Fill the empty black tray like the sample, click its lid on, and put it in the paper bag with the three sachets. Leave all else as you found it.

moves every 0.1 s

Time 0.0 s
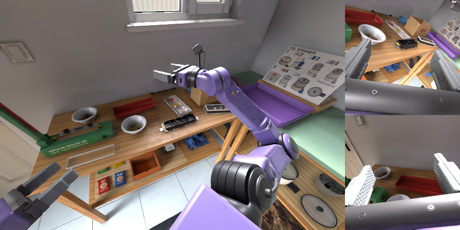C542 R489550379421507562562504578094e592599316 L422585294542507590586467462094e384556167 E452541

R500501500500500500491 L500501500
R496510499498499497500
R489525497496498492488
R482541494493496487500
R477553492491495483487
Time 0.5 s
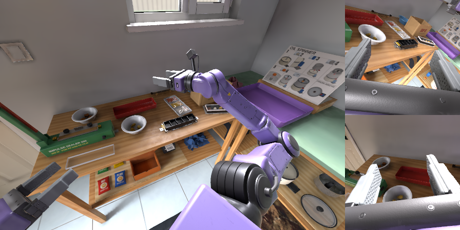C542 R484559377421518558560503580061e592597317 L422585294542507590586467462094e384556167 E452541

R475558491489494481500
R474560491489494480488
R474561491489494479500
R475561490489494479488
R475560490489494479500
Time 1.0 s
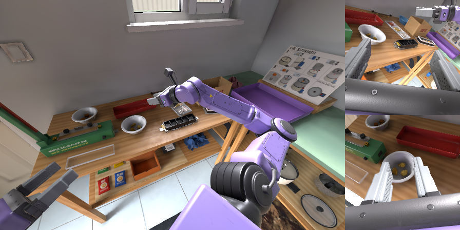C542 R473585374427551545553500585036e589588324 L422585294542507590586467462094e384556166 E452541

R476560490489495480491
R477557491489495481500
R478553493491496484500
R479544497493497488500
R481535502496498493500
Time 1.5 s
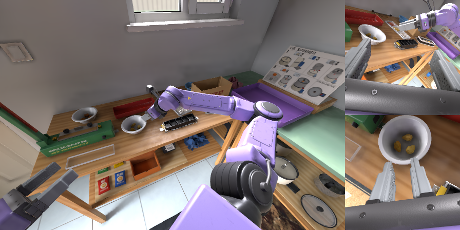C542 R463608371440573532547500588027e579578335 L422585294542507590586467462094e384556166 E452541

R486522504
R493512503
hold
hold
hold
R498502500
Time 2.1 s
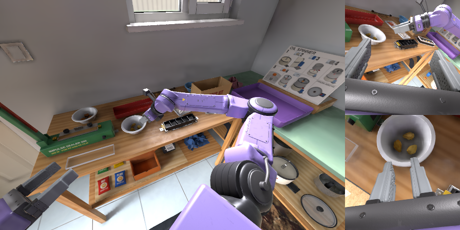C542 R460612372440574531546500589027e575575338 L422585294542507590586467462094e384556167 E452541

R486509504500498499500
R472518509499496497500
R458527513498494496500
R450532516498493496500 L500502501
R452535515499493497500e444490519
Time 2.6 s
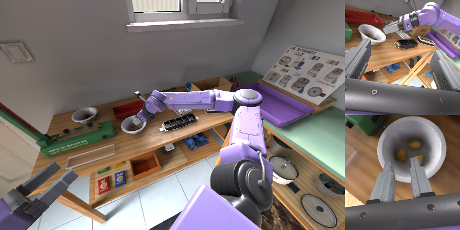C542 R448620376442577526541500591027e561569345 L422585294542507590586467462094e384556166 E452541

R459535512499494497500e452498514
R474534508
R487532504
R496528502
R499522500
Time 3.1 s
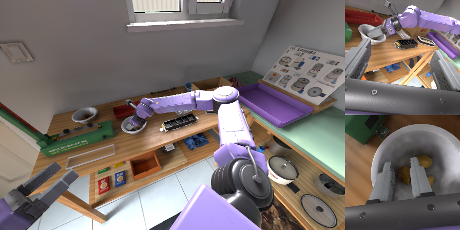C542 R437634380443579522536500593027e547571349 L423585294542507590586467462094e384556167 E452541

R500517501
R500513501
R501509501
hold
R501506501
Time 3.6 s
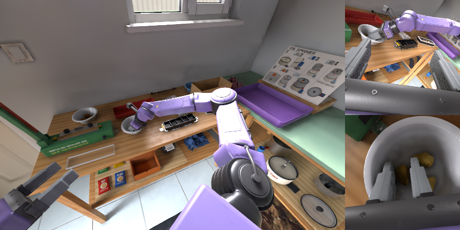C542 R437638381442578522536500593027e546572350 L422585294542507590586467462094e383556167 E452541

hold
R500506501500500499497
R500505501500500499496
hold
R501504501500500499497
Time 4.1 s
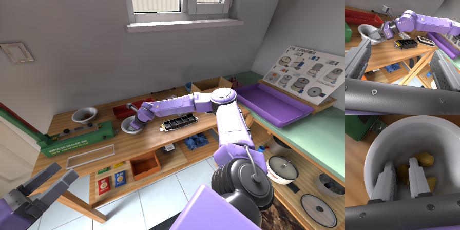C542 R437638381442579522536500593024e546572350 L422585294542507590586467462094e383556167 E452541

hold
hold
hold
R500504501
hold
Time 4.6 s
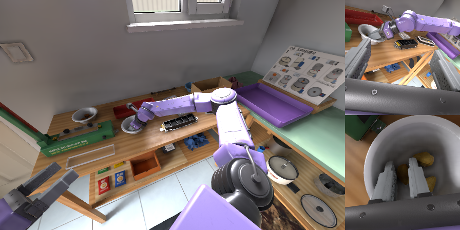C542 R437638381442579522536500593023e546572350 L422585294542507590586467462094e383556167 E452541

hold
hold
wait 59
R501504500500500500504
hold
hold
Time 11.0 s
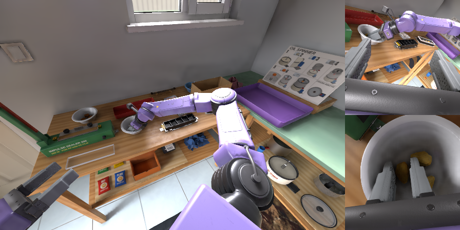C542 R437639381442579522535500593026e546572350 L423585294542507590586467462094e384556167 E452541

hold
hold
hold
hold
hold
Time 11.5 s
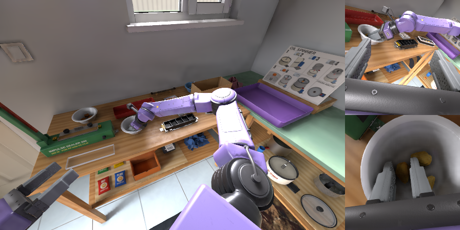C542 R437639381442579522536500593026e546572349 L423585294542507590586467462094e384556167 E452541

R500502500
R500503500
hold
hold
R499501500
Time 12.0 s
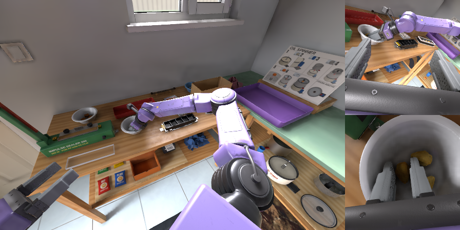C542 R437640380442579522536500593027e546572349 L423585294542507590586467462094e384556167 E452541

hold
R500501500500500500497
R500501500
R500501500500500500497
hold
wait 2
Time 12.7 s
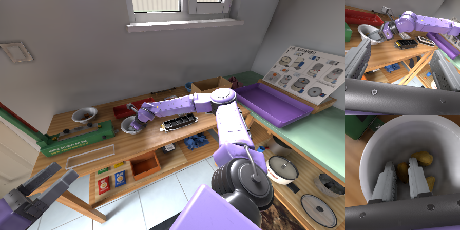C542 R437640381442579522536500593023e546572349 L423585294542507590586467462094e384556167 E452541

R501488499
R503474499500500500497
R509465500500498500496
R517465501500495500508
R533474505500489501500
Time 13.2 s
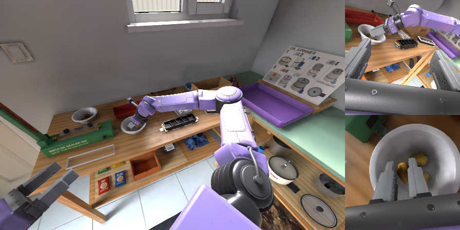C542 R440629381442579521534500594021e551570348 L423585294542507590586467462094e384556167 E452541

R548483508500484501500
R560490510500480502500
R565492510500478502500
R566494511499477502500
R566495511499476502500
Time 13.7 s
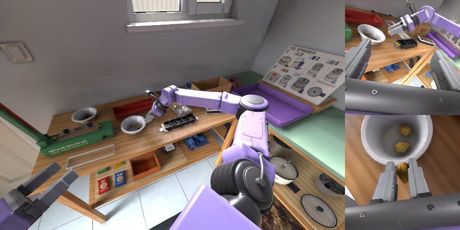C542 R464623384437577504506500600022e572575340 L422585294542507590586467462094e383556167 E452541

R567497511499476502500
R567499511499477502500
R568500511499477502500
R565502511499478502500
R552506509500482502500
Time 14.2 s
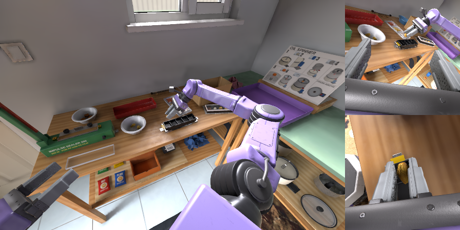C542 R494622388436575481472500596022e581580333 L422585294542507590586467462094e383556167 E452541

R536512506500488501500
R519511503500493500500
hold
R502503501
hold
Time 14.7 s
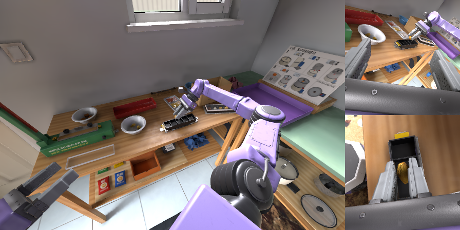C542 R503625390438574474461500592022e582580333 L423585294542507590586467462094e384556167 E452541

R500502500
R498503499
R491511498
R485520496
R486527497
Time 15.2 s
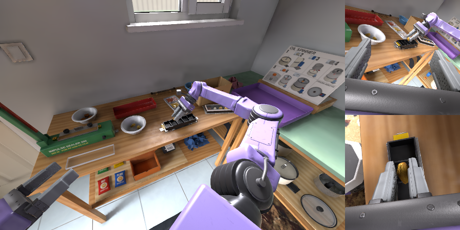C542 R500629389438574474461500592022e580580334 L422585294542507590586467462094e383556167 E452541

R492529498500500500500
R497526500
R500522500
R500514500
R500508500
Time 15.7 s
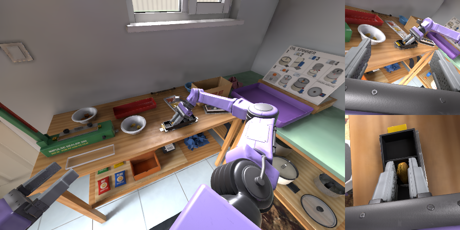C542 R499638389438574474461500592022e578580335 L422585294542507590586467462094e383556167 E452541

hold
hold
R500501500500500500510
R500501500500500500504
R500500500
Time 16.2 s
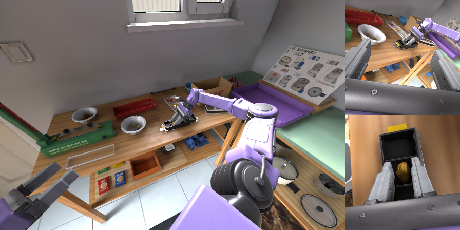C542 R499638389438574474461500592026e578580335 L422585294542507590586467462094e384556167 E452541

R500493500
R499483500
R499473500
R499467500
R495469498500504499500
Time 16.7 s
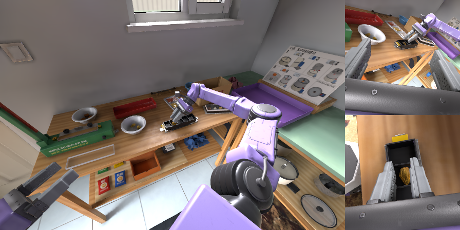C542 R499628389438574474461500592026e580580334 L423585294542507590586467462094e384556167 E452541

R489475496500509499500
R483483493500515498500
R479489491500519498500
R476492490500521499500
R475493490500522499500
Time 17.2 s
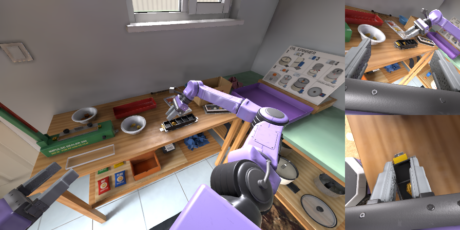C542 R490621386436576490485500599026e584581331 L423585294542507590586467462094e383556167 E452541

R475494490500523499500
R475494490500523499500
R476494490500523499500
R476493489500522499500
R477493489500522499500
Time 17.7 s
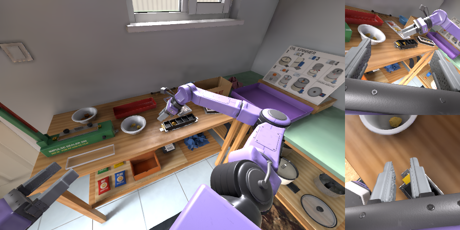C542 R480618381438577512519500598026e585582330 L422585294542507590586467462094e383556167 E452541

R477493489499522499500
R477494490499523499500
R477494489499523498500
R477494489499523498500
R477493489499523499500
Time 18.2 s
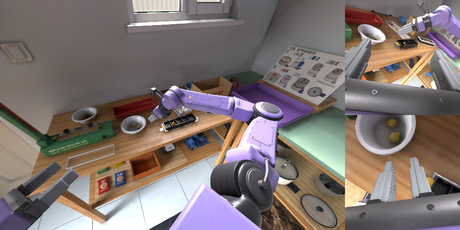C542 R470615377448579531551500586026e579578335 L422585294542507590586467462094e383556167 E452541

R478493489499523499500
R478493489499523499500
R478494489499522499500e467482518
R478494488499522499500e463482517
R478494488499523499500e461481516
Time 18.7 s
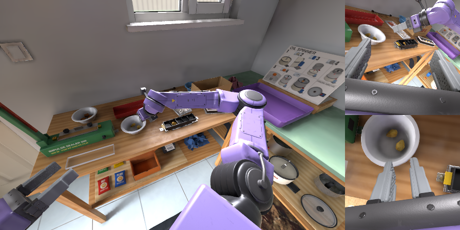C542 R460611372462581545577500564026e566570343 L422585294542507590586467462094e384556167 E452541

R479493487499523499500e457479514
R479493487499523499500
R479494487499522499500
R478494488499522499500
R479494488499522500500
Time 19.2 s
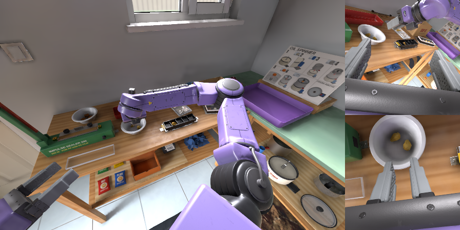C542 R450608367481582554594500534026e546562348 L422585294542507590586467462094e383556167 E452541

R479496488499522500500
R481500491499520500500
R485508498499515499500
R490515505499509499500
R496513506
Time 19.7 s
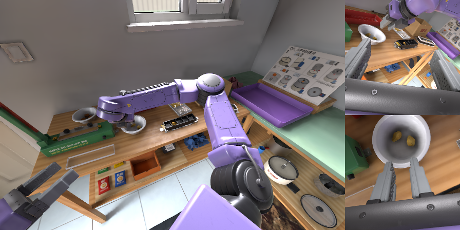C542 R443610365495583556599500510026e529558348 L423585294542507590586467462094e384556167 E452541

R499508504
hold
hold
hold
R501510512499498500500
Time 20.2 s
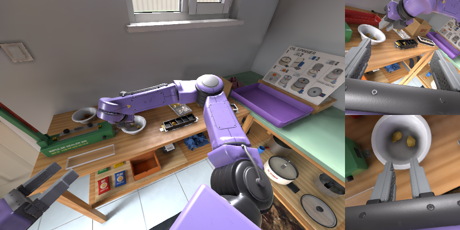C542 R443611366495583556600500510026e529558348 L423585294542507590586467462094e384556167 E452541

R503520526498496500500
R505531539497494500500
R506537545497492500500
R506539542497492500500
R505538534498493500500
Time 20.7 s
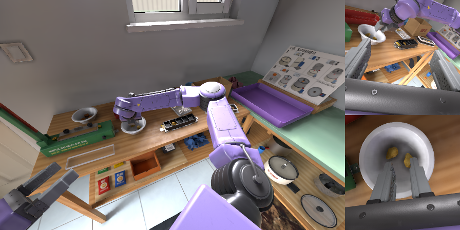C542 R446625382490586551598500519026e533566350 L422585294542507590586467462094e383556166 E452541

R503535521
R501532510
R500526503
R500519500
R500511500
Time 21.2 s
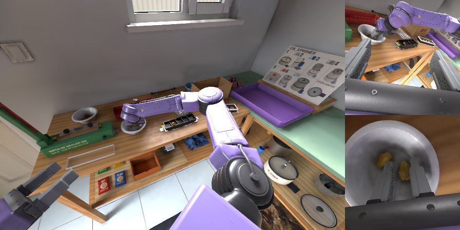C542 R446636386489586550598500522026e534572350 L423585294542507590586467462094e384556167 E452541

hold
R500502500
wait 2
R501502500
R501503500
R500505500
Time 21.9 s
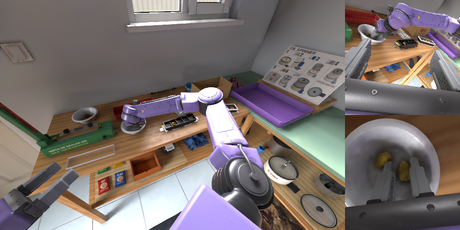C542 R446637386489586550598500522026e534572351 L423585294542507590586467462094e384556167 E452541

R499506500
R498507499
R497507499
R498506499
R498504500
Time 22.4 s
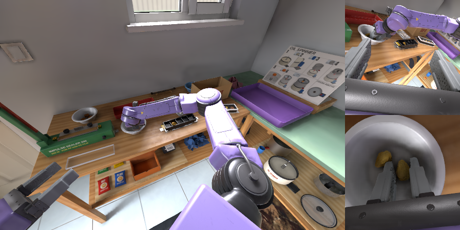C542 R446640386489586550598500522025e533573351 L423585294542507590586467462094e384556167 E452541

hold
hold
hold
R500501500500500500497
hold
hold
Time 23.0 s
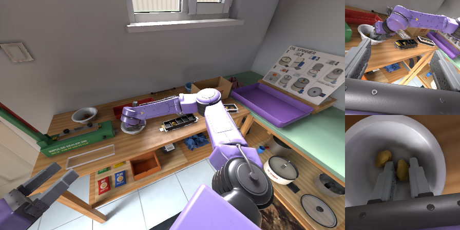C542 R445640386489586550598500522024e533573351 L423585294542507590586467462094e384556167 E452541

hold
hold
R500501500500500500497
R500501500500500500496
R500501500500500500508
hold
R500501500500500500508
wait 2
R500488499
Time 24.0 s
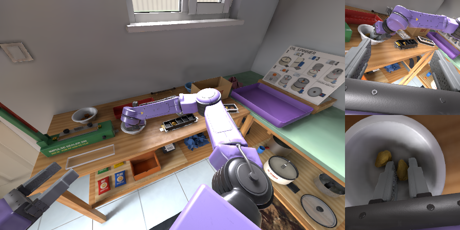C542 R445640386489586550598500522021e532573351 L423585294542507590586467462094e384556167 E452541

R501476498
R504465498499502500500
R509465498498505500500
R517470500496510499500
R525478502493515499500
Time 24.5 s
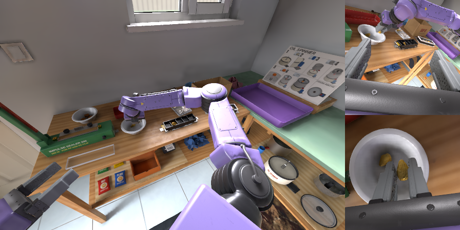C542 R449626386492587549599501515021e536568350 L423585294542507590586467462094e384556167 E452541

R531486505492519500500
R534492505492521501500
R535497506492521502500
R536500505492521503500
R536502506492521503500
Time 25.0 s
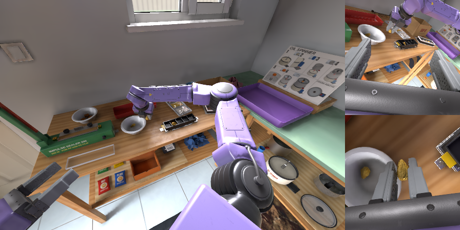C542 R464622388503592538599504483021e544566349 L423585294542507590586467462094e384556167 E452541

R536502506492521503500
R535502506492521503500
R535502505492521504500
R535502505492521504500
R535502505492521504500
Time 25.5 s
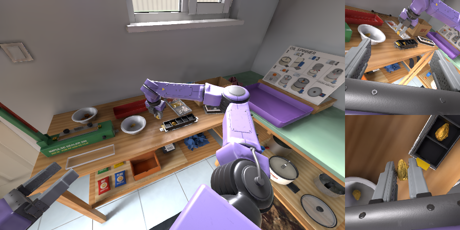C542 R480623390507597525588506452021e554568347 L423585294542507590586467462094e384556167 E452541

R536502505492521503500
R535502505492521503500
R535501505493521503500
R534501505493521503500
R534501505493521504500
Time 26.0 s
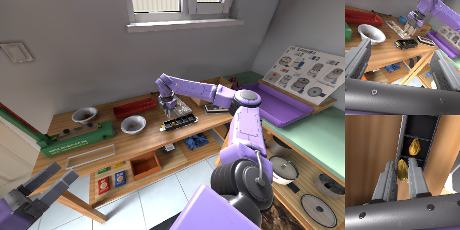C542 R496623392507599511568503426021e564571344 L423585294542507590586467462094e383556167 E452541

R534502505492521504500
R534502506493521505500
R532502506494520505500
R526507505496516505500
R518511503498512503500
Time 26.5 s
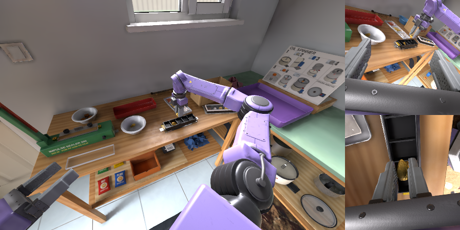C542 R509624394501600501543500410021e572574340 L422585294542507590586467462094e383556167 E452541

R510511502
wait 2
R500501500500500500500
hold
R500503500
R499512499500500501500
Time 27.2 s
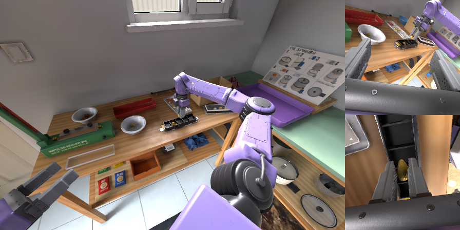C542 R511626394500600500540500408021e574575339 L422585294542507590586467462094e383556167 E452541

R499522499
R500527499
R500526500
R500522500
R500519500
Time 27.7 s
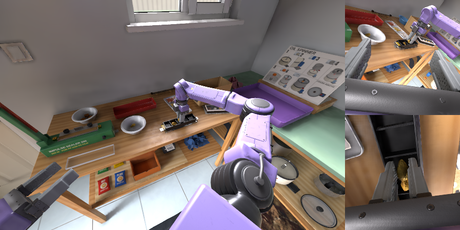C542 R511636394500600500540500408021e574577339 L422585294542507590586467462094e383556167 E452541

R500512500
hold
hold
hold
R500502500500500500510
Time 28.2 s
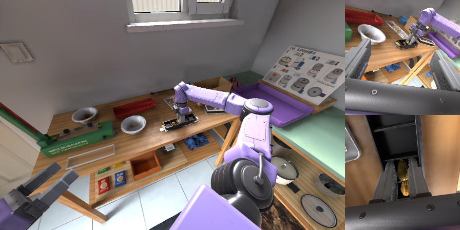C542 R511638394499600500540500408021e574577339 L422585294542507590586467462094e384556167 E452541

R500502500500500500504
R500497500
R500488500
R499477500
R499469499
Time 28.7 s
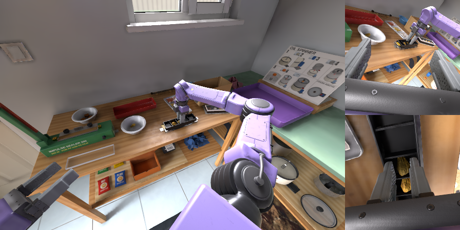C542 R511635394499600500540500408025e574577338 L422585294542507590586467462094e383556167 E452541

R498466501501499499500
R496467505502496497500
R493471510505493494500
R489474514508489491500
R486477517510487489500e478488511
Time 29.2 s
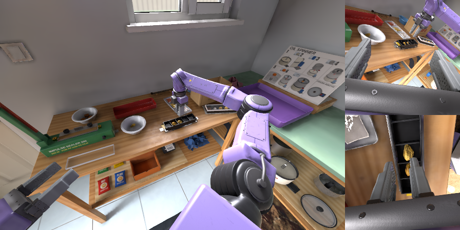C542 R509621397505600506546503411025e571573340 L422585294542507590586467462094e383556167 E452541

R485477518511485488500e476488511
R485477519511485488500e476488510
R485476519511485488500
R485476519511486488500
R485476519511486488500
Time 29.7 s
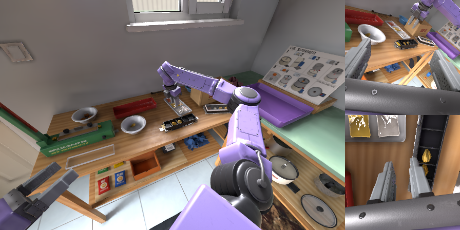C542 R503609405520595524566505425025e561568345 L422585294542507590586467462094e384556167 E452541

R484476519511485489500
R484476520511485489500
R484476519511485489500
R484476519511486489500
R486479517510487490500
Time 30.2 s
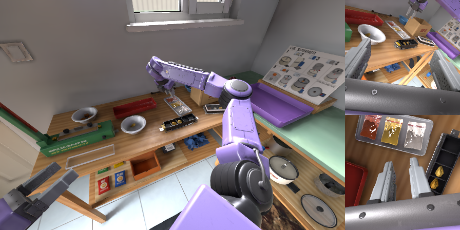C542 R496598414528585544582503442025e552562347 L422585294542507590586467462094e384556167 E452541

R488483514508490492500
R493489509506493494500
R496495504
hold
hold
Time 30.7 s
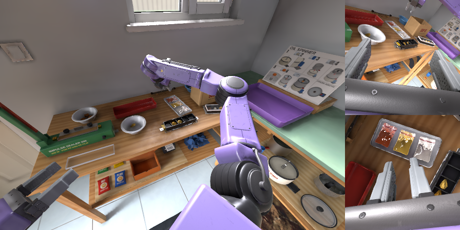C542 R493593418530579554587500451025e549560347 L422585294542507590586467462094e384556167 E452541

B500500499
B500500493
B500500482
R501501500 B500500467
R502502501 B500500454
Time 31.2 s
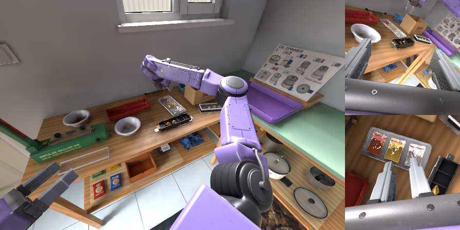C542 R493593418530579554587500451025e547560348 L423585294542507590586467462094e385556165 E452541

R503502501 L502501502 B500500443
B500500436
R502501500 B500500429
B500500425
B500500423
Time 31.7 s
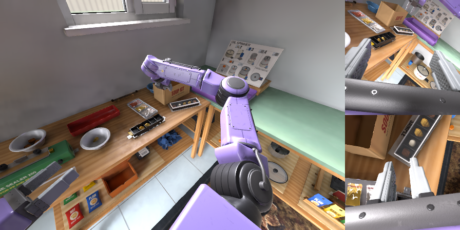C542 R493593418530579554587500451025e546560348 L423585295542507590586467462094e385556163 E452541

B500500425
B500500428
B500500434
B500500442
B500500453
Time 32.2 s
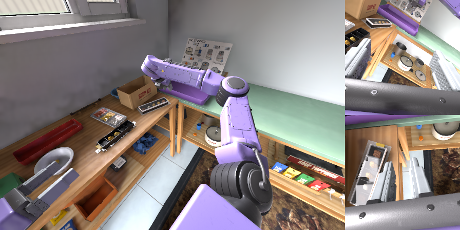C542 R493593418530579554587500451025e547560347 L423585295542507590586467462094e384556165 E452541

R499501499 B500500465
R498501499 B500500478
L499502499 B501500491
R497500500 B507500499
B518500501
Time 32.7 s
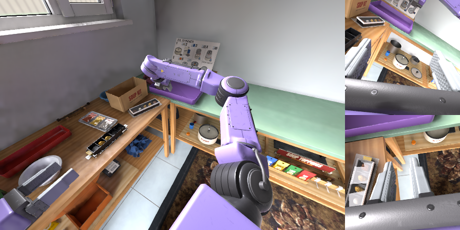C542 R492593418530579554587500451025e549560347 L422585295542507590586467462094e383556167 E452541

R497502501 B531500501
B542500501
L498503503 B552500501
B559500501
B563500501
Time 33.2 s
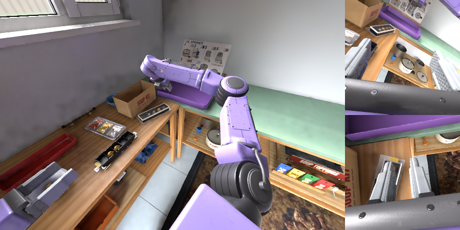C542 R492593418530579554587500451025e551560345 L422585294542507590586467462094e386556164 E452541

B564500501
B563500501
B559500501
B552500501
B542500500
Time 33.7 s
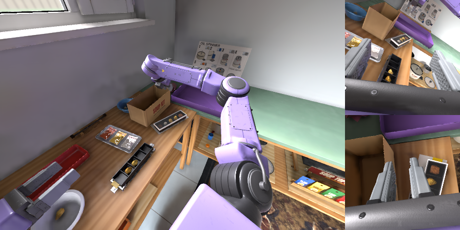C543 R497594416532579553587498451025e560558341 L426586292542507590586465463094e393555161 E452541

B530500499
B518500499
B506500503
B500500514
R510492482 L514497489 B498500529
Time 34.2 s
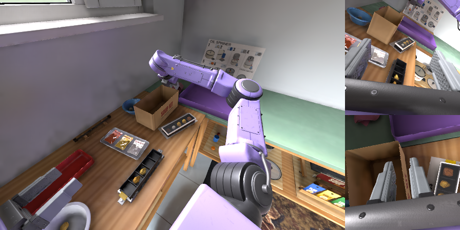C544 R505592411531579552584502447025e571559334 L433583285543507590586467461094e395558151 E452541

R500498485 L508500497 B499500545
R487502493 L495505504 B499500558
B501500567
L486510510 B502500570
R500501502 B501500567
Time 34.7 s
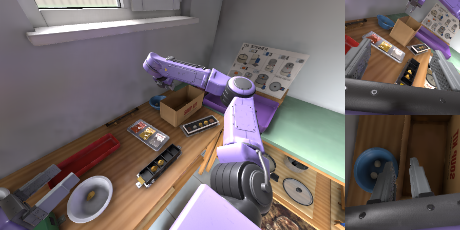C543 R498593412531579553587499451025e564558337 L428584289543507590586466462094e390556159 E452541

B500500560
L506498494 B499500549
B499500535
B500501519
R503503501 L502502503
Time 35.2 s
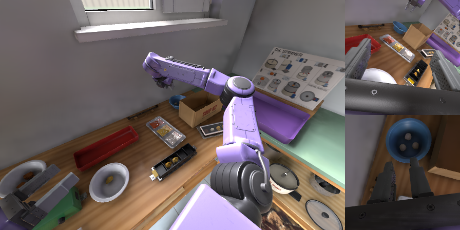C543 R497592413530579553587500451025e559558341 L427584290542507590586466462094e390556158 E452541

hold
R505499497
hold
hold
L501501500
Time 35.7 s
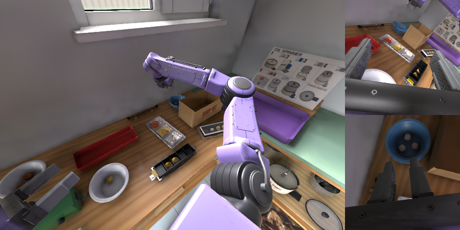C543 R497592413530579554587500451025e558558341 L427584290542507590586467462094e390556158 E452541

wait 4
R502500498 L502501499 B500500500
R502500498
hold
hold
L502501499
hold
R503500498
R504499497
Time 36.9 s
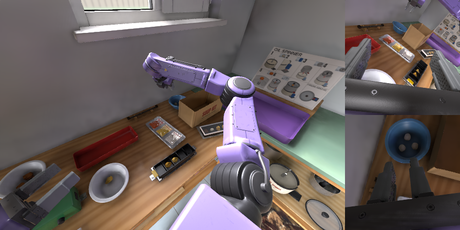C543 R497592413530579554587500451025e558558341 L427584290542507590586467462094e389556158 E452541

hold
hold
hold
R501506500499505501503
R501512503498511501500
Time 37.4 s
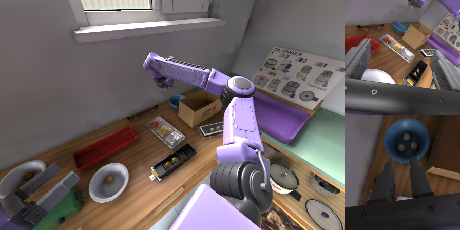C543 R497593413531579552586500448028e558558341 L427584290542507590586467462094e389556158 E452541

R500519506498517502500
R499523507497520502500
R500526508497520502500
R502528508497518502500
R507527508499513502500
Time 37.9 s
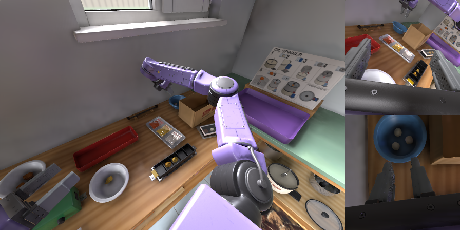C543 R497604417542583538568499426028e547559344 L427584290542507590586467462094e389556158 E452541

R510524507500508501500
R509515505
R506507501
hold
hold
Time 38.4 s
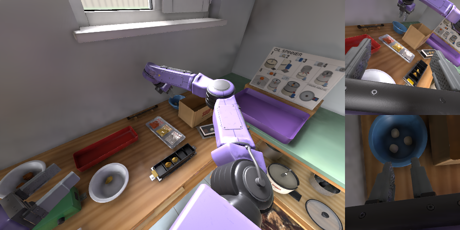C543 R498609419543583536564500423028e545562344 L427584290542507590586467462094e389556158 E452541

R502500498500500500500
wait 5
R502499498
hold
hold
R508510508499497501500
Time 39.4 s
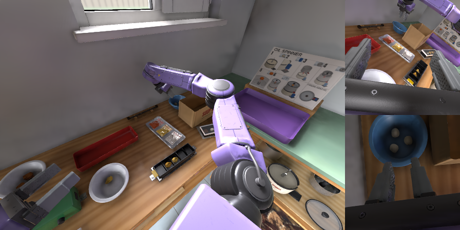C543 R498609420543583536564500423028e545562344 L427584290542507590586467462094e389556158 E452541

R514520519498494502500
R522532531497491503500
R525537536497489503500
R524540533497490503500
R519538526498491502500
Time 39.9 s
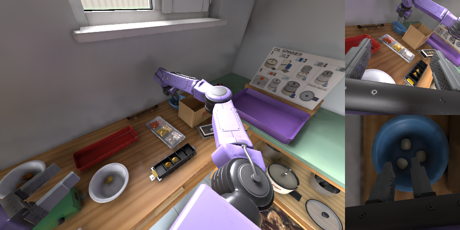C543 R506623433535586537574499433028e545569345 L427584290542507590586467462094e389556158 E452541

R512535514
R508531505500497501500
R504525499
R504520497
R504516496
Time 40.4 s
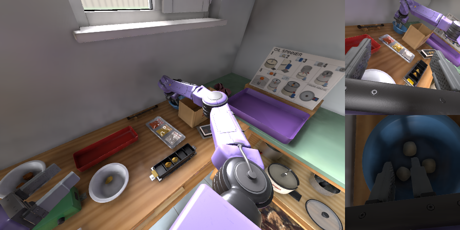C543 R509636437532587538576499435028e544575346 L427584290542507590586467462094e389556158 E452541

R505512495
R505507495
R504503495
hold
hold
hold
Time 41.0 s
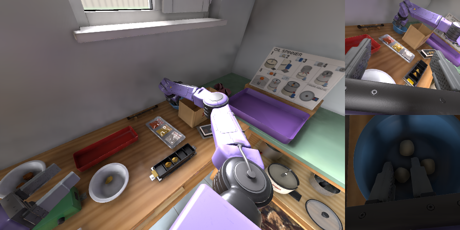C543 R509638436532587538576500435028e545576346 L427584290542507590586467462094e389556158 E452541

R502499497500499500497
hold
R502499497500500500497
hold
R502500497501500500497
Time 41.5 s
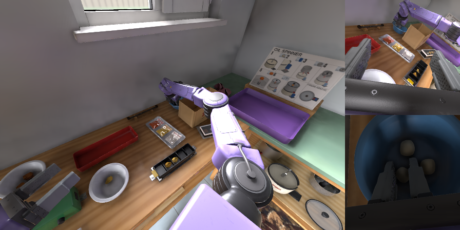C543 R509638436532587538577500436023e545576346 L427584290542507590586467462094e389556158 E452541

hold
hold
hold
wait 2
R502487496
R501475494
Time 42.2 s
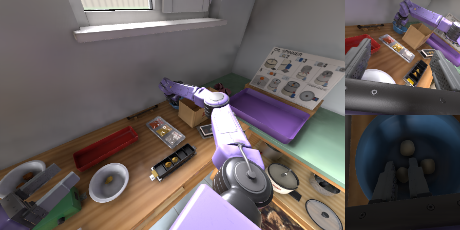C543 R509636436532587538577500436022e546575346 L427584290542507590586467462094e389556158 E452541

R499465491
R498464485500501499500
R494471471501502498500
R489479456502503498500
R488487445503504497500
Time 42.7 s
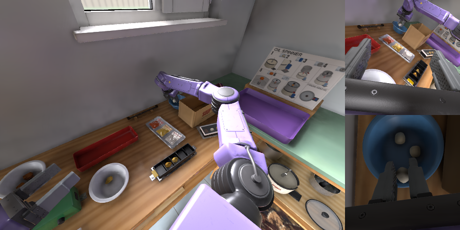C543 R505624425534585539575500434022e552569345 L427584290542507590586467462094e389556158 E452541

R488490439503504497500e502496499
R491492437503505497500
R494494435503505497500
R499496435503505496500
R503497434503504496500
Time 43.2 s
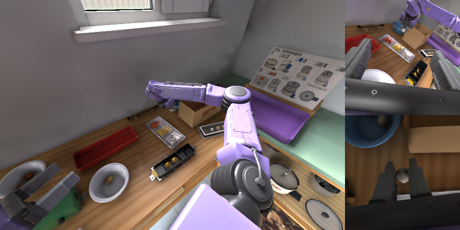C543 R501620398540581542571501430022e560567342 L427584290543507590586467462094e389556158 E452541

R507499434503504496500
R509500434502504496500
R510500435502505496500
R511500435502505496500
R511499435503505496500
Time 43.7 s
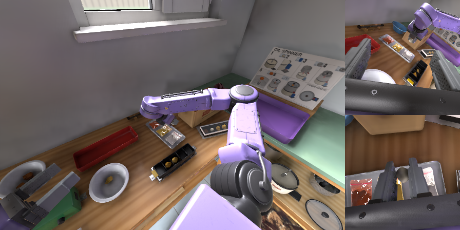C543 R503620370547577543567501426022e565565340 L427584290542507590586467462094e389556158 E452541

R510499435503505496500
R510499435503505496500e472478504
R510500434502505496500e466473503
R510500435502504496500e461471502
R510501438502504496500e458476502
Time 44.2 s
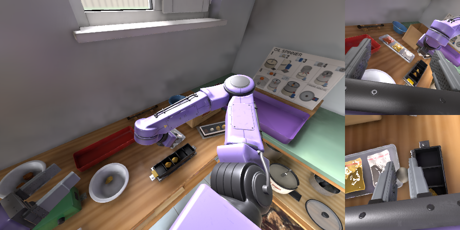C543 R506620342553573543563501422022e558556341 L427584290542507590586467462094e389556158 E452541

R508505451502504497500e459485502
R506511466501503498500e466494503
R504511482
hold
hold
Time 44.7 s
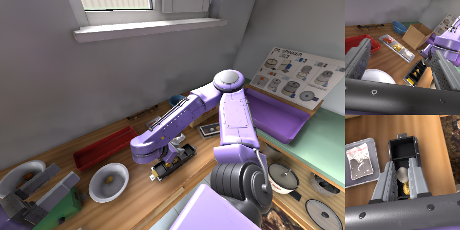C543 R508622330556571543560501420022e549552341 L427584290542507590586467462094e389556158 E452541

hold
hold
R508506505
R516512510
R517520511
R513524507500501500500
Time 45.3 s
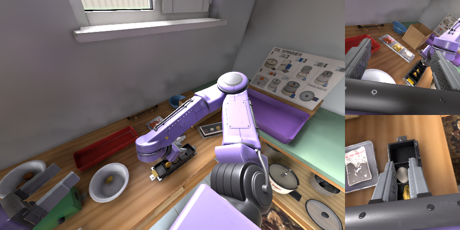C543 R511626333556571542560500420022e553555341 L427584290542507590586467462094e389556158 E452541

R507523503
R503521501
R501518500
R501516499
R502510499
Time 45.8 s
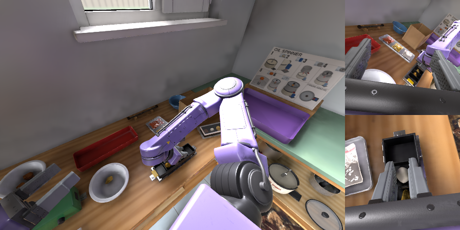C543 R513635334557571542559500419022e552560343 L427584290542507590586467462094e389556158 E452541

hold
hold
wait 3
R502501500
hold
hold
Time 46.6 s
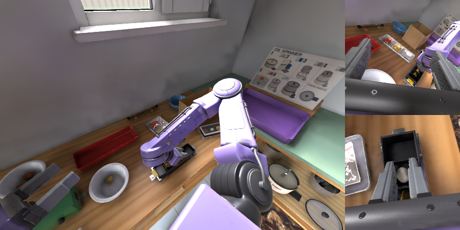C543 R513636334557571542559500420022e552561343 L427584290542507590586467462094e389556158 E452541

R502501500500500500504 L495502497498495502495
R502500500 L489503496495491503487
R502496500 L487503495493489503500
R501491499 L491504496493491503500e495521499
R501488499 L491504496494490503500e493531501
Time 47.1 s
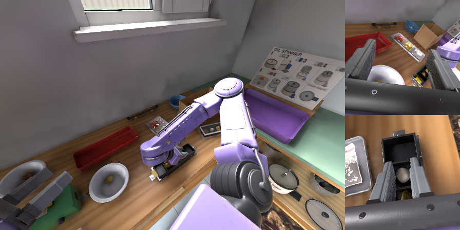C543 R513634334556571542559500420026e553560343 L422584289531516594591468475081e390561153 E452541

R501486500 L486504495494488503493e494532500
R502478500 L479504494493485503500
R503470501 L474505494491482504493
R506467507501502499500 L472506495490480504500
R510469517501506499500e507476489 L472506496489480503494
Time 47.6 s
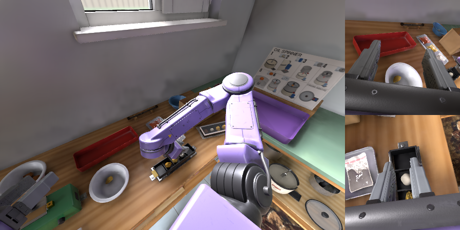C543 R513623336557571541559500419026e557554341 L411587287506529596596472502061e390571150 E452541

R516472531501510498500 L472508497488480502500
R522473541501512498500 L473509499487480501495
R531472545501510499500 L474511500487480501500
R535474541 L477511501488482500500
R528482527501503500500e511481485 L485508500492488500500
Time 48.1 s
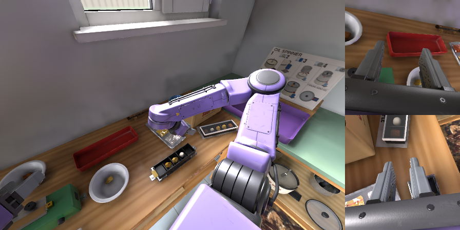C543 R523612352562571533548500412026e571548332 L399590287479546586591476534056e388567156 E452541

R516490513e489473490
R506496503501501498500e474466494 L498502498499498500500
R501499499e468466495
Re465464492 L501501499
Re463462488
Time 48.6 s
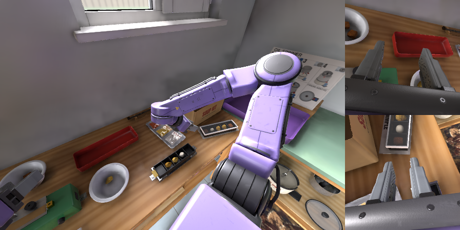C543 R525610354564569533547499412026e569535325 L398591287476547585590477538056e387565158 E452541

R503500500e460461484
R502500499500500501500e456462480
Re453464477
R501498500e451466474
Re449470472
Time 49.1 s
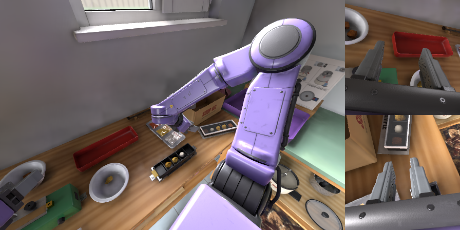C543 R525611354564569533547499412026e555518314 L398591287476547585590477538056e387565158 E452541

Re447475471
Re445480471
Re443485470
Re440490470
Re437496471
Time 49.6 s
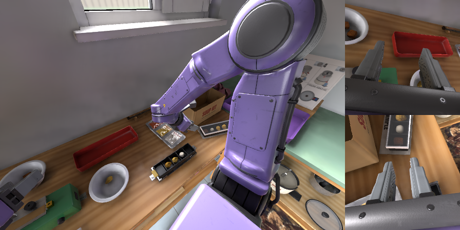C543 R525610354563570533547500411026e536507296 L398591287476547585590477538056e387565158 E452541

Re437502471
Re439507472 L501500499500500500495
R511494506500499501500e458507481 L496503500497496500500
R525485516499498502500e485503495 L487508502493489499495
R540478524499498502500e506498503 L481512505490484498500
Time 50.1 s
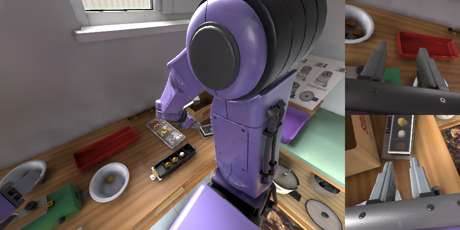C543 R530607358562571534548500412026e519507282 L395592288471552580586478545047e387564161 E452541

R549475525499497502500e502499501 L479513507488481497496
R552475522500495501500e486503492 L478514507488480497500
R552473516501492500500e476506486 L477515505488480496495
R547473511502491500500e478506488 L476515504488480496500
R540477507502491499500e483505494 L478514504488481496496
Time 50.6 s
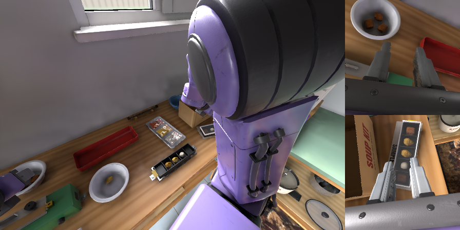C543 R551597365558572538556499417026e518507274 L385599291453567558568485572034e385557176 E452541

R528485505502493499500e488504501 L479514505487481497500
R515492503e491503507 L479514506487481497496
Re493502510 L478515506488481497500
L478516505489483497500
L480518505492486498500
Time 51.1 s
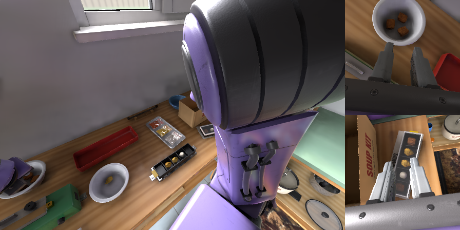C543 R556595366557571542560499420026e516507271 L375605294444578530545498589030e387551192 E452541

R502499499 L482520505495491499500
L487517504
L493511501499499500500
hold
hold
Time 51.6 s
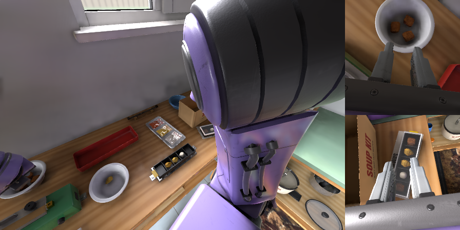C543 R556595366557571542560499420026e516507271 L370611296443579524540500592030e387552198 E452541

hold
hold
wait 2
R501498499 L502500498
hold
L502500498
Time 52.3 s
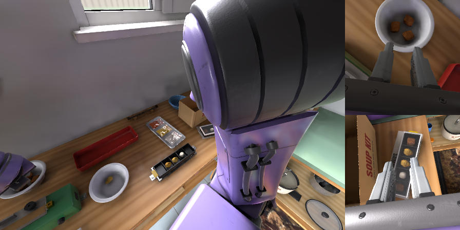C543 R556595366557571542560499420026e516507271 L370610296443579524540500592030e387552198 E452541

hold
hold
L488509501500499499500
L474517504499498498500
L459527506499497496500
L452532507499496496500
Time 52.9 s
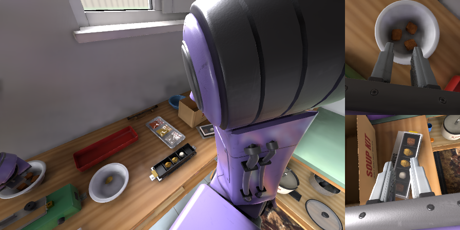C543 R556595366557571542560499420026e516507271 L360617298445581522537500593030e386556200 E452541

L455535506499496496500
L463534505499497497500
L477533502
L489531500
L497526499
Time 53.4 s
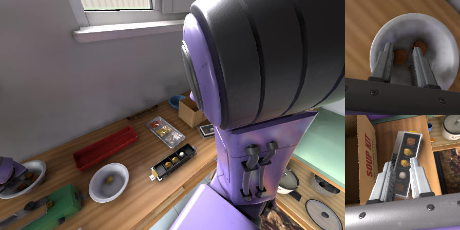C543 R556595366557571542560499420026e516507271 L348631300448583519534500594030e386565204 E452541

L501521499
L502516500
L503513501
L502508501
L502504500
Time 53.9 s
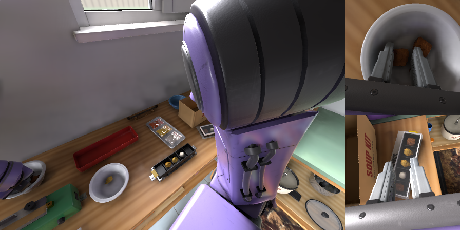C543 R556595366557571542560499420026e516507271 L348637301447583519534500594030e386569206 E452541

hold
hold
L502500498500500500497
L501500498500500500496
hold
L501500498500500500497
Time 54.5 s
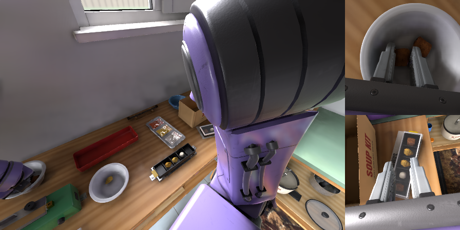C543 R556595366557571542560499420026e516507271 L348637301448583519534500594026e386569206 E452541

hold
hold
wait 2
L503487498500500500497
L504474498500500500496
L508464499500502500508
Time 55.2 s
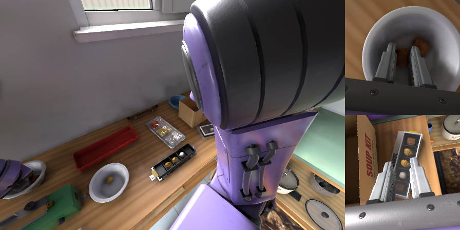C543 R556595366557571542560499420026e516507271 L348634301448583519534500594022e386567206 E452541

L514465501500504500500
L527472505500510501508
L538480509500516501500
L546486512500521501500
L549488513500522500500
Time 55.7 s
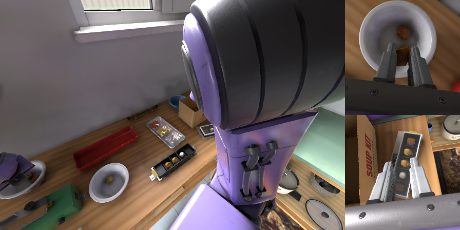C543 R556595366557571542560499420026e516507271 L360622304451582528550500587022e386560202 E452541

L550490513500522500500
L551491513501523500500
L551491513501523500500
L551492512501523500500
L551493511500522500500
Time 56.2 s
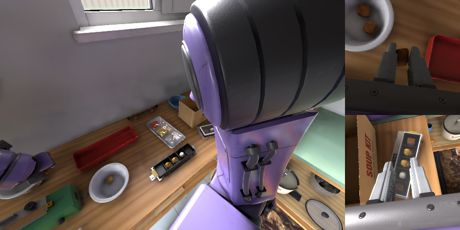C543 R556595366557571542560499420026e516507271 L382617310463582544576500565022e386559202 E452541

L552494510501523500500
L552495510501523500500
L552495509501523500500
L552496508500523500500
L552497507501522500500
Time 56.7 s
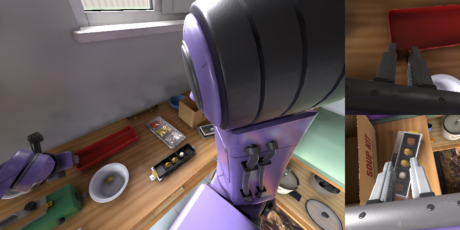C543 R556595366557571542560499420026e516507271 L404615314480581555594500534022e387558204 E452541

L552499507501522500500
L552500506501523500500e502513516
L552500505501523500500
L553501503501523500500
L553501503501522500500
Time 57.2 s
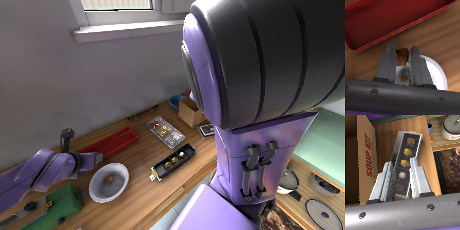C543 R556595366557571542560499420026e516507271 L427614317500581559600500501022e388560209 E452541

L553503501500522500500
L553504501500523500500
L553504500501523499500
L552504500501523499500
L552505499501523499500
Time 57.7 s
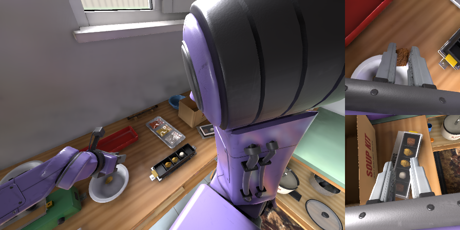C543 R556595366557571542560499420026e516507271 L450615318520580556594500467022e391562217 E452541

L553506498501523499500
L553506498501522499500
L553507497501522500500
L552507496501522500500
L552508496501522500500
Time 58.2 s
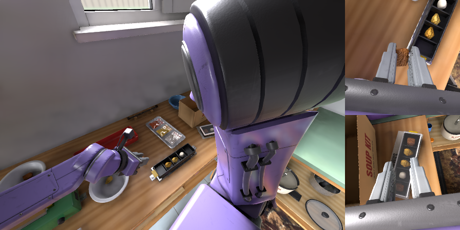C543 R556595366557571542560499420026e516507271 L472618317538579547577500437022e397566227 E452541

L549509496500521499500
L540512496500517499500
L528515496500512499500
L515512497501507500500
hold
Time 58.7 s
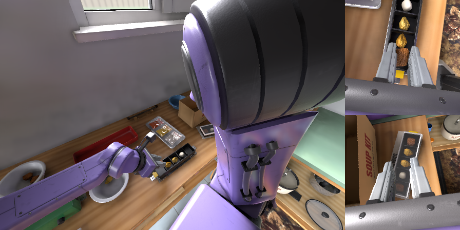C543 R556595366557571542560499420026e516507271 L488623315549579537560500420022e403571235 E452541

hold
hold
L500511499
L499522499
L499528499
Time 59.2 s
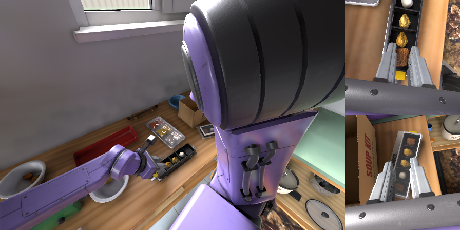C543 R556595366557571542560499420026e516507271 L488628316550579537559500419022e403573235 E452541

L500526498
L501522498
L501518498
L501512499
hold
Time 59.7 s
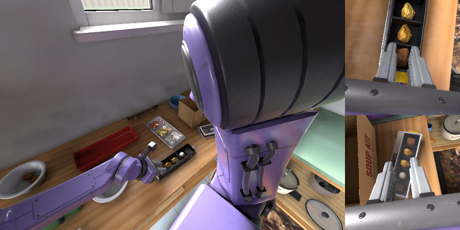C543 R556595366557571542560499420026e516507271 L487636315550579537559500419022e403577235 E452541

hold
hold
L502500498500500500510
L502500498500500500505
hold
L501501499500500500497
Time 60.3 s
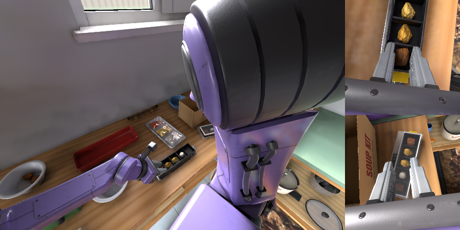C543 R556595366557571542560499420026e516507271 L488636315550579537559500419027e403578235 E452541

L501500499
L501492499
L501483498
L501472498
L500467498
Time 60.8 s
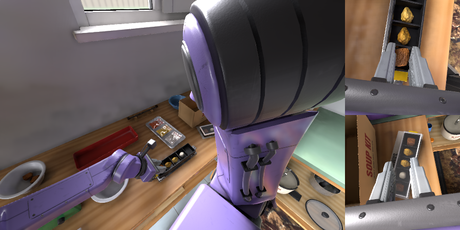C543 R556595366557571542560499420026e516507271 L487631315550579536559500420024e403575235 E452541

L495468495500496500503
L488474491500490500500
L479481487500484500500
L472486484500480500500
L469489482500478500500
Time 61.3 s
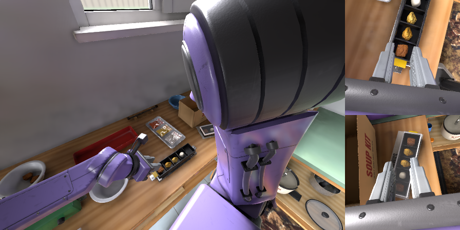C543 R556595366557571542560499420026e516507271 L480619312544578544571500430027e398567229 E452541

L467490481500477501500
L467490481499477501500
L467491481499477501500
L467491480499477500500
L467491480500476500500
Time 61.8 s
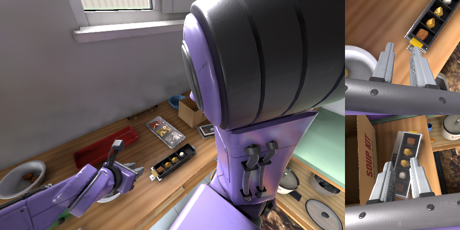C543 R556595366557571542560499420026e516507271 L465614304525579556591500459027e391560216 E452541

L466491480500476500500
L467491480500476501500
L466491480499477501500
L467491479499477501500
L466491479499477500500
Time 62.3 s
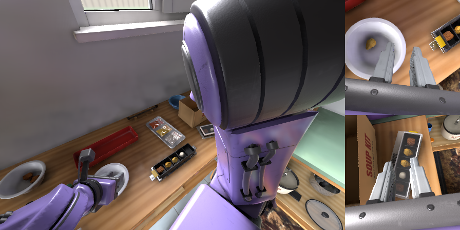C543 R556595366557571542560499420026e516507271 L449610296504579562600500494027e388555204 E452541

L466490479500476500500
L466490479500476500500
L467490478500477501500
L467491478499477501500
L466491478499477501503
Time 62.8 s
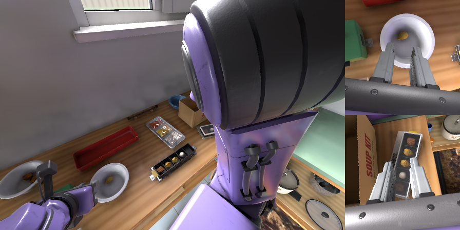C543 R556595366557571542560499420026e516507271 L434605287482578559596500529027e387550194 E452541

L466491478499476500500
L466490477499476500500
L467490477499476500500
L468490477499477500500
L467490477499477500500e500501487
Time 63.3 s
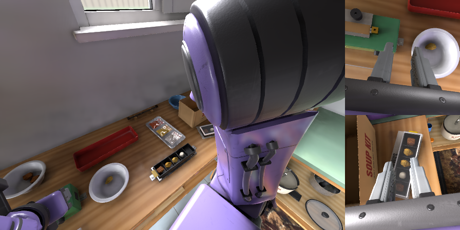C543 R556595366557571542560499420026e516507271 L418601278463579549579499561030e388547184 E452541

L467490476499477500500e500501488
L467490476500476501500e500500490
L469490477500477501500
L474492480499481501500
L480494485499485500500
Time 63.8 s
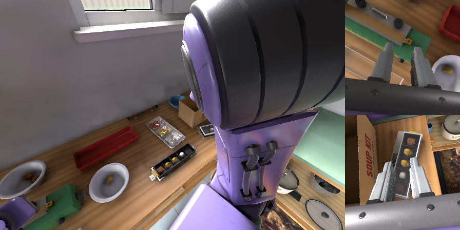C543 R556595366557571542560499420026e516507271 L404596268448579534554499584030e389546177 E452541

L489496491
hold
L500500498500499500500
hold
hold
B500500499
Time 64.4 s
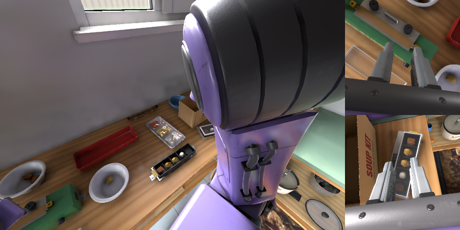C543 R556595366557571542560499420026e516507271 L400595266446579529547500588030e389545176 E452541

B500500490
B500500475
R503499500 B500500457
L503499501 B500500443
R504500500 B500500435
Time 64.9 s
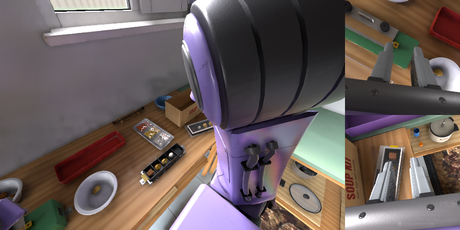C543 R556595366557570542560499420026e515507271 L401595266446579529548500588030e390545173 E452541

L503500501 B500500434
B500500440
B500500450
L501500498 B500500464
B500500482
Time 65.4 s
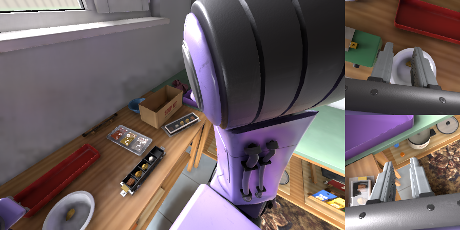C543 R556595365557571542560499420026e515507271 L401595267446579529547500588030e389545175 E452541

R500497499
R499497499 L500500497
hold
hold
hold
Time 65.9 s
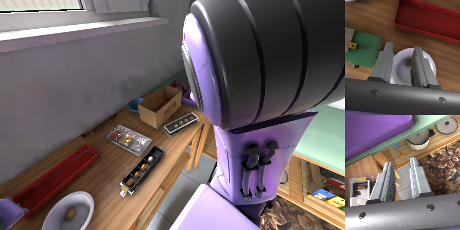C543 R556595366557571542560499420026e516507271 L401595266446579529548500588030e389545176 E452541

hold
hold
R500501498500500500500 L500501498
E511500
E535501
E568502
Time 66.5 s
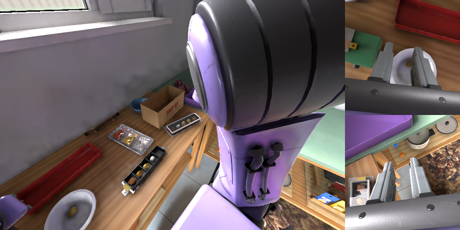C543 R562595363559571539556499417026e518507270 L402595270447579532551500586030e387545180 E455541

R502500499 E601503
E626504
E640504
E640504
E626504
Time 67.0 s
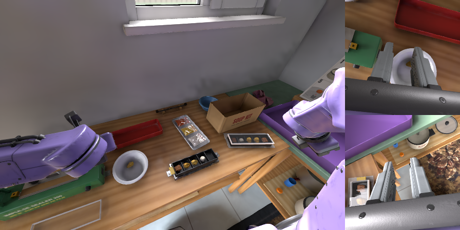C544 R627595298571571497496499400026e537507249 L444595318476579557592500539030e379545254 E491542

E599503
E563502
hold
hold
hold
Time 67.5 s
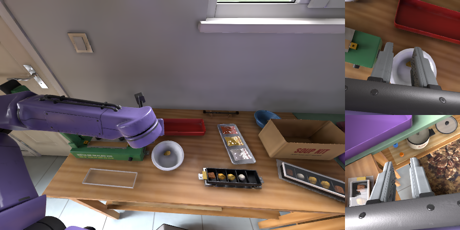C545 R643594248565571472462499408026e541506234 L478595330497579561600500504030e394544293 E511543

hold
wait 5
L497501504500495500500
L494502511500489500500
L490504519500483500500
L488505523500481500500
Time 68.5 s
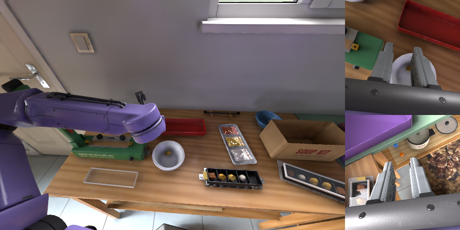C545 R643594247565571472462499408026e541506234 L477595334491579561599500515030e397544295 E511543

L486505524500479500500
L486505524501478500500
L486505524501478500500
L487505524500478500500
L487505524500478500500
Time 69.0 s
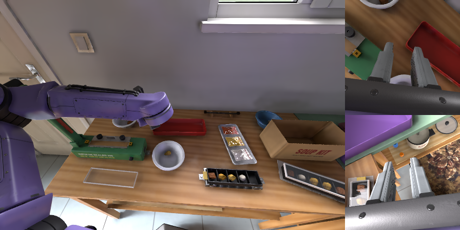C545 R643594247565571472462499408026e541506234 L471597346472579555589500546030e403542298 E511543

L487505524500478500500
L487505523500478500500
L487505523500478500500
L487505523501478500500
L487505523501478500500
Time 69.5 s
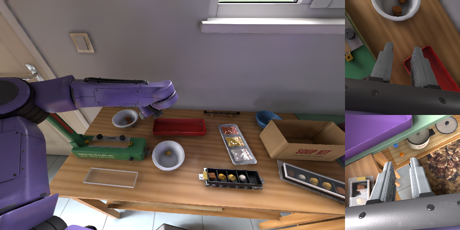C545 R643594247565571472462499408026e541506234 L465599357455579542568500573030e410542302 E511543

L487505522500478501500
L487505522500478500500
L488505522500478500500
L488505522501478500500
L488505523501478500500
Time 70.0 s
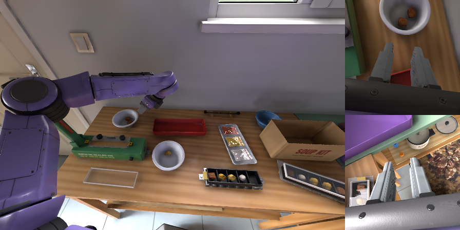C545 R643594247565571472462499408026e541506234 L460602368443579524539500592030e420544306 E511543

L487505522500478500500
L487506521500478500500
L487506520500479500500
L486508518501480501500
L486511515500482501500
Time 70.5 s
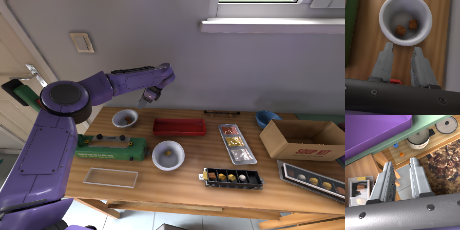C545 R643594247565571472462499408026e541506234 L455604379438579503507501600030e432549310 E511543

L485516508500488500500
L484518502500493500500
L487514498
hold
hold
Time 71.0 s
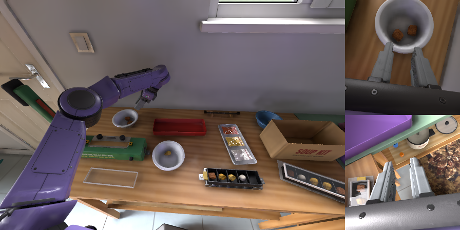C545 R643594247565571472462499408026e542506234 L450609382438579496494501600030e435555311 E511543

hold
hold
L485510498
L470518501500500500500
L454528504
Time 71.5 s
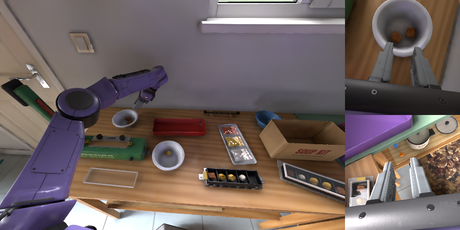C545 R643594247565571472462499408026e541506234 L446612383438579496494501600030e431556312 E511543

L448532505501500500500
L450534505
L459534503
L474533501
L486530498
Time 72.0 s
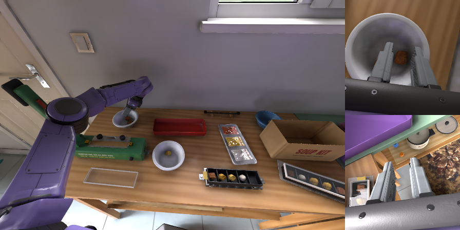C545 R643594247565571472462499408026e542506234 L428626387438579496494500600030e421564312 E511543

L495526497
L498520496
L499514496
L499508495
L499506494
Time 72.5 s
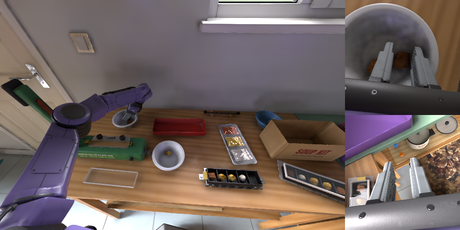C545 R643594247565571472462499408026e541506234 L427635387438579496494500600030e421568313 E511543

L499505493
L499504493
hold
hold
hold
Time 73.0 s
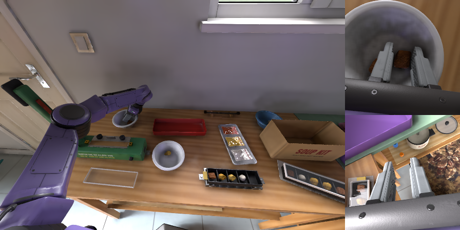C545 R643594247565571472462499408026e541506234 L427636386438579497494500600030e420569313 E511543

L498500496500500500497
L498500496500500500496
L498500496500500500497
hold
L499500497500500500497
hold
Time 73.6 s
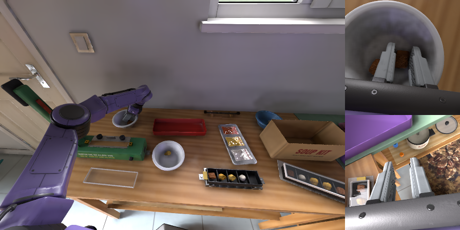C545 R643594247565571472462499408026e541506234 L427636386438579497494500600025e420569313 E511543

hold
hold
L500486496
L501473496500501500497
L505463495500503500496
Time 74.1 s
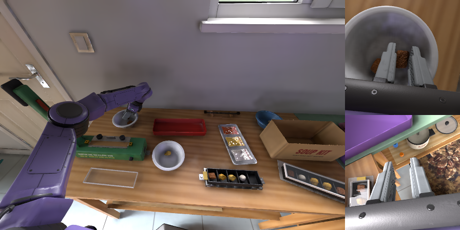C545 R643594247565571472462499408026e541506233 L427631386439579497495500600023e420566312 E511543

L510464492500506501508
L517471488500512501500
L523479485500517501500
L527486483500521501500
L529489482500523501500
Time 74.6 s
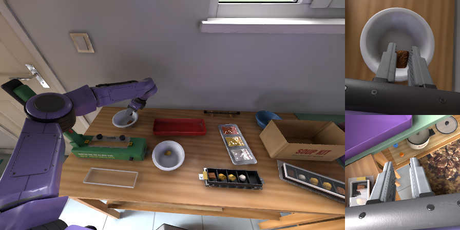C545 R643594247565571472462499408026e541506234 L437620381439578512518499598022e415557309 E511543

L531491481500523501500
L531493482501523501500
L532495481501523501500
L532497481501523501500
L533498481501523501500
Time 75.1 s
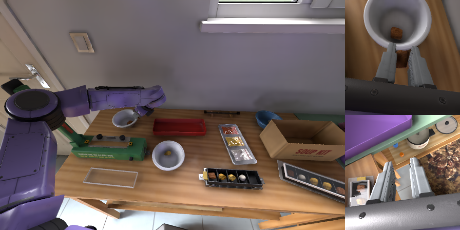C545 R643594247565571472462499408026e541506234 L451617374445577534551499586022e411552307 E511543

L533499481501523501500
L534500480501523501500
L534501480501524501500
L534500480501524500500
L534500480501523500500
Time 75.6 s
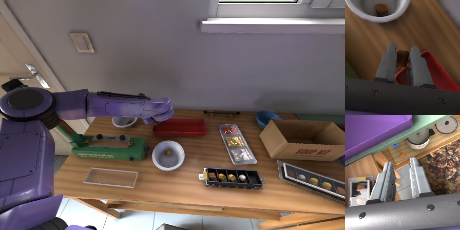C545 R643594247565571472462499408026e541506234 L466617365460575552579498562022e410551306 E511543

L534500480501523500500
L535501479501523501500
L535500479501524501500
L535500479501524501500e507509506
L535500479501523500500
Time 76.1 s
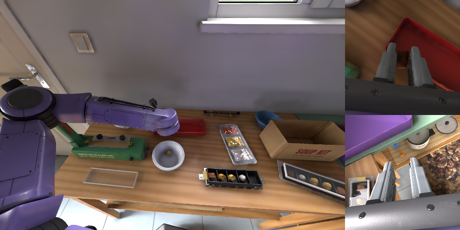C545 R643594247565571472462499408026e541506234 L481617357480574564595499530022e411550306 E511543

L535501478500523500500
L536500478501523500500
L536500478501524500500
L536500478501524500500
L536501477501524500500
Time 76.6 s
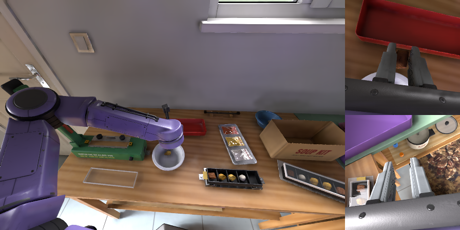C545 R643594247565571472462499408026e541506234 L497617347504573568600499495022e413551307 E511543

L536500477501523500500
L536500476501523499500
L536500476501523499500
L536501476501524499500
L536500476501524499500
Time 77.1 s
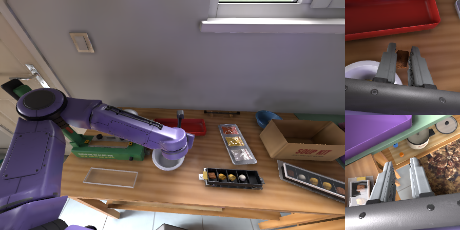C545 R643594247565571472462499408026e541506234 L513616337528572564592499460022e416553308 E511543

L535500476501524499500
L535500475501524499500
L535500475501524499500
L535501474501524499500
L535500474501523498500
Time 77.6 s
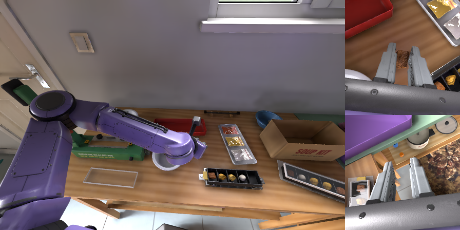C545 R643594247565571472462499408026e541506234 L528616326550571550571499430022e420556310 E511543

L535500474501523498500
L535500474501523499500
L534500474501524499500
L534501473501524499500
L533501473501524499500
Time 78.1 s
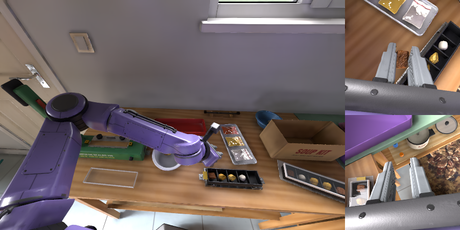C545 R643594247565571472462499408026e541506234 L544616315566569530542500409022e426559312 E511543

L534501473501523499500
L533500472500523499500
L533501472500524499500
L532501472500524498500
L531502473500523498500
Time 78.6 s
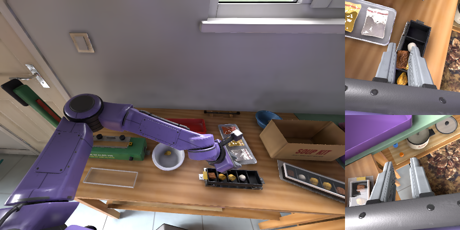C545 R643594247565571472462499408026e541506234 L558616304573568505507500400022e435561313 E511543

L525507477500518499500
L518511482500513499500
L509510488500508499500
hold
L499503496500501500500
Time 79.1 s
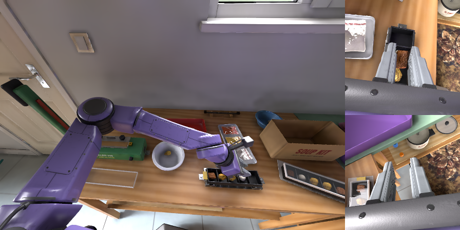C545 R643594247565571472462499408026e541506234 L564619298574567493491499400022e442564313 E511543

hold
hold
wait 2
L511504496
L524508496
L536512495
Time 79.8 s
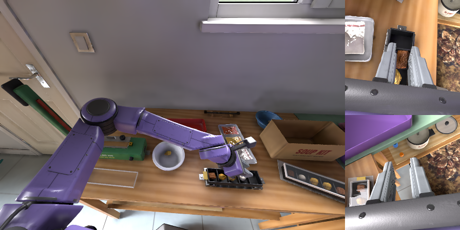C545 R643594247565571472462499408026e542506234 L568620298574567493491499400022e446565313 E511543

L540514495
L532518495
L520522495501500500500
L509524496
L502522497
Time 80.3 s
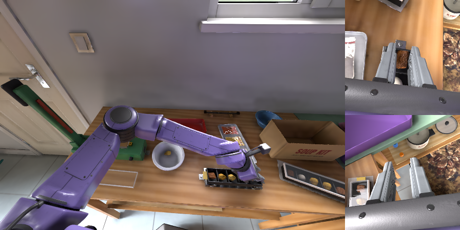C545 R643594247565571472462499408026e541506234 L580628297574567493491500400022e458570310 E511543

L499520497
L498517497
L498512497
hold
hold
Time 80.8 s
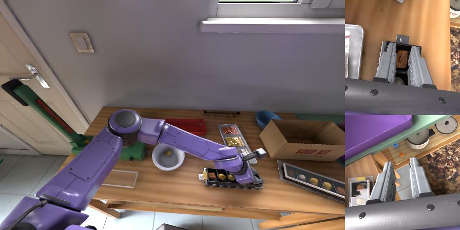C545 R643594247565571472462499408026e541506234 L580634297574567493491500400022e459574310 E511543

hold
L499501496500500500510
L499501496500500500504
hold
hold
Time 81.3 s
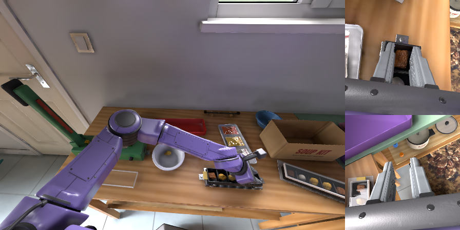C545 R643594247565571472462499408026e541506234 L580634297574567493491500400026e459574310 E511543

L499499497
L499492497
L499482498
L499472498
L497467498
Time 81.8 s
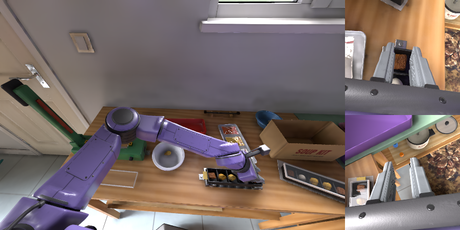C545 R643594247565571472462499408026e541506234 L581627297574567493491500400026e459571310 E511543

L488469499
L476476501500500500503
L459484503
L446490506500500500506
L438494507
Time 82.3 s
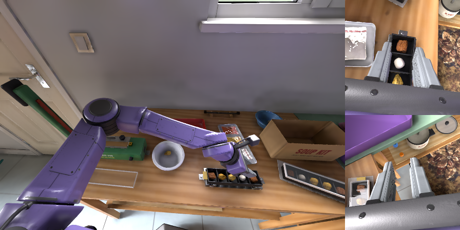C545 R643594247565571472462499408026e541506234 L566618300574567493491500400035e446564313 E511543

L436496507500500501506
L436496507
L436496506500501501506
L436496506
L435496506500501500505
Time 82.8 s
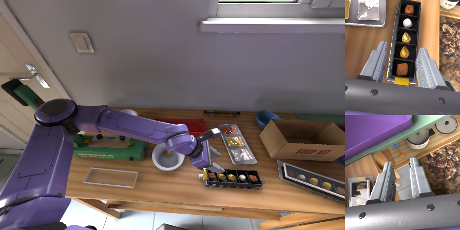C545 R643594247565571472462499408026e541506234 L538615304574567493491500400052e417563311 E511543

L435496505
L435497503500500500505
L435497501
L435497498500500501504
L435497496
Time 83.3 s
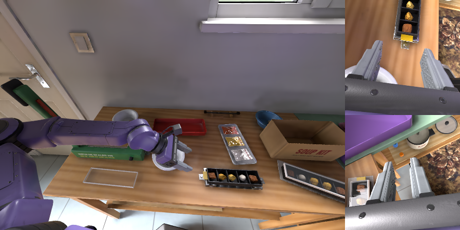C545 R643594247565571472462499408026e542506234 L510613307574566493491500400061e387567296 E511543

L435498494500501501503
L435498493
L435497493
L435497492
L434497492499501501506
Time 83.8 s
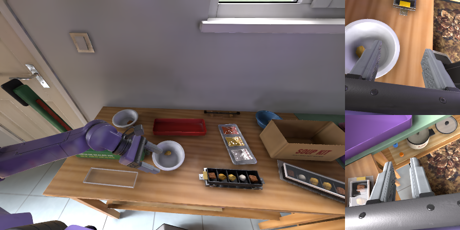C545 R643594247565571472462499408026e542506234 L481611305574567493490501400070e367575267 E511543

L434497492
L434496493
L434496493
L434497493500501500505e500505461
L439501492
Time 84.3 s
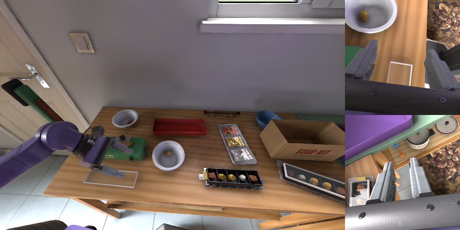C545 R643594247565571472462499408026e542506234 L453609303574567493490501401075e363582237 E511543

L448506493500501500503
L467514495
L484520496499501501500
L495518497
L498510498
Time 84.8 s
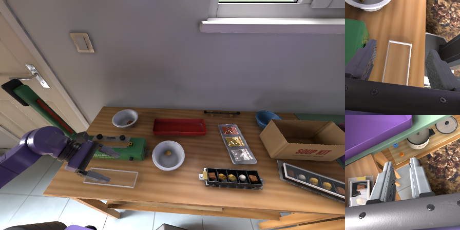C545 R643594247565571472462499408026e542506234 L443614302574567491488500401078e364583226 E511543

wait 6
L498501498
hold
hold
hold
L503513497
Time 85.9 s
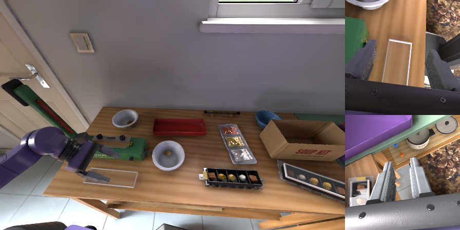C545 R643594247565571472462499408026e541506234 L443615302574567491488500401078e364583226 E511543

L507527497500500500497
L509539496
L509543496
L506541496
L502536497501499500500e495494527
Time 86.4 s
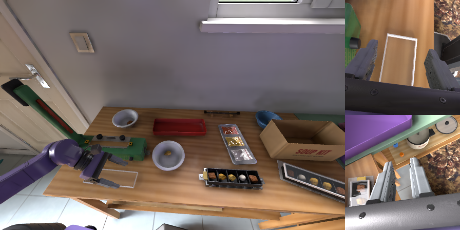C545 R643594247565571472462499408026e541506234 L447631301574567491488499401075e364582229 E511543

L499528498
L499521498
L499512498
hold
hold
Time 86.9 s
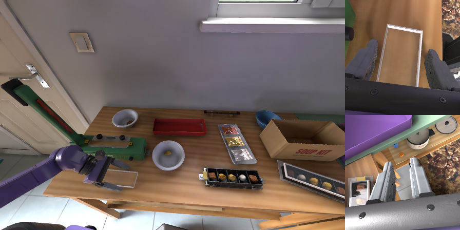C545 R643594247565571472462498408026e541506234 L447638301574567492489500401075e363581231 E511543

hold
L499500498500500500496
hold
L499501498500500500496
hold
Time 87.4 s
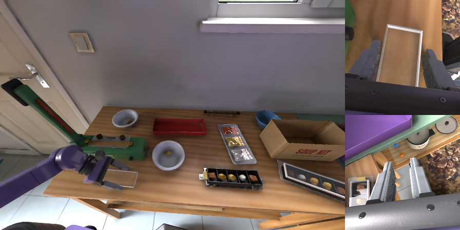C545 R643594247565571472462498408026e541506234 L447638301574567492489500401067e363581231 E511543

L499501498500500500496
hold
L499500499500500500496
hold
L499500498500500500496
hold
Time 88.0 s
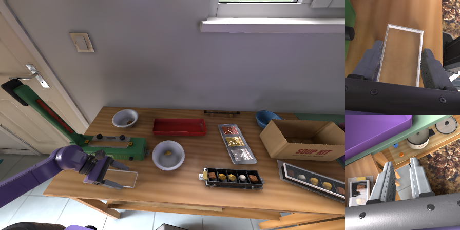C545 R643594247565571472462498408026e541506234 L447638301573567492489500401061e363581231 E511543

hold
hold
L500488499
L503475500
L514465502
L528464504
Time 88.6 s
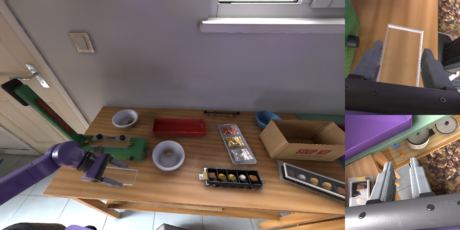C545 R643594247565571472462498408026e542506234 L448631301573568492489500401061e363581231 E511543

L542465508500500499500
L551467510
L556467511
L557467511
L558467511
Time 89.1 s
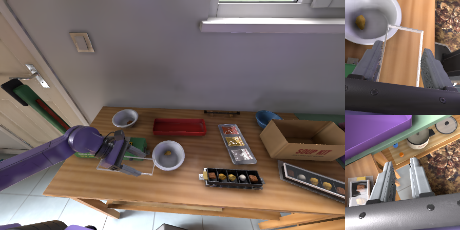C545 R643594247565571472462498408026e541506234 L470616306573568491489499401061e363579253 E511543

L557467511
L558467511501499499500
L558467512
L560470510500499499500
L562474508500499499500e552473565
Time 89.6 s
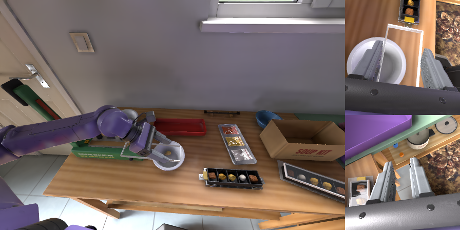C545 R643594247565571472462498408026e541506234 L495602311573568492489500401061e375567282 E511543

L564483504
L566493499
L566506494
L565515489
L563522486
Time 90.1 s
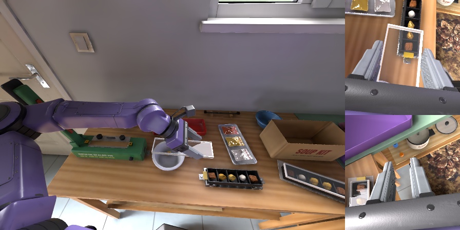C545 R643594247565571472462499408026e541507234 L523599311573567492490499401061e398557302 E511543

L562526484
L561528484501498500500
L561528483
L561528483
L560528482
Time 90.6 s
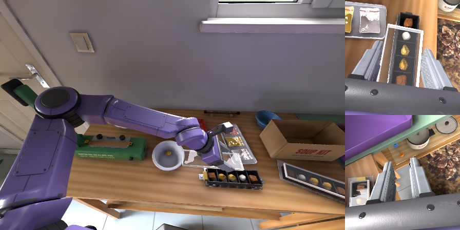C545 R643594247565571472462499408026e541506234 L550610304573568493491500400061e428553311 E511543

L559528483
L555528483
L542528487
L526527490
L511519495
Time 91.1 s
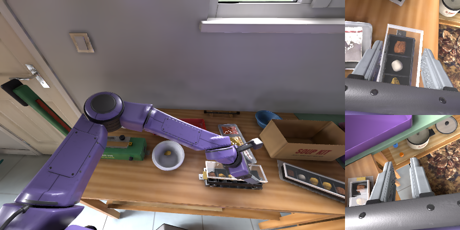C545 R643594247565571472462499408026e541506234 L571622298573568493491500400061e451558311 E511543

L503510497
L499504497500500500500
hold
L499502497
hold
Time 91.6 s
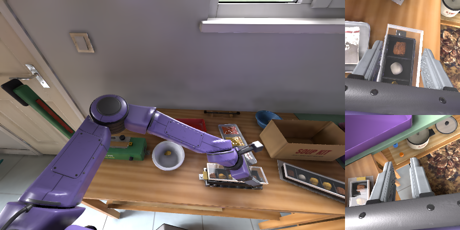C545 R643594247565571472462499408026e541506234 L573624298573568493491499400061e453560311 E511543

L499502497
L499506497
L499511497500499500500
L499514497
L499514496
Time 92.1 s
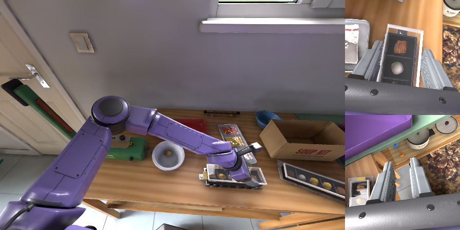C545 R643594247565571472462499408026e541506234 L573627298573568493492499400061e453561311 E511543

L499510496
hold
hold
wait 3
L499501497
hold
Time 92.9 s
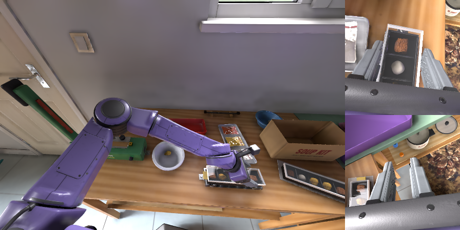C545 R643594247565571472462499408026e541506234 L573629298574567493492499400061e454563311 E511543

hold
hold
L499504497
L499506497501499500500
L498508496
L498508496
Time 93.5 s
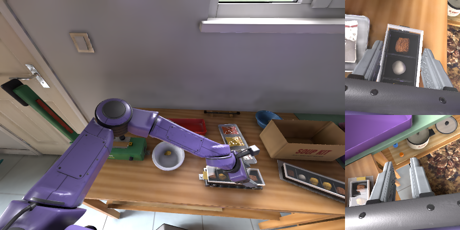C545 R643594247565571472462499408026e541506234 L573631298574567494492500400061e454563311 E511543

hold
hold
hold
L499502496500500500510
L499502496500500500509
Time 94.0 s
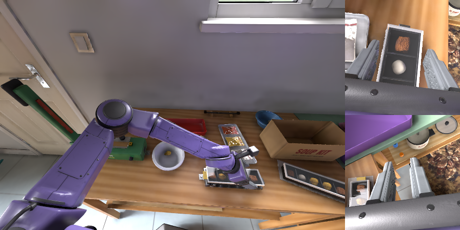C545 R643594247565571472462499408026e541506234 L573631298574567494492500400071e454564311 E511543

hold
L498501496
L497500496
L495491496501500502500
L491483497501500504500
L481484499501500509500
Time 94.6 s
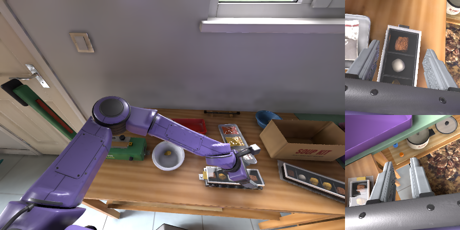C545 R643594247565571472462499408026e541506234 L571628298572569495492500400070e453561311 E511543

L471491500501500513466
L469500499501500514500
L474506499501500512500
L484511498500500508500
L492514498
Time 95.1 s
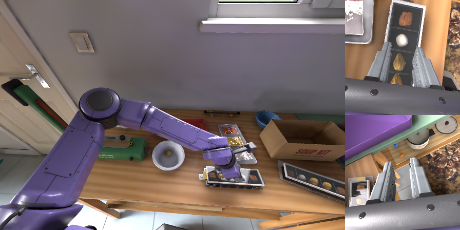C545 R643594247565571472462499408026e541506234 L561628299559580495492500400036e450554310 E511543

L497514498
L499512498
L499510498
L499513498
hold
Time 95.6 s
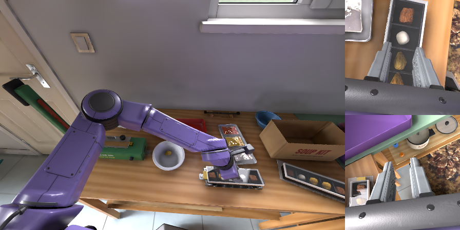C545 R643594247565571472462499408026e542507234 L561631299560580495492500400036e450556311 E511543

L499513498500500502500
hold
hold
R495502515500498501505 L500503498
R488503531501497501512 L499494499
R481503547501495502500 L494483500500499501500
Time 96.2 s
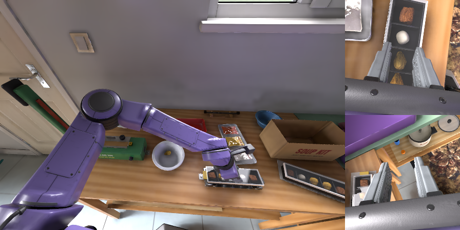C545 R640595254565571474464498407038e541507234 L560630299559581495492500400036e449555310 E511543

R477502555502494502507 L486473503500498499500e482492501
R474501558502493503500e514501517 L469472506501496498500
R473503559502493503507e517503520 L454476511501494498500
R472506559501493503500e519505524 L444481514501492498500
R471507559501492503507e522505526 L440482516500491498500
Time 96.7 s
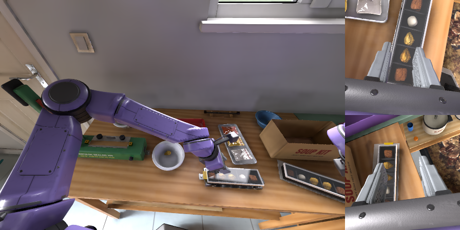C545 R630596280565574482473500404059e542507236 L544618304561579501500501400036e433547309 E511543

R465508555501492504500e519506527 L439482517500491497500
R459509548502493505504e517506525 L439482516501491497500
R450512537501494505500e515506520 L439482516501491498500
R443515526501495505503e513504516 L439482516501491498500
R439517513501495506500e512503511 L438482516500491498500
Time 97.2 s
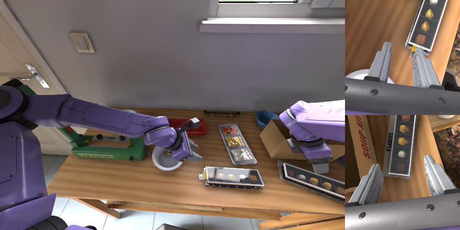C545 R610600299561578489482500402066e546507238 L518610313564576510514501401036e403547300 E511543

R436518504501496506503e509502509 L438482516500491498500
R435518498501497506500e511502509 L438482516500491498500
R435518496501497506503e511503513 L438482517501491498500
R435519495500497507500e513504517 L438482517501492498500
R435519495500497507503e511506522 L438482517500491497500
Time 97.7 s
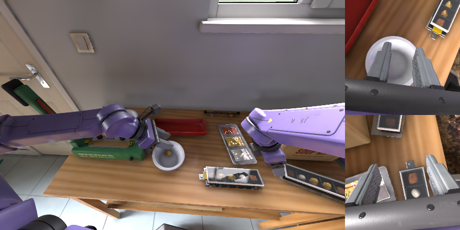C545 R582607300555583493488500401075e548506235 L491601322566573519527501404036e376558281 E511543

R435520496500497507500e512508526 L438482517500491497500
R435519495500497506500e512510531 L439483516500491498500
R438520496500498506500e514512535 L447485514500493498500
R444520496501498506500e508513537 L458488511500495499500
R461523497e501515536 L475493506
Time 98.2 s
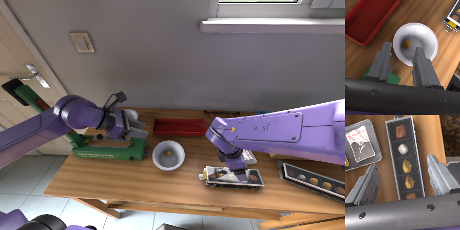C545 R556615300549587497491501400075e552507240 L469594329566570526537500407036e365575263 E511543

R477525497500499503503e496515533 L488498502500498500500
R491520497e497513528
Re499510521
L499500498
hold
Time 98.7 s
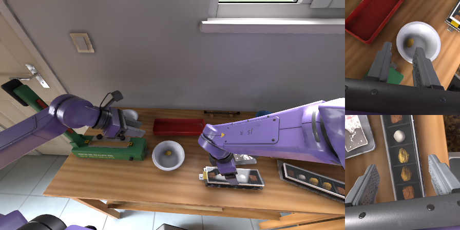C545 R552620299547588497492500400078e551510246 L467594329566570527538500408036e365577261 E511543

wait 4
R499501498
L499500497
hold
R499501498
hold
hold
R507508498500500500497
R514516498500500500496
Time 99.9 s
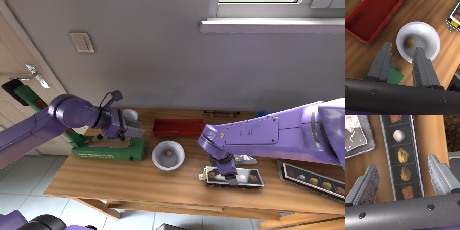C545 R552621299547588497492500400075e551510246 L467594329566570527538500408036e365577261 E511543

R519522497500500501497
R518524497
R513523498
R506522498500500500500
R502520498
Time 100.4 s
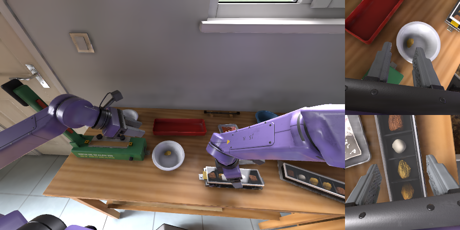C545 R559631299546588496492500400072e552513252 L467594329566570527538500408036e365577261 E511543

R500518498
R499513498
hold
hold
hold
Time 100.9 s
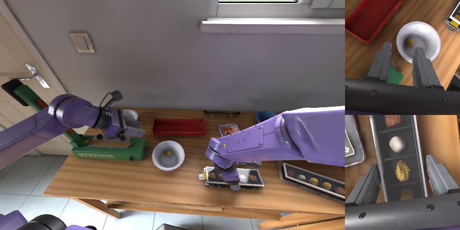C545 R559636299547588496492500400072e550515255 L467594329566570527538500408036e365577261 E511543

R499500499500500500496
hold
R500500499500500500496
hold
R500501498500500500496
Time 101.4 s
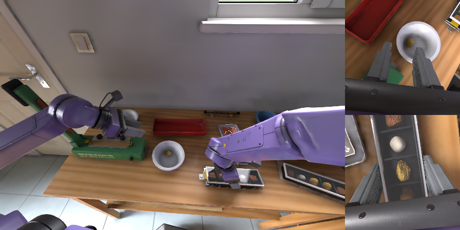C545 R559636299547588496492500400064e551515255 L467594329566570527538500408036e365577261 E511543

R499501498
R499501498500500500496
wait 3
R500493498
R500486498
R499480499
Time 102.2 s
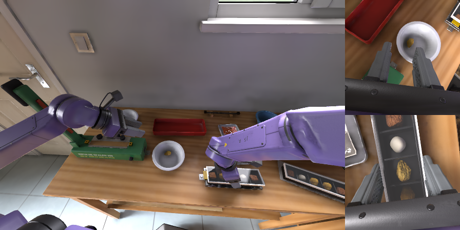C545 R559634299547588496492500400061e551514254 L467594329566570527538500408036e365577261 E511543

R499480498
R499487498
hold
R500499499
hold
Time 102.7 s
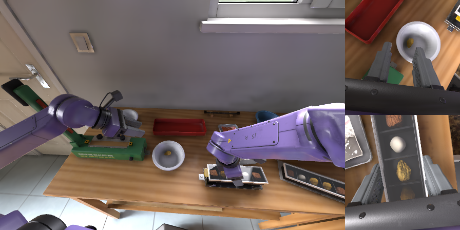C545 R559628299547588496492500400061e553512250 L467594329566570527538500408036e365577261 E511543

hold
R500498498e499506510
R504488499
R511476500
R527468503
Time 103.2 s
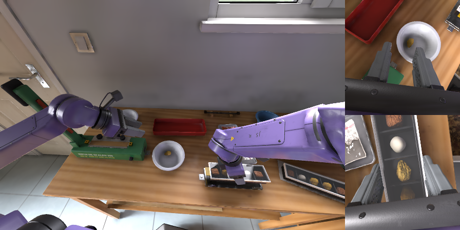C545 R561624299547588496492500400061e554510247 L467594329566570527538500408036e365577261 E511543

R543466505
R554466508
R558467509e525499493
R558467509e522501496
R559468510e521504501
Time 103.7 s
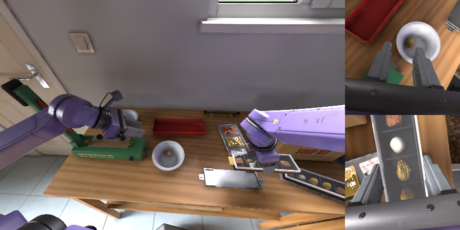C545 R582610303546589496492500400061e565506235 L467594329566570527538500408036e365577261 E511543

R560472513e521507509
R562477518
R562483522
R562489527
R561494530
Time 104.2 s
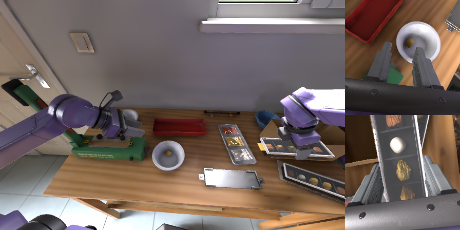C545 R609600311546589496492499400061e575509235 L467594329566570527538500408036e365577261 E511543

R560497532
R560499532
R559500533
R559500532
R557500531
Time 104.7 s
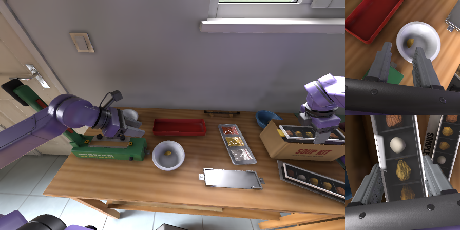C545 R635599325546589495492499400061e586518247 L467594329566570527538500408036e365577261 E511543

R549500526
R538501520
R522500511
R510500504
hold
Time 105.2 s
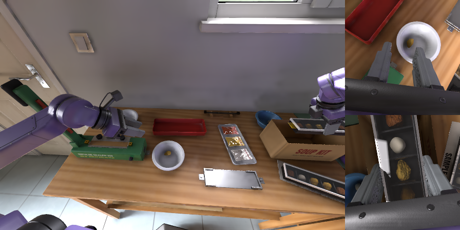C545 R650599334546589496492499400061e592528255 L467594329565570527538500408036e364577261 E511543

hold
hold
R499500497
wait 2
R499499498
hold
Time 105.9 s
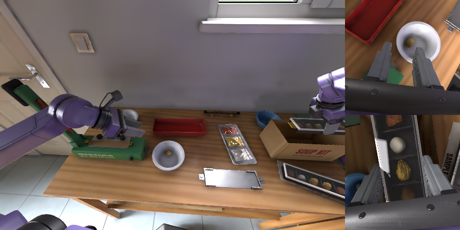C545 R651599334547588496492500400061e592528256 L467594329566570527538500408036e365577261 E511543

R499500498
hold
hold
R499513498e497520522
R500526499
R500540499
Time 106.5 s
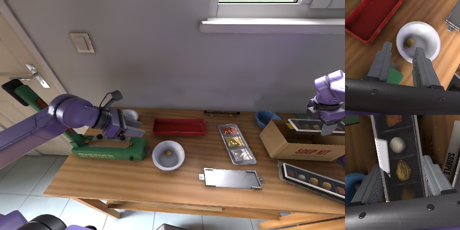C545 R651603335547588496492500400061e592529258 L467594329566570527538500408036e365577261 E511543

R500546498
R500550497
R499550496
R499547497
R499543497
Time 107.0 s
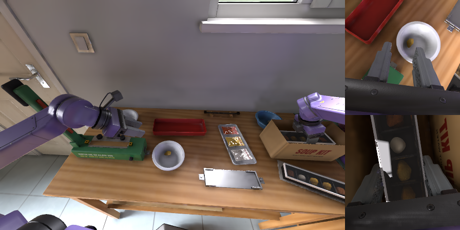C545 R651624335547588496492499400061e595537262 L467594329566570527538500408036e365577261 E511543

R499533497
R499524497
R499517497e496526518
R499514497
R499509497
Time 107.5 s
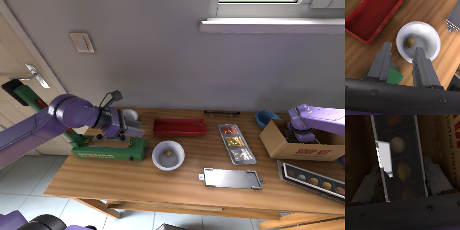C545 R651636335547588496492500400061e596543266 L467594329566570527538500408036e365577261 E511543

hold
hold
hold
hold
R500500497500499500510
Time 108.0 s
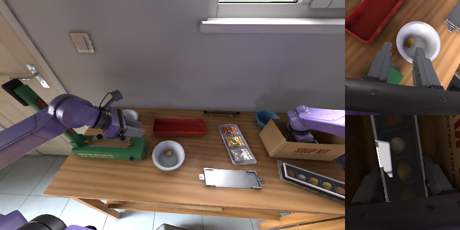C545 R651637335547588496492500400061e596543266 L467594329566570527538500408036e365577261 E511543

hold
hold
R499489497
R499473497
R499456498
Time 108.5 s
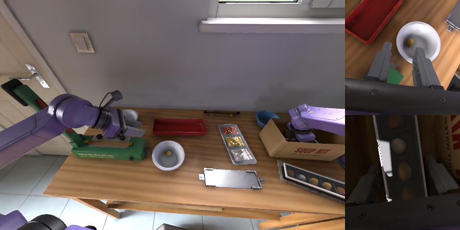C545 R650633335546589496493500400071e595541265 L467594329566570527538500408036e365577261 E511543

R500445497
R500440497
R500438497500501499500
R498439497
R494440496e486495507
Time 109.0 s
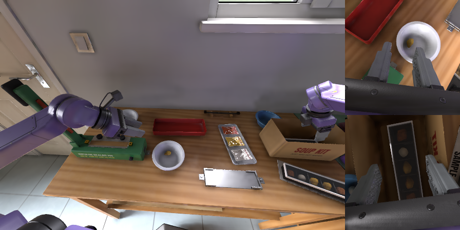C545 R650608335547588497492500400071e593531258 L467594329566570527538500408036e365577261 E511543

R479453494500499498500e480491506
R459471491500499495500
R443488489500498493500
R436496488500498492500
R434500488500498493500
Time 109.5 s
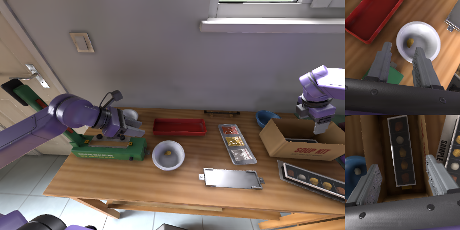C545 R633595333553585498495501400071e582519252 L467594329566570527538500408036e365577261 E511543

R434503487499498493497
R433506488499498493500e460497514
R433510488499498493500e459500517
R434515488500498493500e459504519
R436520488500498493500e461509521
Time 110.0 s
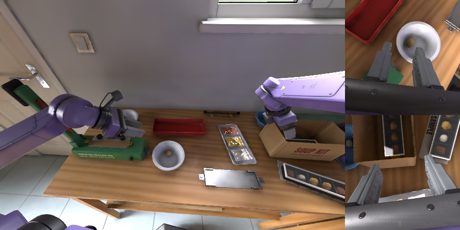C545 R604598329562578499498500400068e563512250 L467594329566571527538500408036e365577261 E511543

R438525488500498493500e462513523
R439527489500498494500e466517526
R440529489500498494500e476520529
R440530489500498494500e488523532
R445530489500498494500e496527535
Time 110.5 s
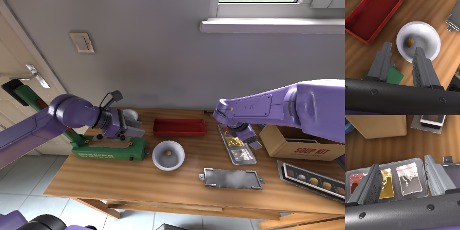C545 R577609325570571501501500400068e549515255 L467594329566570527538500408036e365577261 E511543

R453530491500498495500e499530537
R468530493500498496500e504531536
R484530496e506529533
R496524497
hold
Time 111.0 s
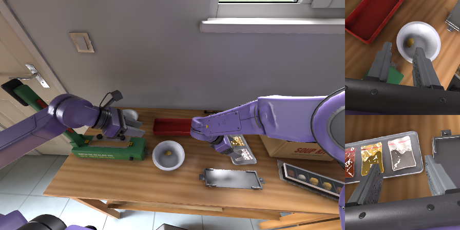C545 R564621323575567503504500400068e550523265 L467594329566570527538500408036e365577261 E511543

hold
hold
hold
hold
hold
hold
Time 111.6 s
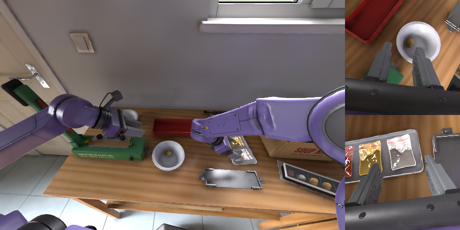C545 R564622323574567503504500400068e550524266 L467594329566570527538500408036e365577261 E511543

R501501498
hold
hold
hold
R503501498500500500497
R516504500
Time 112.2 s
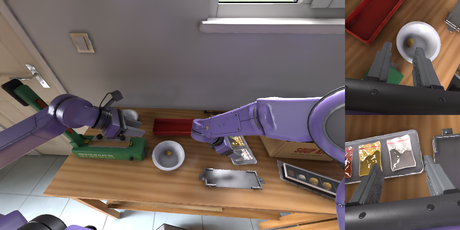C545 R565623323574567503504500400065e551524266 L467594329566570527538500408036e365577261 E511543

R532508503500499500500
R544514505
R547519505500498500500
R535525503
R520527501
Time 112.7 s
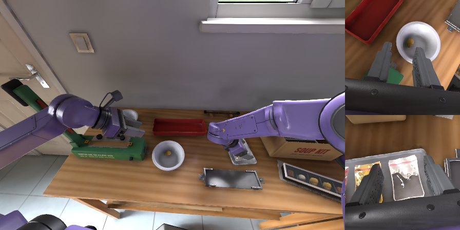C545 R582630325574567504506500400065e558526268 L467594329565570527538500408036e364577261 E511543

R507523499
R501517499
R499512501
R499510502
R499507502
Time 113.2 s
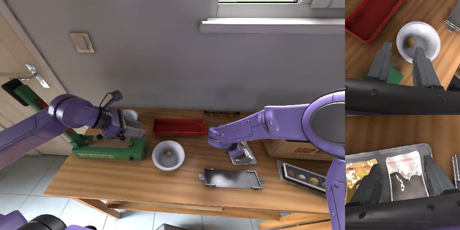C545 R583637326574567504506500400065e559531273 L467594329566570527538500408036e365577261 E511543

hold
hold
hold
R500501498500500501480
hold
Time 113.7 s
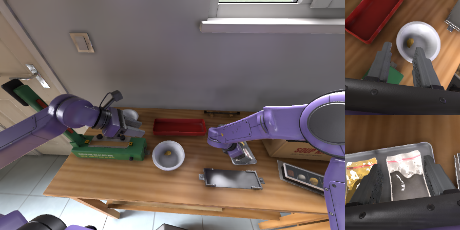C545 R583637327574567505506500400051e559532273 L467594329566570527538500408036e365577261 E511543

hold
R500501498500500500500
R500501498500500500490
R500501498500500500490
R500501498500500500490
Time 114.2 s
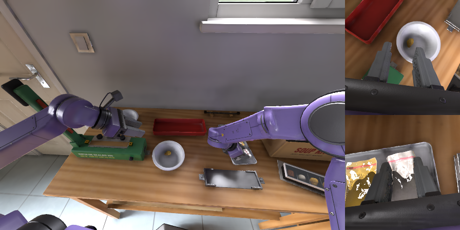C545 R583637326574567505506500400027e559532273 L467594329566570527538500408036e365577261 E511543

hold
hold
hold
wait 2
R500489499
R501476499e500495496
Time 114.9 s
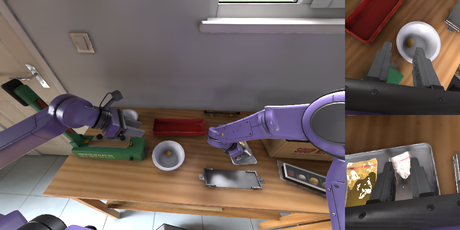C545 R583635326574567505506500400026e559531272 L467594329566570527538500408036e365577261 E511543

R504464499
R508459498501502500500
R518454499500504499500
R527450499500506499500
R534448500500508498500
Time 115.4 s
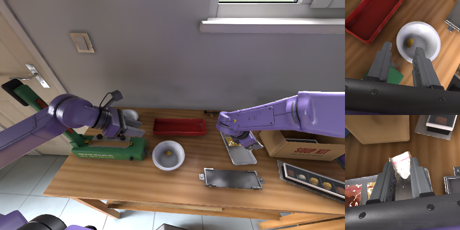C545 R589616327575567501502500400026e562521263 L467594329566570527538500408036e365577261 E511543

R536447500500508498500
R540449500500508499500
R544454501500507500500e512500497
R550461502500506502500e516504502
R554468503500504502500
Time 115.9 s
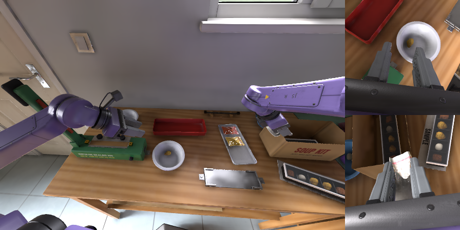C545 R609595328574567493491500400026e568515254 L467594329566570527538500408036e365577261 E511543

R558477504501503503500
R561484505501502503500
R563493505501501503500
R563500505500500503500
R563507505500499503500
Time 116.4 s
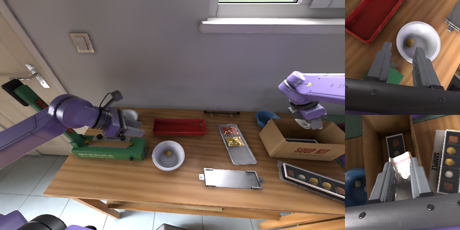C545 R635590330570571492488500401026e581518252 L467594329566570527538500408036e365577261 E511543

R563511506501499503500
R562515505501498502500
R559517505501498502500
R550516503500497501500
R538513502500498501500
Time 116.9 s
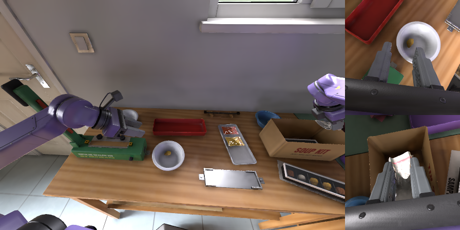C545 R661597333567574494491499400026e594529255 L467594329566570527538500408036e364577261 E511543

R522508500
R509503499501499500500
hold
hold
hold
hold
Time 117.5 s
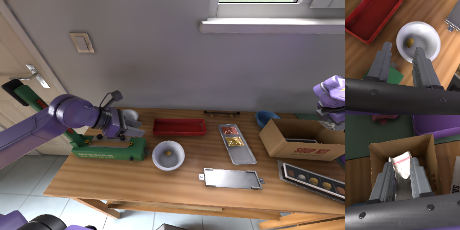C545 R665598334567574495492500400026e597532256 L467594329566570527538500408036e365577261 E511543

hold
R498500497
hold
R498500497
R499500497
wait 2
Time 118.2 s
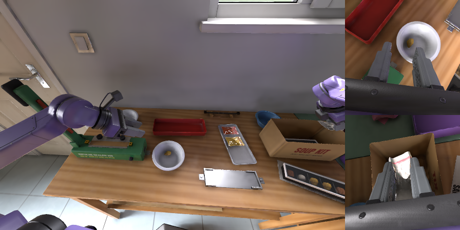C545 R665598334567574495492500400026e597532256 L467594329566570527538500408036e365577261 E511543

R501512497e496521522
R502524498500499500500
R503536498
R502541498
R501545497500499499500
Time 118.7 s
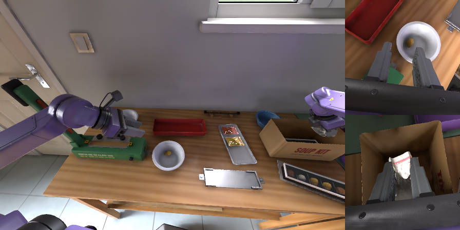C545 R666611334566575495493500400026e598536259 L467594329566570527538500408036e365577261 E511543

R500545497
R499541497
R499535497
R499528497
R499521497
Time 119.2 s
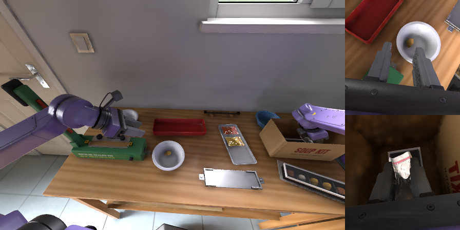C545 R666627334567574495494499400026e599544263 L467594329566570527538500408036e365577261 E511543

R499512496
hold
hold
R499499497
hold
R499499497500500500536
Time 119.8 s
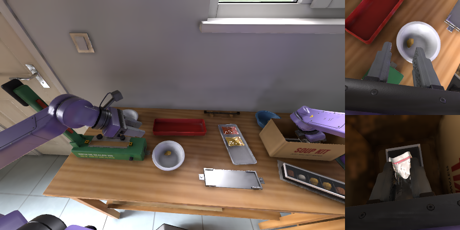C545 R666629334567574496494500400026e600546264 L467594329566570527538500408036e365577261 E511543

hold
R499495497
R500482497
R500467497
R499453496
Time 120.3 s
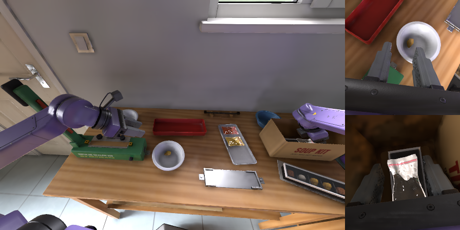C545 R666624334567574496494500400062e600543263 L467594329566570527538500408036e365577261 E511543

R499445496
R499441496e489493504
R497442497
R486449498500500499500
R471460499
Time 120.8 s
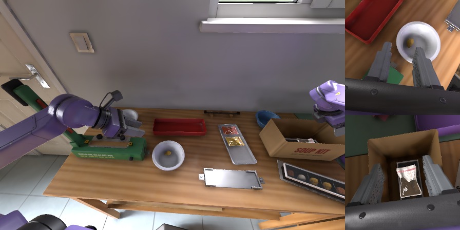C545 R664600334567574496494500400062e596533257 L467594329566570527538500408036e365577261 E511543

R454476500500499498500
R443489502500499498500
R437498502500499498500
R435501502500499498500
R434501502500499498500e467499521
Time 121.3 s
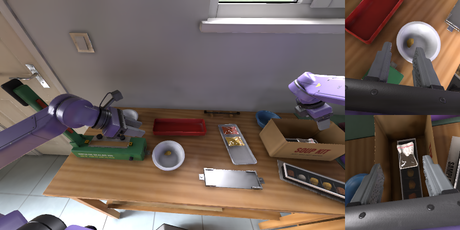C545 R641594337569573498496500400062e586523255 L467594329566570527538500408036e365577261 E511543

R434502502500498498503e466502522
R434505502e467505523
R435509502500498499500
R436513502500499499500
R437517502500499498500
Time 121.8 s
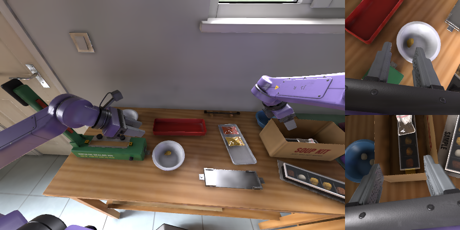C545 R612596339571571500499501400065e572519258 L467594329565570527538500408036e365577261 E511543

R438521502500499498500
R439523502500498498500
R439525502
R440526501500498499500e466527530
R440526501
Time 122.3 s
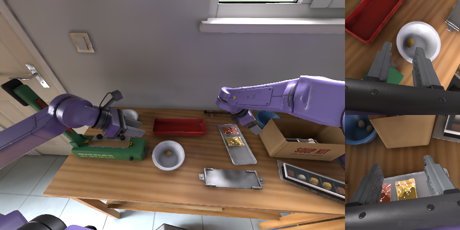C545 R585606341573568501501500400065e559523266 L467594329565571527538500408036e365577261 E511543

R441526501500498499500
R448527501e477536529
R458528501500499499500e489538529
R476528500e501537528
R491527499e505533524
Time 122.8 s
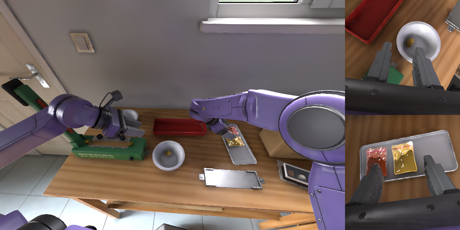C545 R564618343574567502503500400065e550533273 L467594329566570527538500408036e365577261 E511543

R501518499
R502509498
R501502498
hold
hold
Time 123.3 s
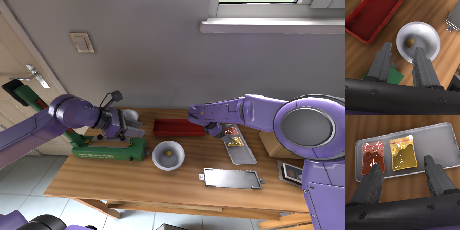C545 R564623343574567502503500400065e552536276 L467594329566570527538500408036e365577261 E511543

hold
hold
R501500497
hold
R501500497
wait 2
R516504499500499500500
R532509500
R545515501500499500500
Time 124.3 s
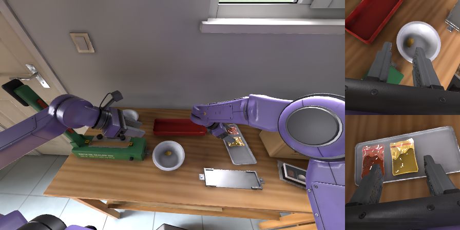C545 R569624343574567503504500400065e555535276 L467594329566570527538500408036e365577261 E511543

R546519501
R534523500
R519526499
R507523499
R501517499
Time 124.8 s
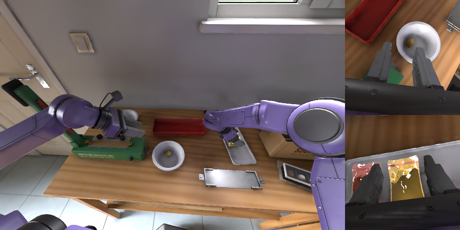C545 R582634344574567503504500400065e562540278 L467594329566570527538500408036e365577261 E511543

R500512498
R500510497
hold
R499503498
hold
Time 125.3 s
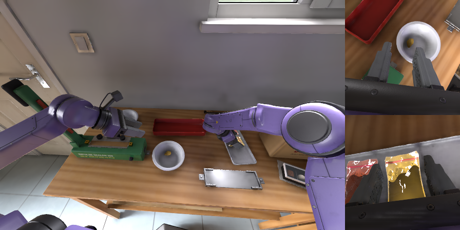C545 R582637344574567503504500400065e562542279 L467594329566570527538500408036e365577261 E511543

R499501498500499500481
hold
hold
hold
R501500498500500500490
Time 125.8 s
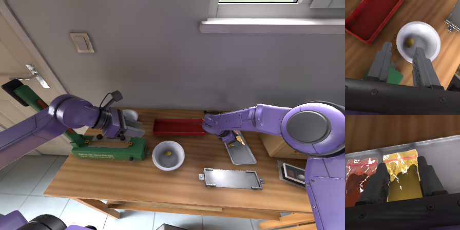C545 R581637344574567504505500400047e562542280 L467594329566570527538500408036e365577261 E511543

R501500498500501500490
R500500498500501500490
hold
hold
hold
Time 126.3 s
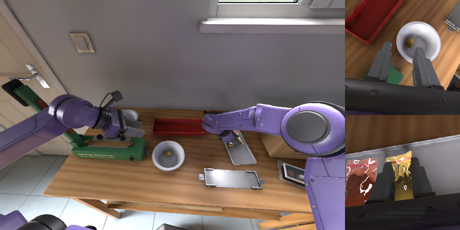C545 R581637344574567503504500400028e562543280 L467594329566570527538500408036e365577261 E511543

R500500498500500500497
R501500498500500500496
hold
R500501498501500500503
hold
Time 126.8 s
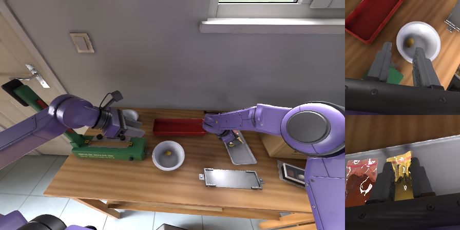C545 R582637344574567503504500400028e562543280 L467594329566570527538500408036e365577261 E511543

hold
R500500498500500500497
hold
hold
R500488498
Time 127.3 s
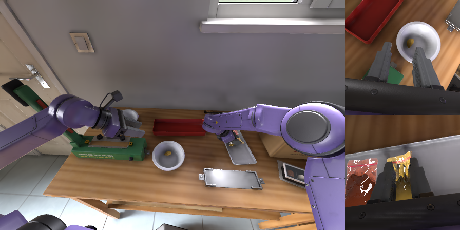C545 R582637344574567503504500400025e562543280 L467594329566570527538500408036e365577261 E511543

R501476497
R503465496500501500500
R507461494500503501503
R515456492500506503500e507489492
R523453488500510505500
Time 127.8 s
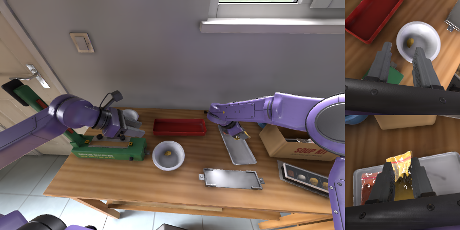C545 R585621343573568500500500400028e564534274 L467594329566570527538500408036e365577261 E511543

R530451486500513506497
R534451485500513506500
R537453486501512506490
R540456486501511507500
R545462488501509507509
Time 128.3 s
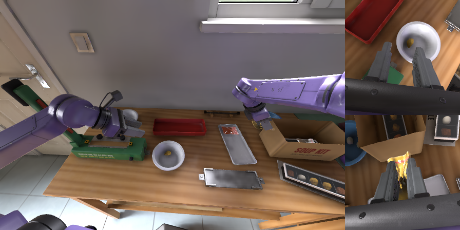C545 R600600337564576489482501402018e573524263 L467594329566570527538500408036e365577261 E511543

R550468489501506508500
R555478492501502508500
R559486494501499508500
R560496496501496507500
R561503497501494507500
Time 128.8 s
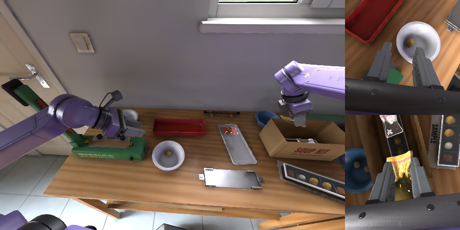C545 R624592335554583490482500402027e587523254 L467594329566570527538500408036e365577261 E511543

R560511498501492507500e526528511
R558515498501491506500
R549514498501492505500
R538511498501494504500
R522507498
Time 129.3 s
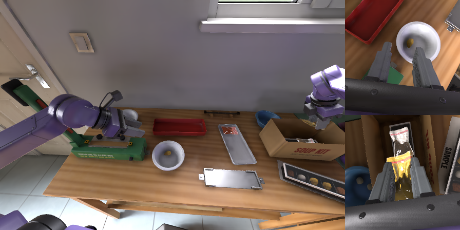C545 R646598335547588496493500400027e599530252 L467594329566570527538500408036e364577261 E511543

hold
hold
hold
hold
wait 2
R499500497
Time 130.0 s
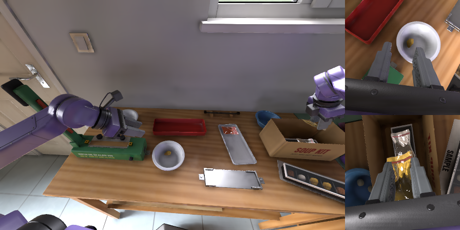C545 R648598335547588497494500400027e600532252 L467594329566570527538500408036e365577261 E511543

R498500497
hold
hold
hold
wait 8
R500502496
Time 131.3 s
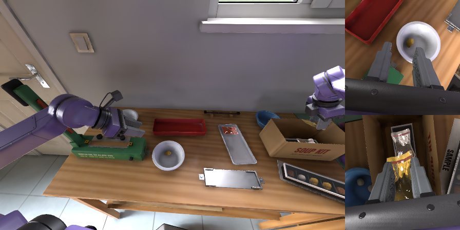C545 R647598335547588497494500400027e600532252 L467594329566570527538500408036e365577261 E511543

R500512497
R500524498
R500535498
R500541498
R500544497
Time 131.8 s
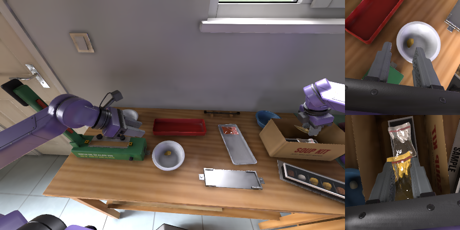C545 R647611336547588497493500400027e602535254 L467594329566570527538500408036e365577261 E511543

R500544497
R500541497
R500536497
R500528496
R500521496
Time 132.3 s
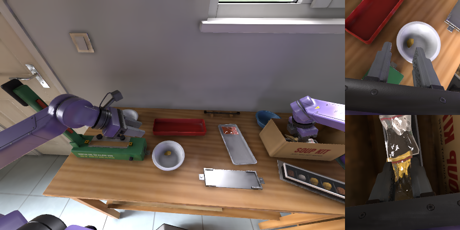C545 R648627336547588497493500400027e604542258 L467594329566570527538500408036e365577261 E511543

R499512496
hold
hold
hold
R500499497500500499535
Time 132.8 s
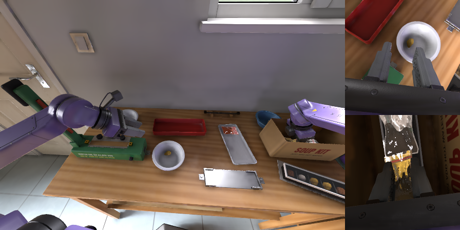C545 R647629336547588497494500400027e604544258 L467594329566570527538500408036e365577261 E511543

hold
R500496497
R500484497
R500468497
R500454497500501500500
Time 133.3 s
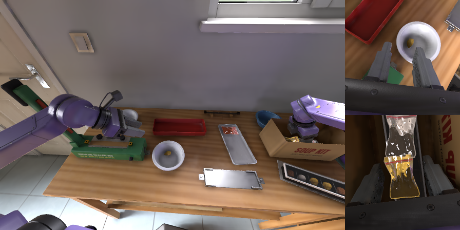C545 R647623336547588497494500400062e604542257 L467594329566570527538500408036e365577261 E511543

R500446496e486492508
R500443496e485492509
R498444497e484493510
R487454500500500498500e481495515
R474468504500499497500
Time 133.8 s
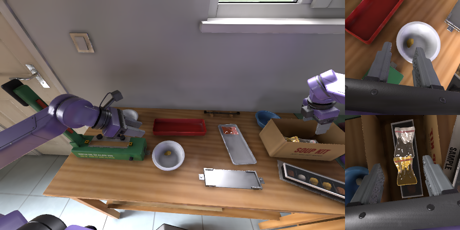C545 R645600337548588497493500400062e600532253 L467594329565570527538500408036e365577261 E511543

R458488509500498495500
R449502512500498494500
R443512514500498493500
R442514514500498493500
R441515514500498493500
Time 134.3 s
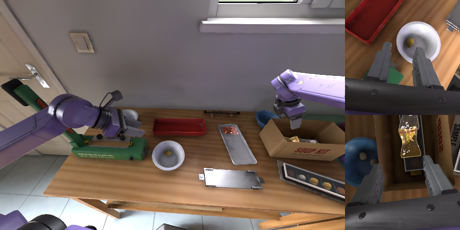C545 R622601344556583499497501400062e589528258 L467594329565571527538500408036e365577261 E511543

R441515513500498493500
R441515513500498494500
R441514514500498494503
R441514514500498494500e454526537
R441514514500498493500
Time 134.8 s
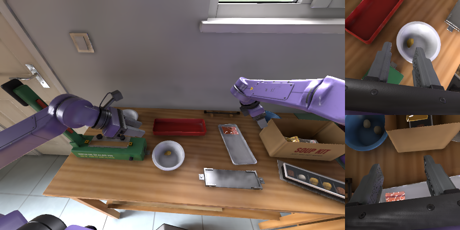C545 R596607351564577500500500400065e574530269 L467594329565571527538500408036e365577261 E511543

R441515513500498493500
R441515513501498493500
R442514512501498494500
R444514512500498494500
R450516511500498494500
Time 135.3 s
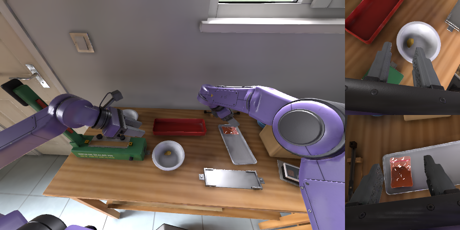C545 R571613359572570502502500400065e554539278 L467594329565571527538500408036e365577261 E511543

R459520508500498495500e469554522
R477523504e486550519
R493524500e499544516
R503518497e503535512
hold
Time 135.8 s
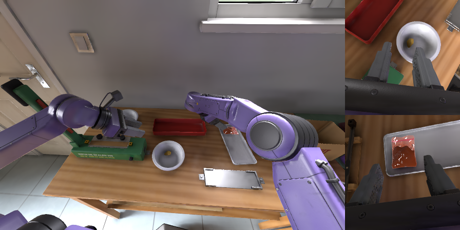C545 R563622362574567503504500400065e549551283 L467594329565571527538500408036e365577261 E511543

R502502496
hold
hold
R518504497
R534508498500501500497
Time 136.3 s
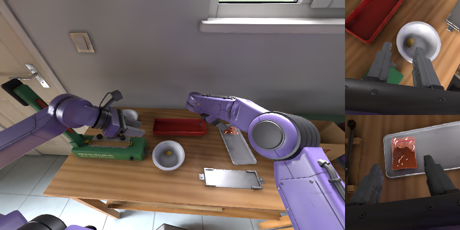C545 R566623362574567503504500400065e550551283 L467594329566570527538500408036e365577261 E511543

R548514498500502500500
R549519498500503500500
R537524497
R521525497
R508523496
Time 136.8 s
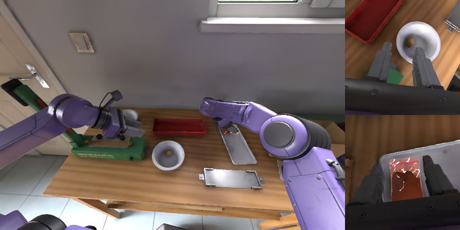C545 R581632362574567501501499400062e559555285 L467594329566570527538500408036e365577261 E511543

R503517496
R501512495
R500510494
R500506494
hold
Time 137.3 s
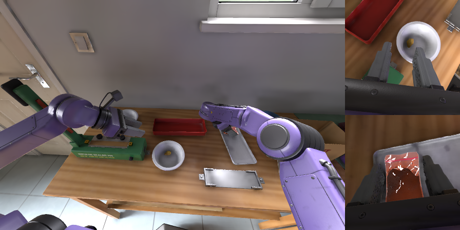C545 R581637362574567501501500400062e559558286 L467594329566570527538500408036e365577261 E511543

hold
R501500496
R501500496500500500483
hold
hold
R501500496501500500497
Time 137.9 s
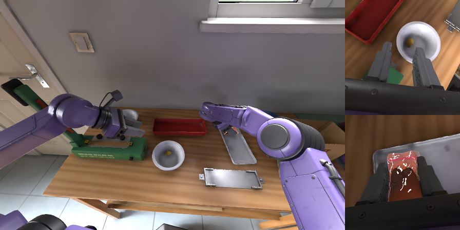C545 R581637362574567501501500400046e560558286 L467594329566570527538500408036e365577261 E511543

hold
hold
hold
R501500496500500499490
R501500496500500499490
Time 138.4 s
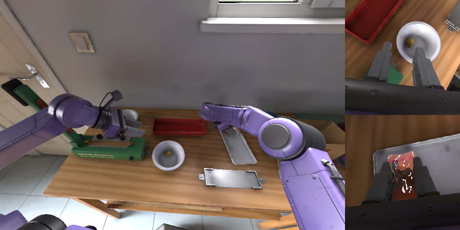C545 R581637362574567501501500400034e560558286 L467594329566570527538500408036e365577261 E511543

R500500496500500500490
R501500496500500500490
R501500496500500500503
hold
hold
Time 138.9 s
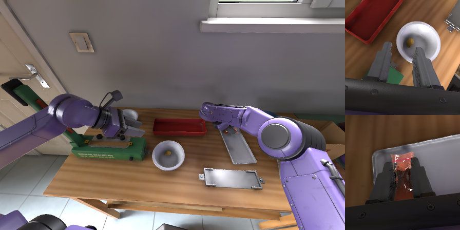C545 R581637362575567501502500400028e560558286 L467594329566570527538500408036e365577261 E511543

R501501496500500500497
hold
hold
hold
hold
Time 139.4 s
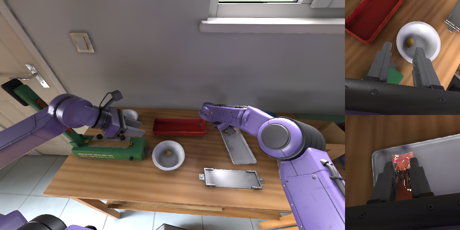C545 R581637362575567501502500400025e560558286 L467594329566570527538500408036e365577261 E511543

R501486496
R501472496500501500503
R505460494500502501500
R509456491500504502497
R519452485500508503500
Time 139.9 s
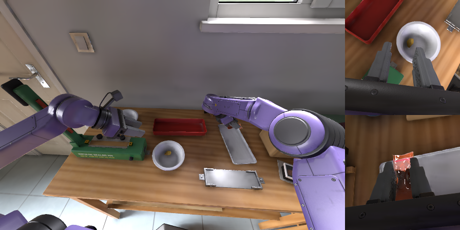C545 R583623360574568499499500400026e561550283 L467594329566570527538500408036e365577261 E511543

R528448480500511504500
R536448477500509504500
R541449477500504504500
R546454479500497504500e525480482
R551458480500492503500
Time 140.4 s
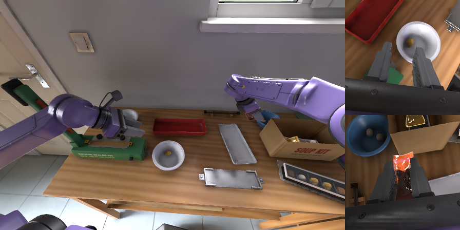C545 R599601352569572495493500400026e572534272 L467594329566570527538500408036e365577261 E511543

R556466481500492503500
R560473480500495503500
R563483479500500503500
R565491479500505503500
R565499479500507504500
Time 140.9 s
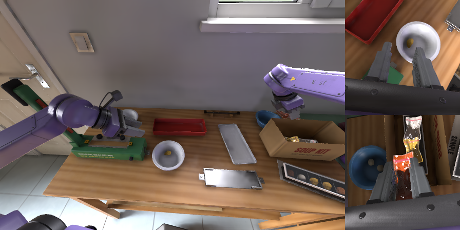C545 R626592344565576498496500400026e588527259 L467594329566570527538500408036e365577261 E511543

R565505480500506504500
R565511480500504504500
R563514480500501504500
R555514482500499504500
R543512486
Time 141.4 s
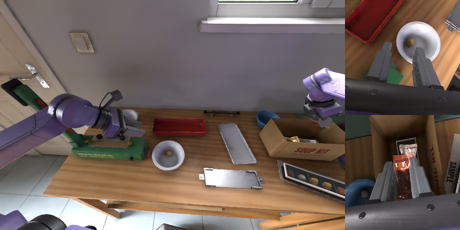C545 R653597336559581495493500400026e600534253 L467594329566570527538500408036e364577261 E511543

R525507490
hold
hold
hold
hold
hold
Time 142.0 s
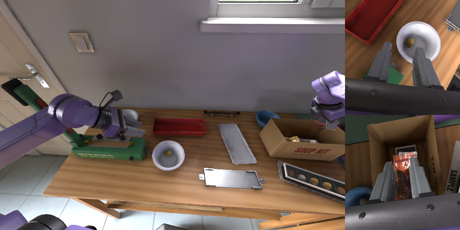C545 R657598335559581496493500400026e603536252 L467594329566570527538500408036e365577261 E511543

R500514497
R499529497
R500544496
R500549497e498529526
R500549496e497530527
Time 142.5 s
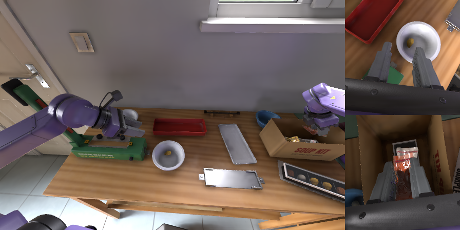C545 R657611335559581496493500400026e605540254 L467594329566570527538500408036e365577261 E511543

R499544496501500500500
R499536496
R500526496
R500515497
R500506497500500500500
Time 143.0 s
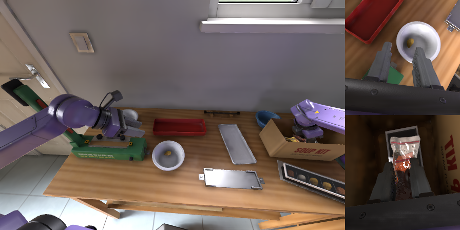C545 R657626335559581496493500400026e606546258 L467594329566570527538500408036e365577261 E511543

hold
hold
hold
hold
R500498496
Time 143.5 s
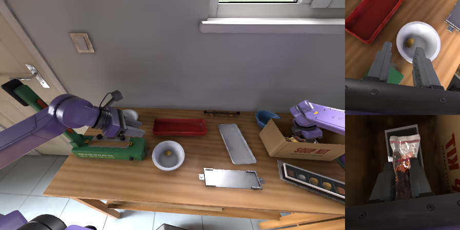C545 R657627335559581496493500400026e606546258 L467594329566570527538500408036e365577261 E511543

hold
hold
hold
hold
R500499497500500500536
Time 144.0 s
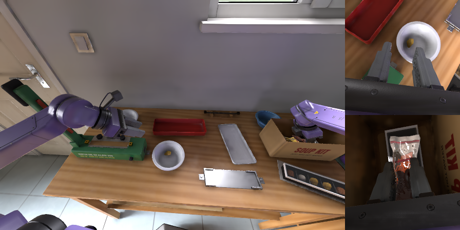C545 R657626335559581496493500400026e606546258 L467594329566570527538500408036e365577261 E511543

R500496497
R500483496
R500467496
R500452496
R500444496
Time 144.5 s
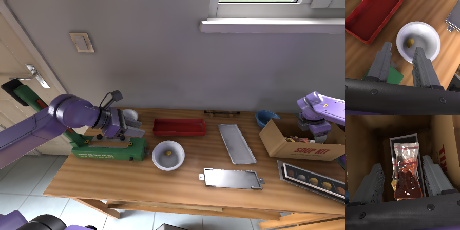C545 R657615335558581496493500400062e606542255 L467594329566570527538500408036e365577261 E511543

R499441496
R497442494
R490446485
R482450473
R474456463
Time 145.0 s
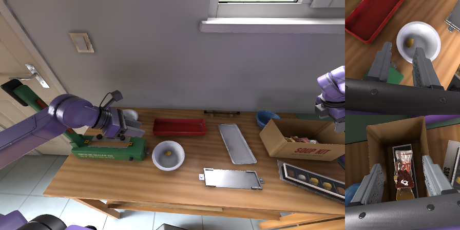C545 R653591330559581497494500400062e603532247 L467594329566570527538500408036e365577261 E511543

R471460458e489475479
R474468461
R479476469
R487487480
hold
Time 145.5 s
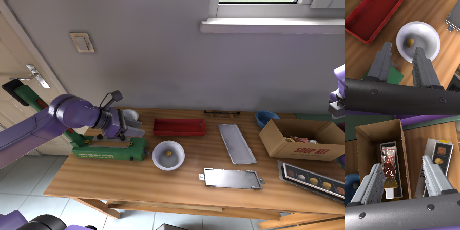C545 R643579318559581497494501400062e601521232 L467594329566570527538500408036e365577261 E511543

hold
hold
R500500497
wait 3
R500500496
hold
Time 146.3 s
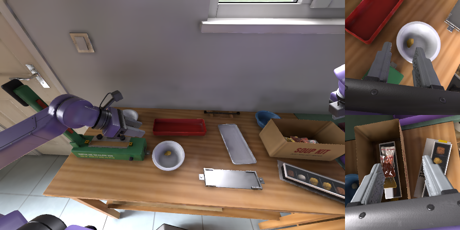C545 R643579318559581496493500400062e600521232 L467594329566570527538500408036e365577261 E511543

hold
hold
hold
hold
hold
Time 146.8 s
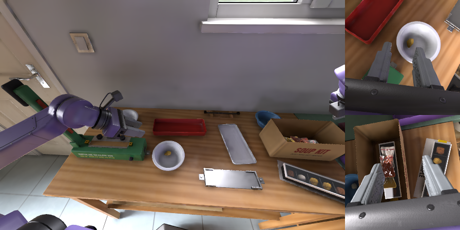C545 R643579318559581496493500400062e600521232 L467594329566570527538500408036e365577261 E511543

hold
hold
hold
hold
hold
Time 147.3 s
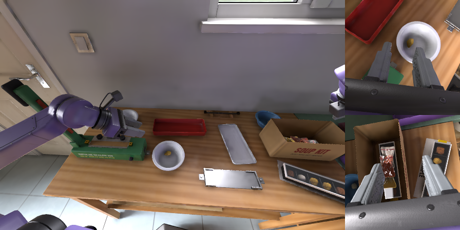C545 R643579318559581496493500400062e600521232 L467594329566570527538500408036e365577261 E511543

done
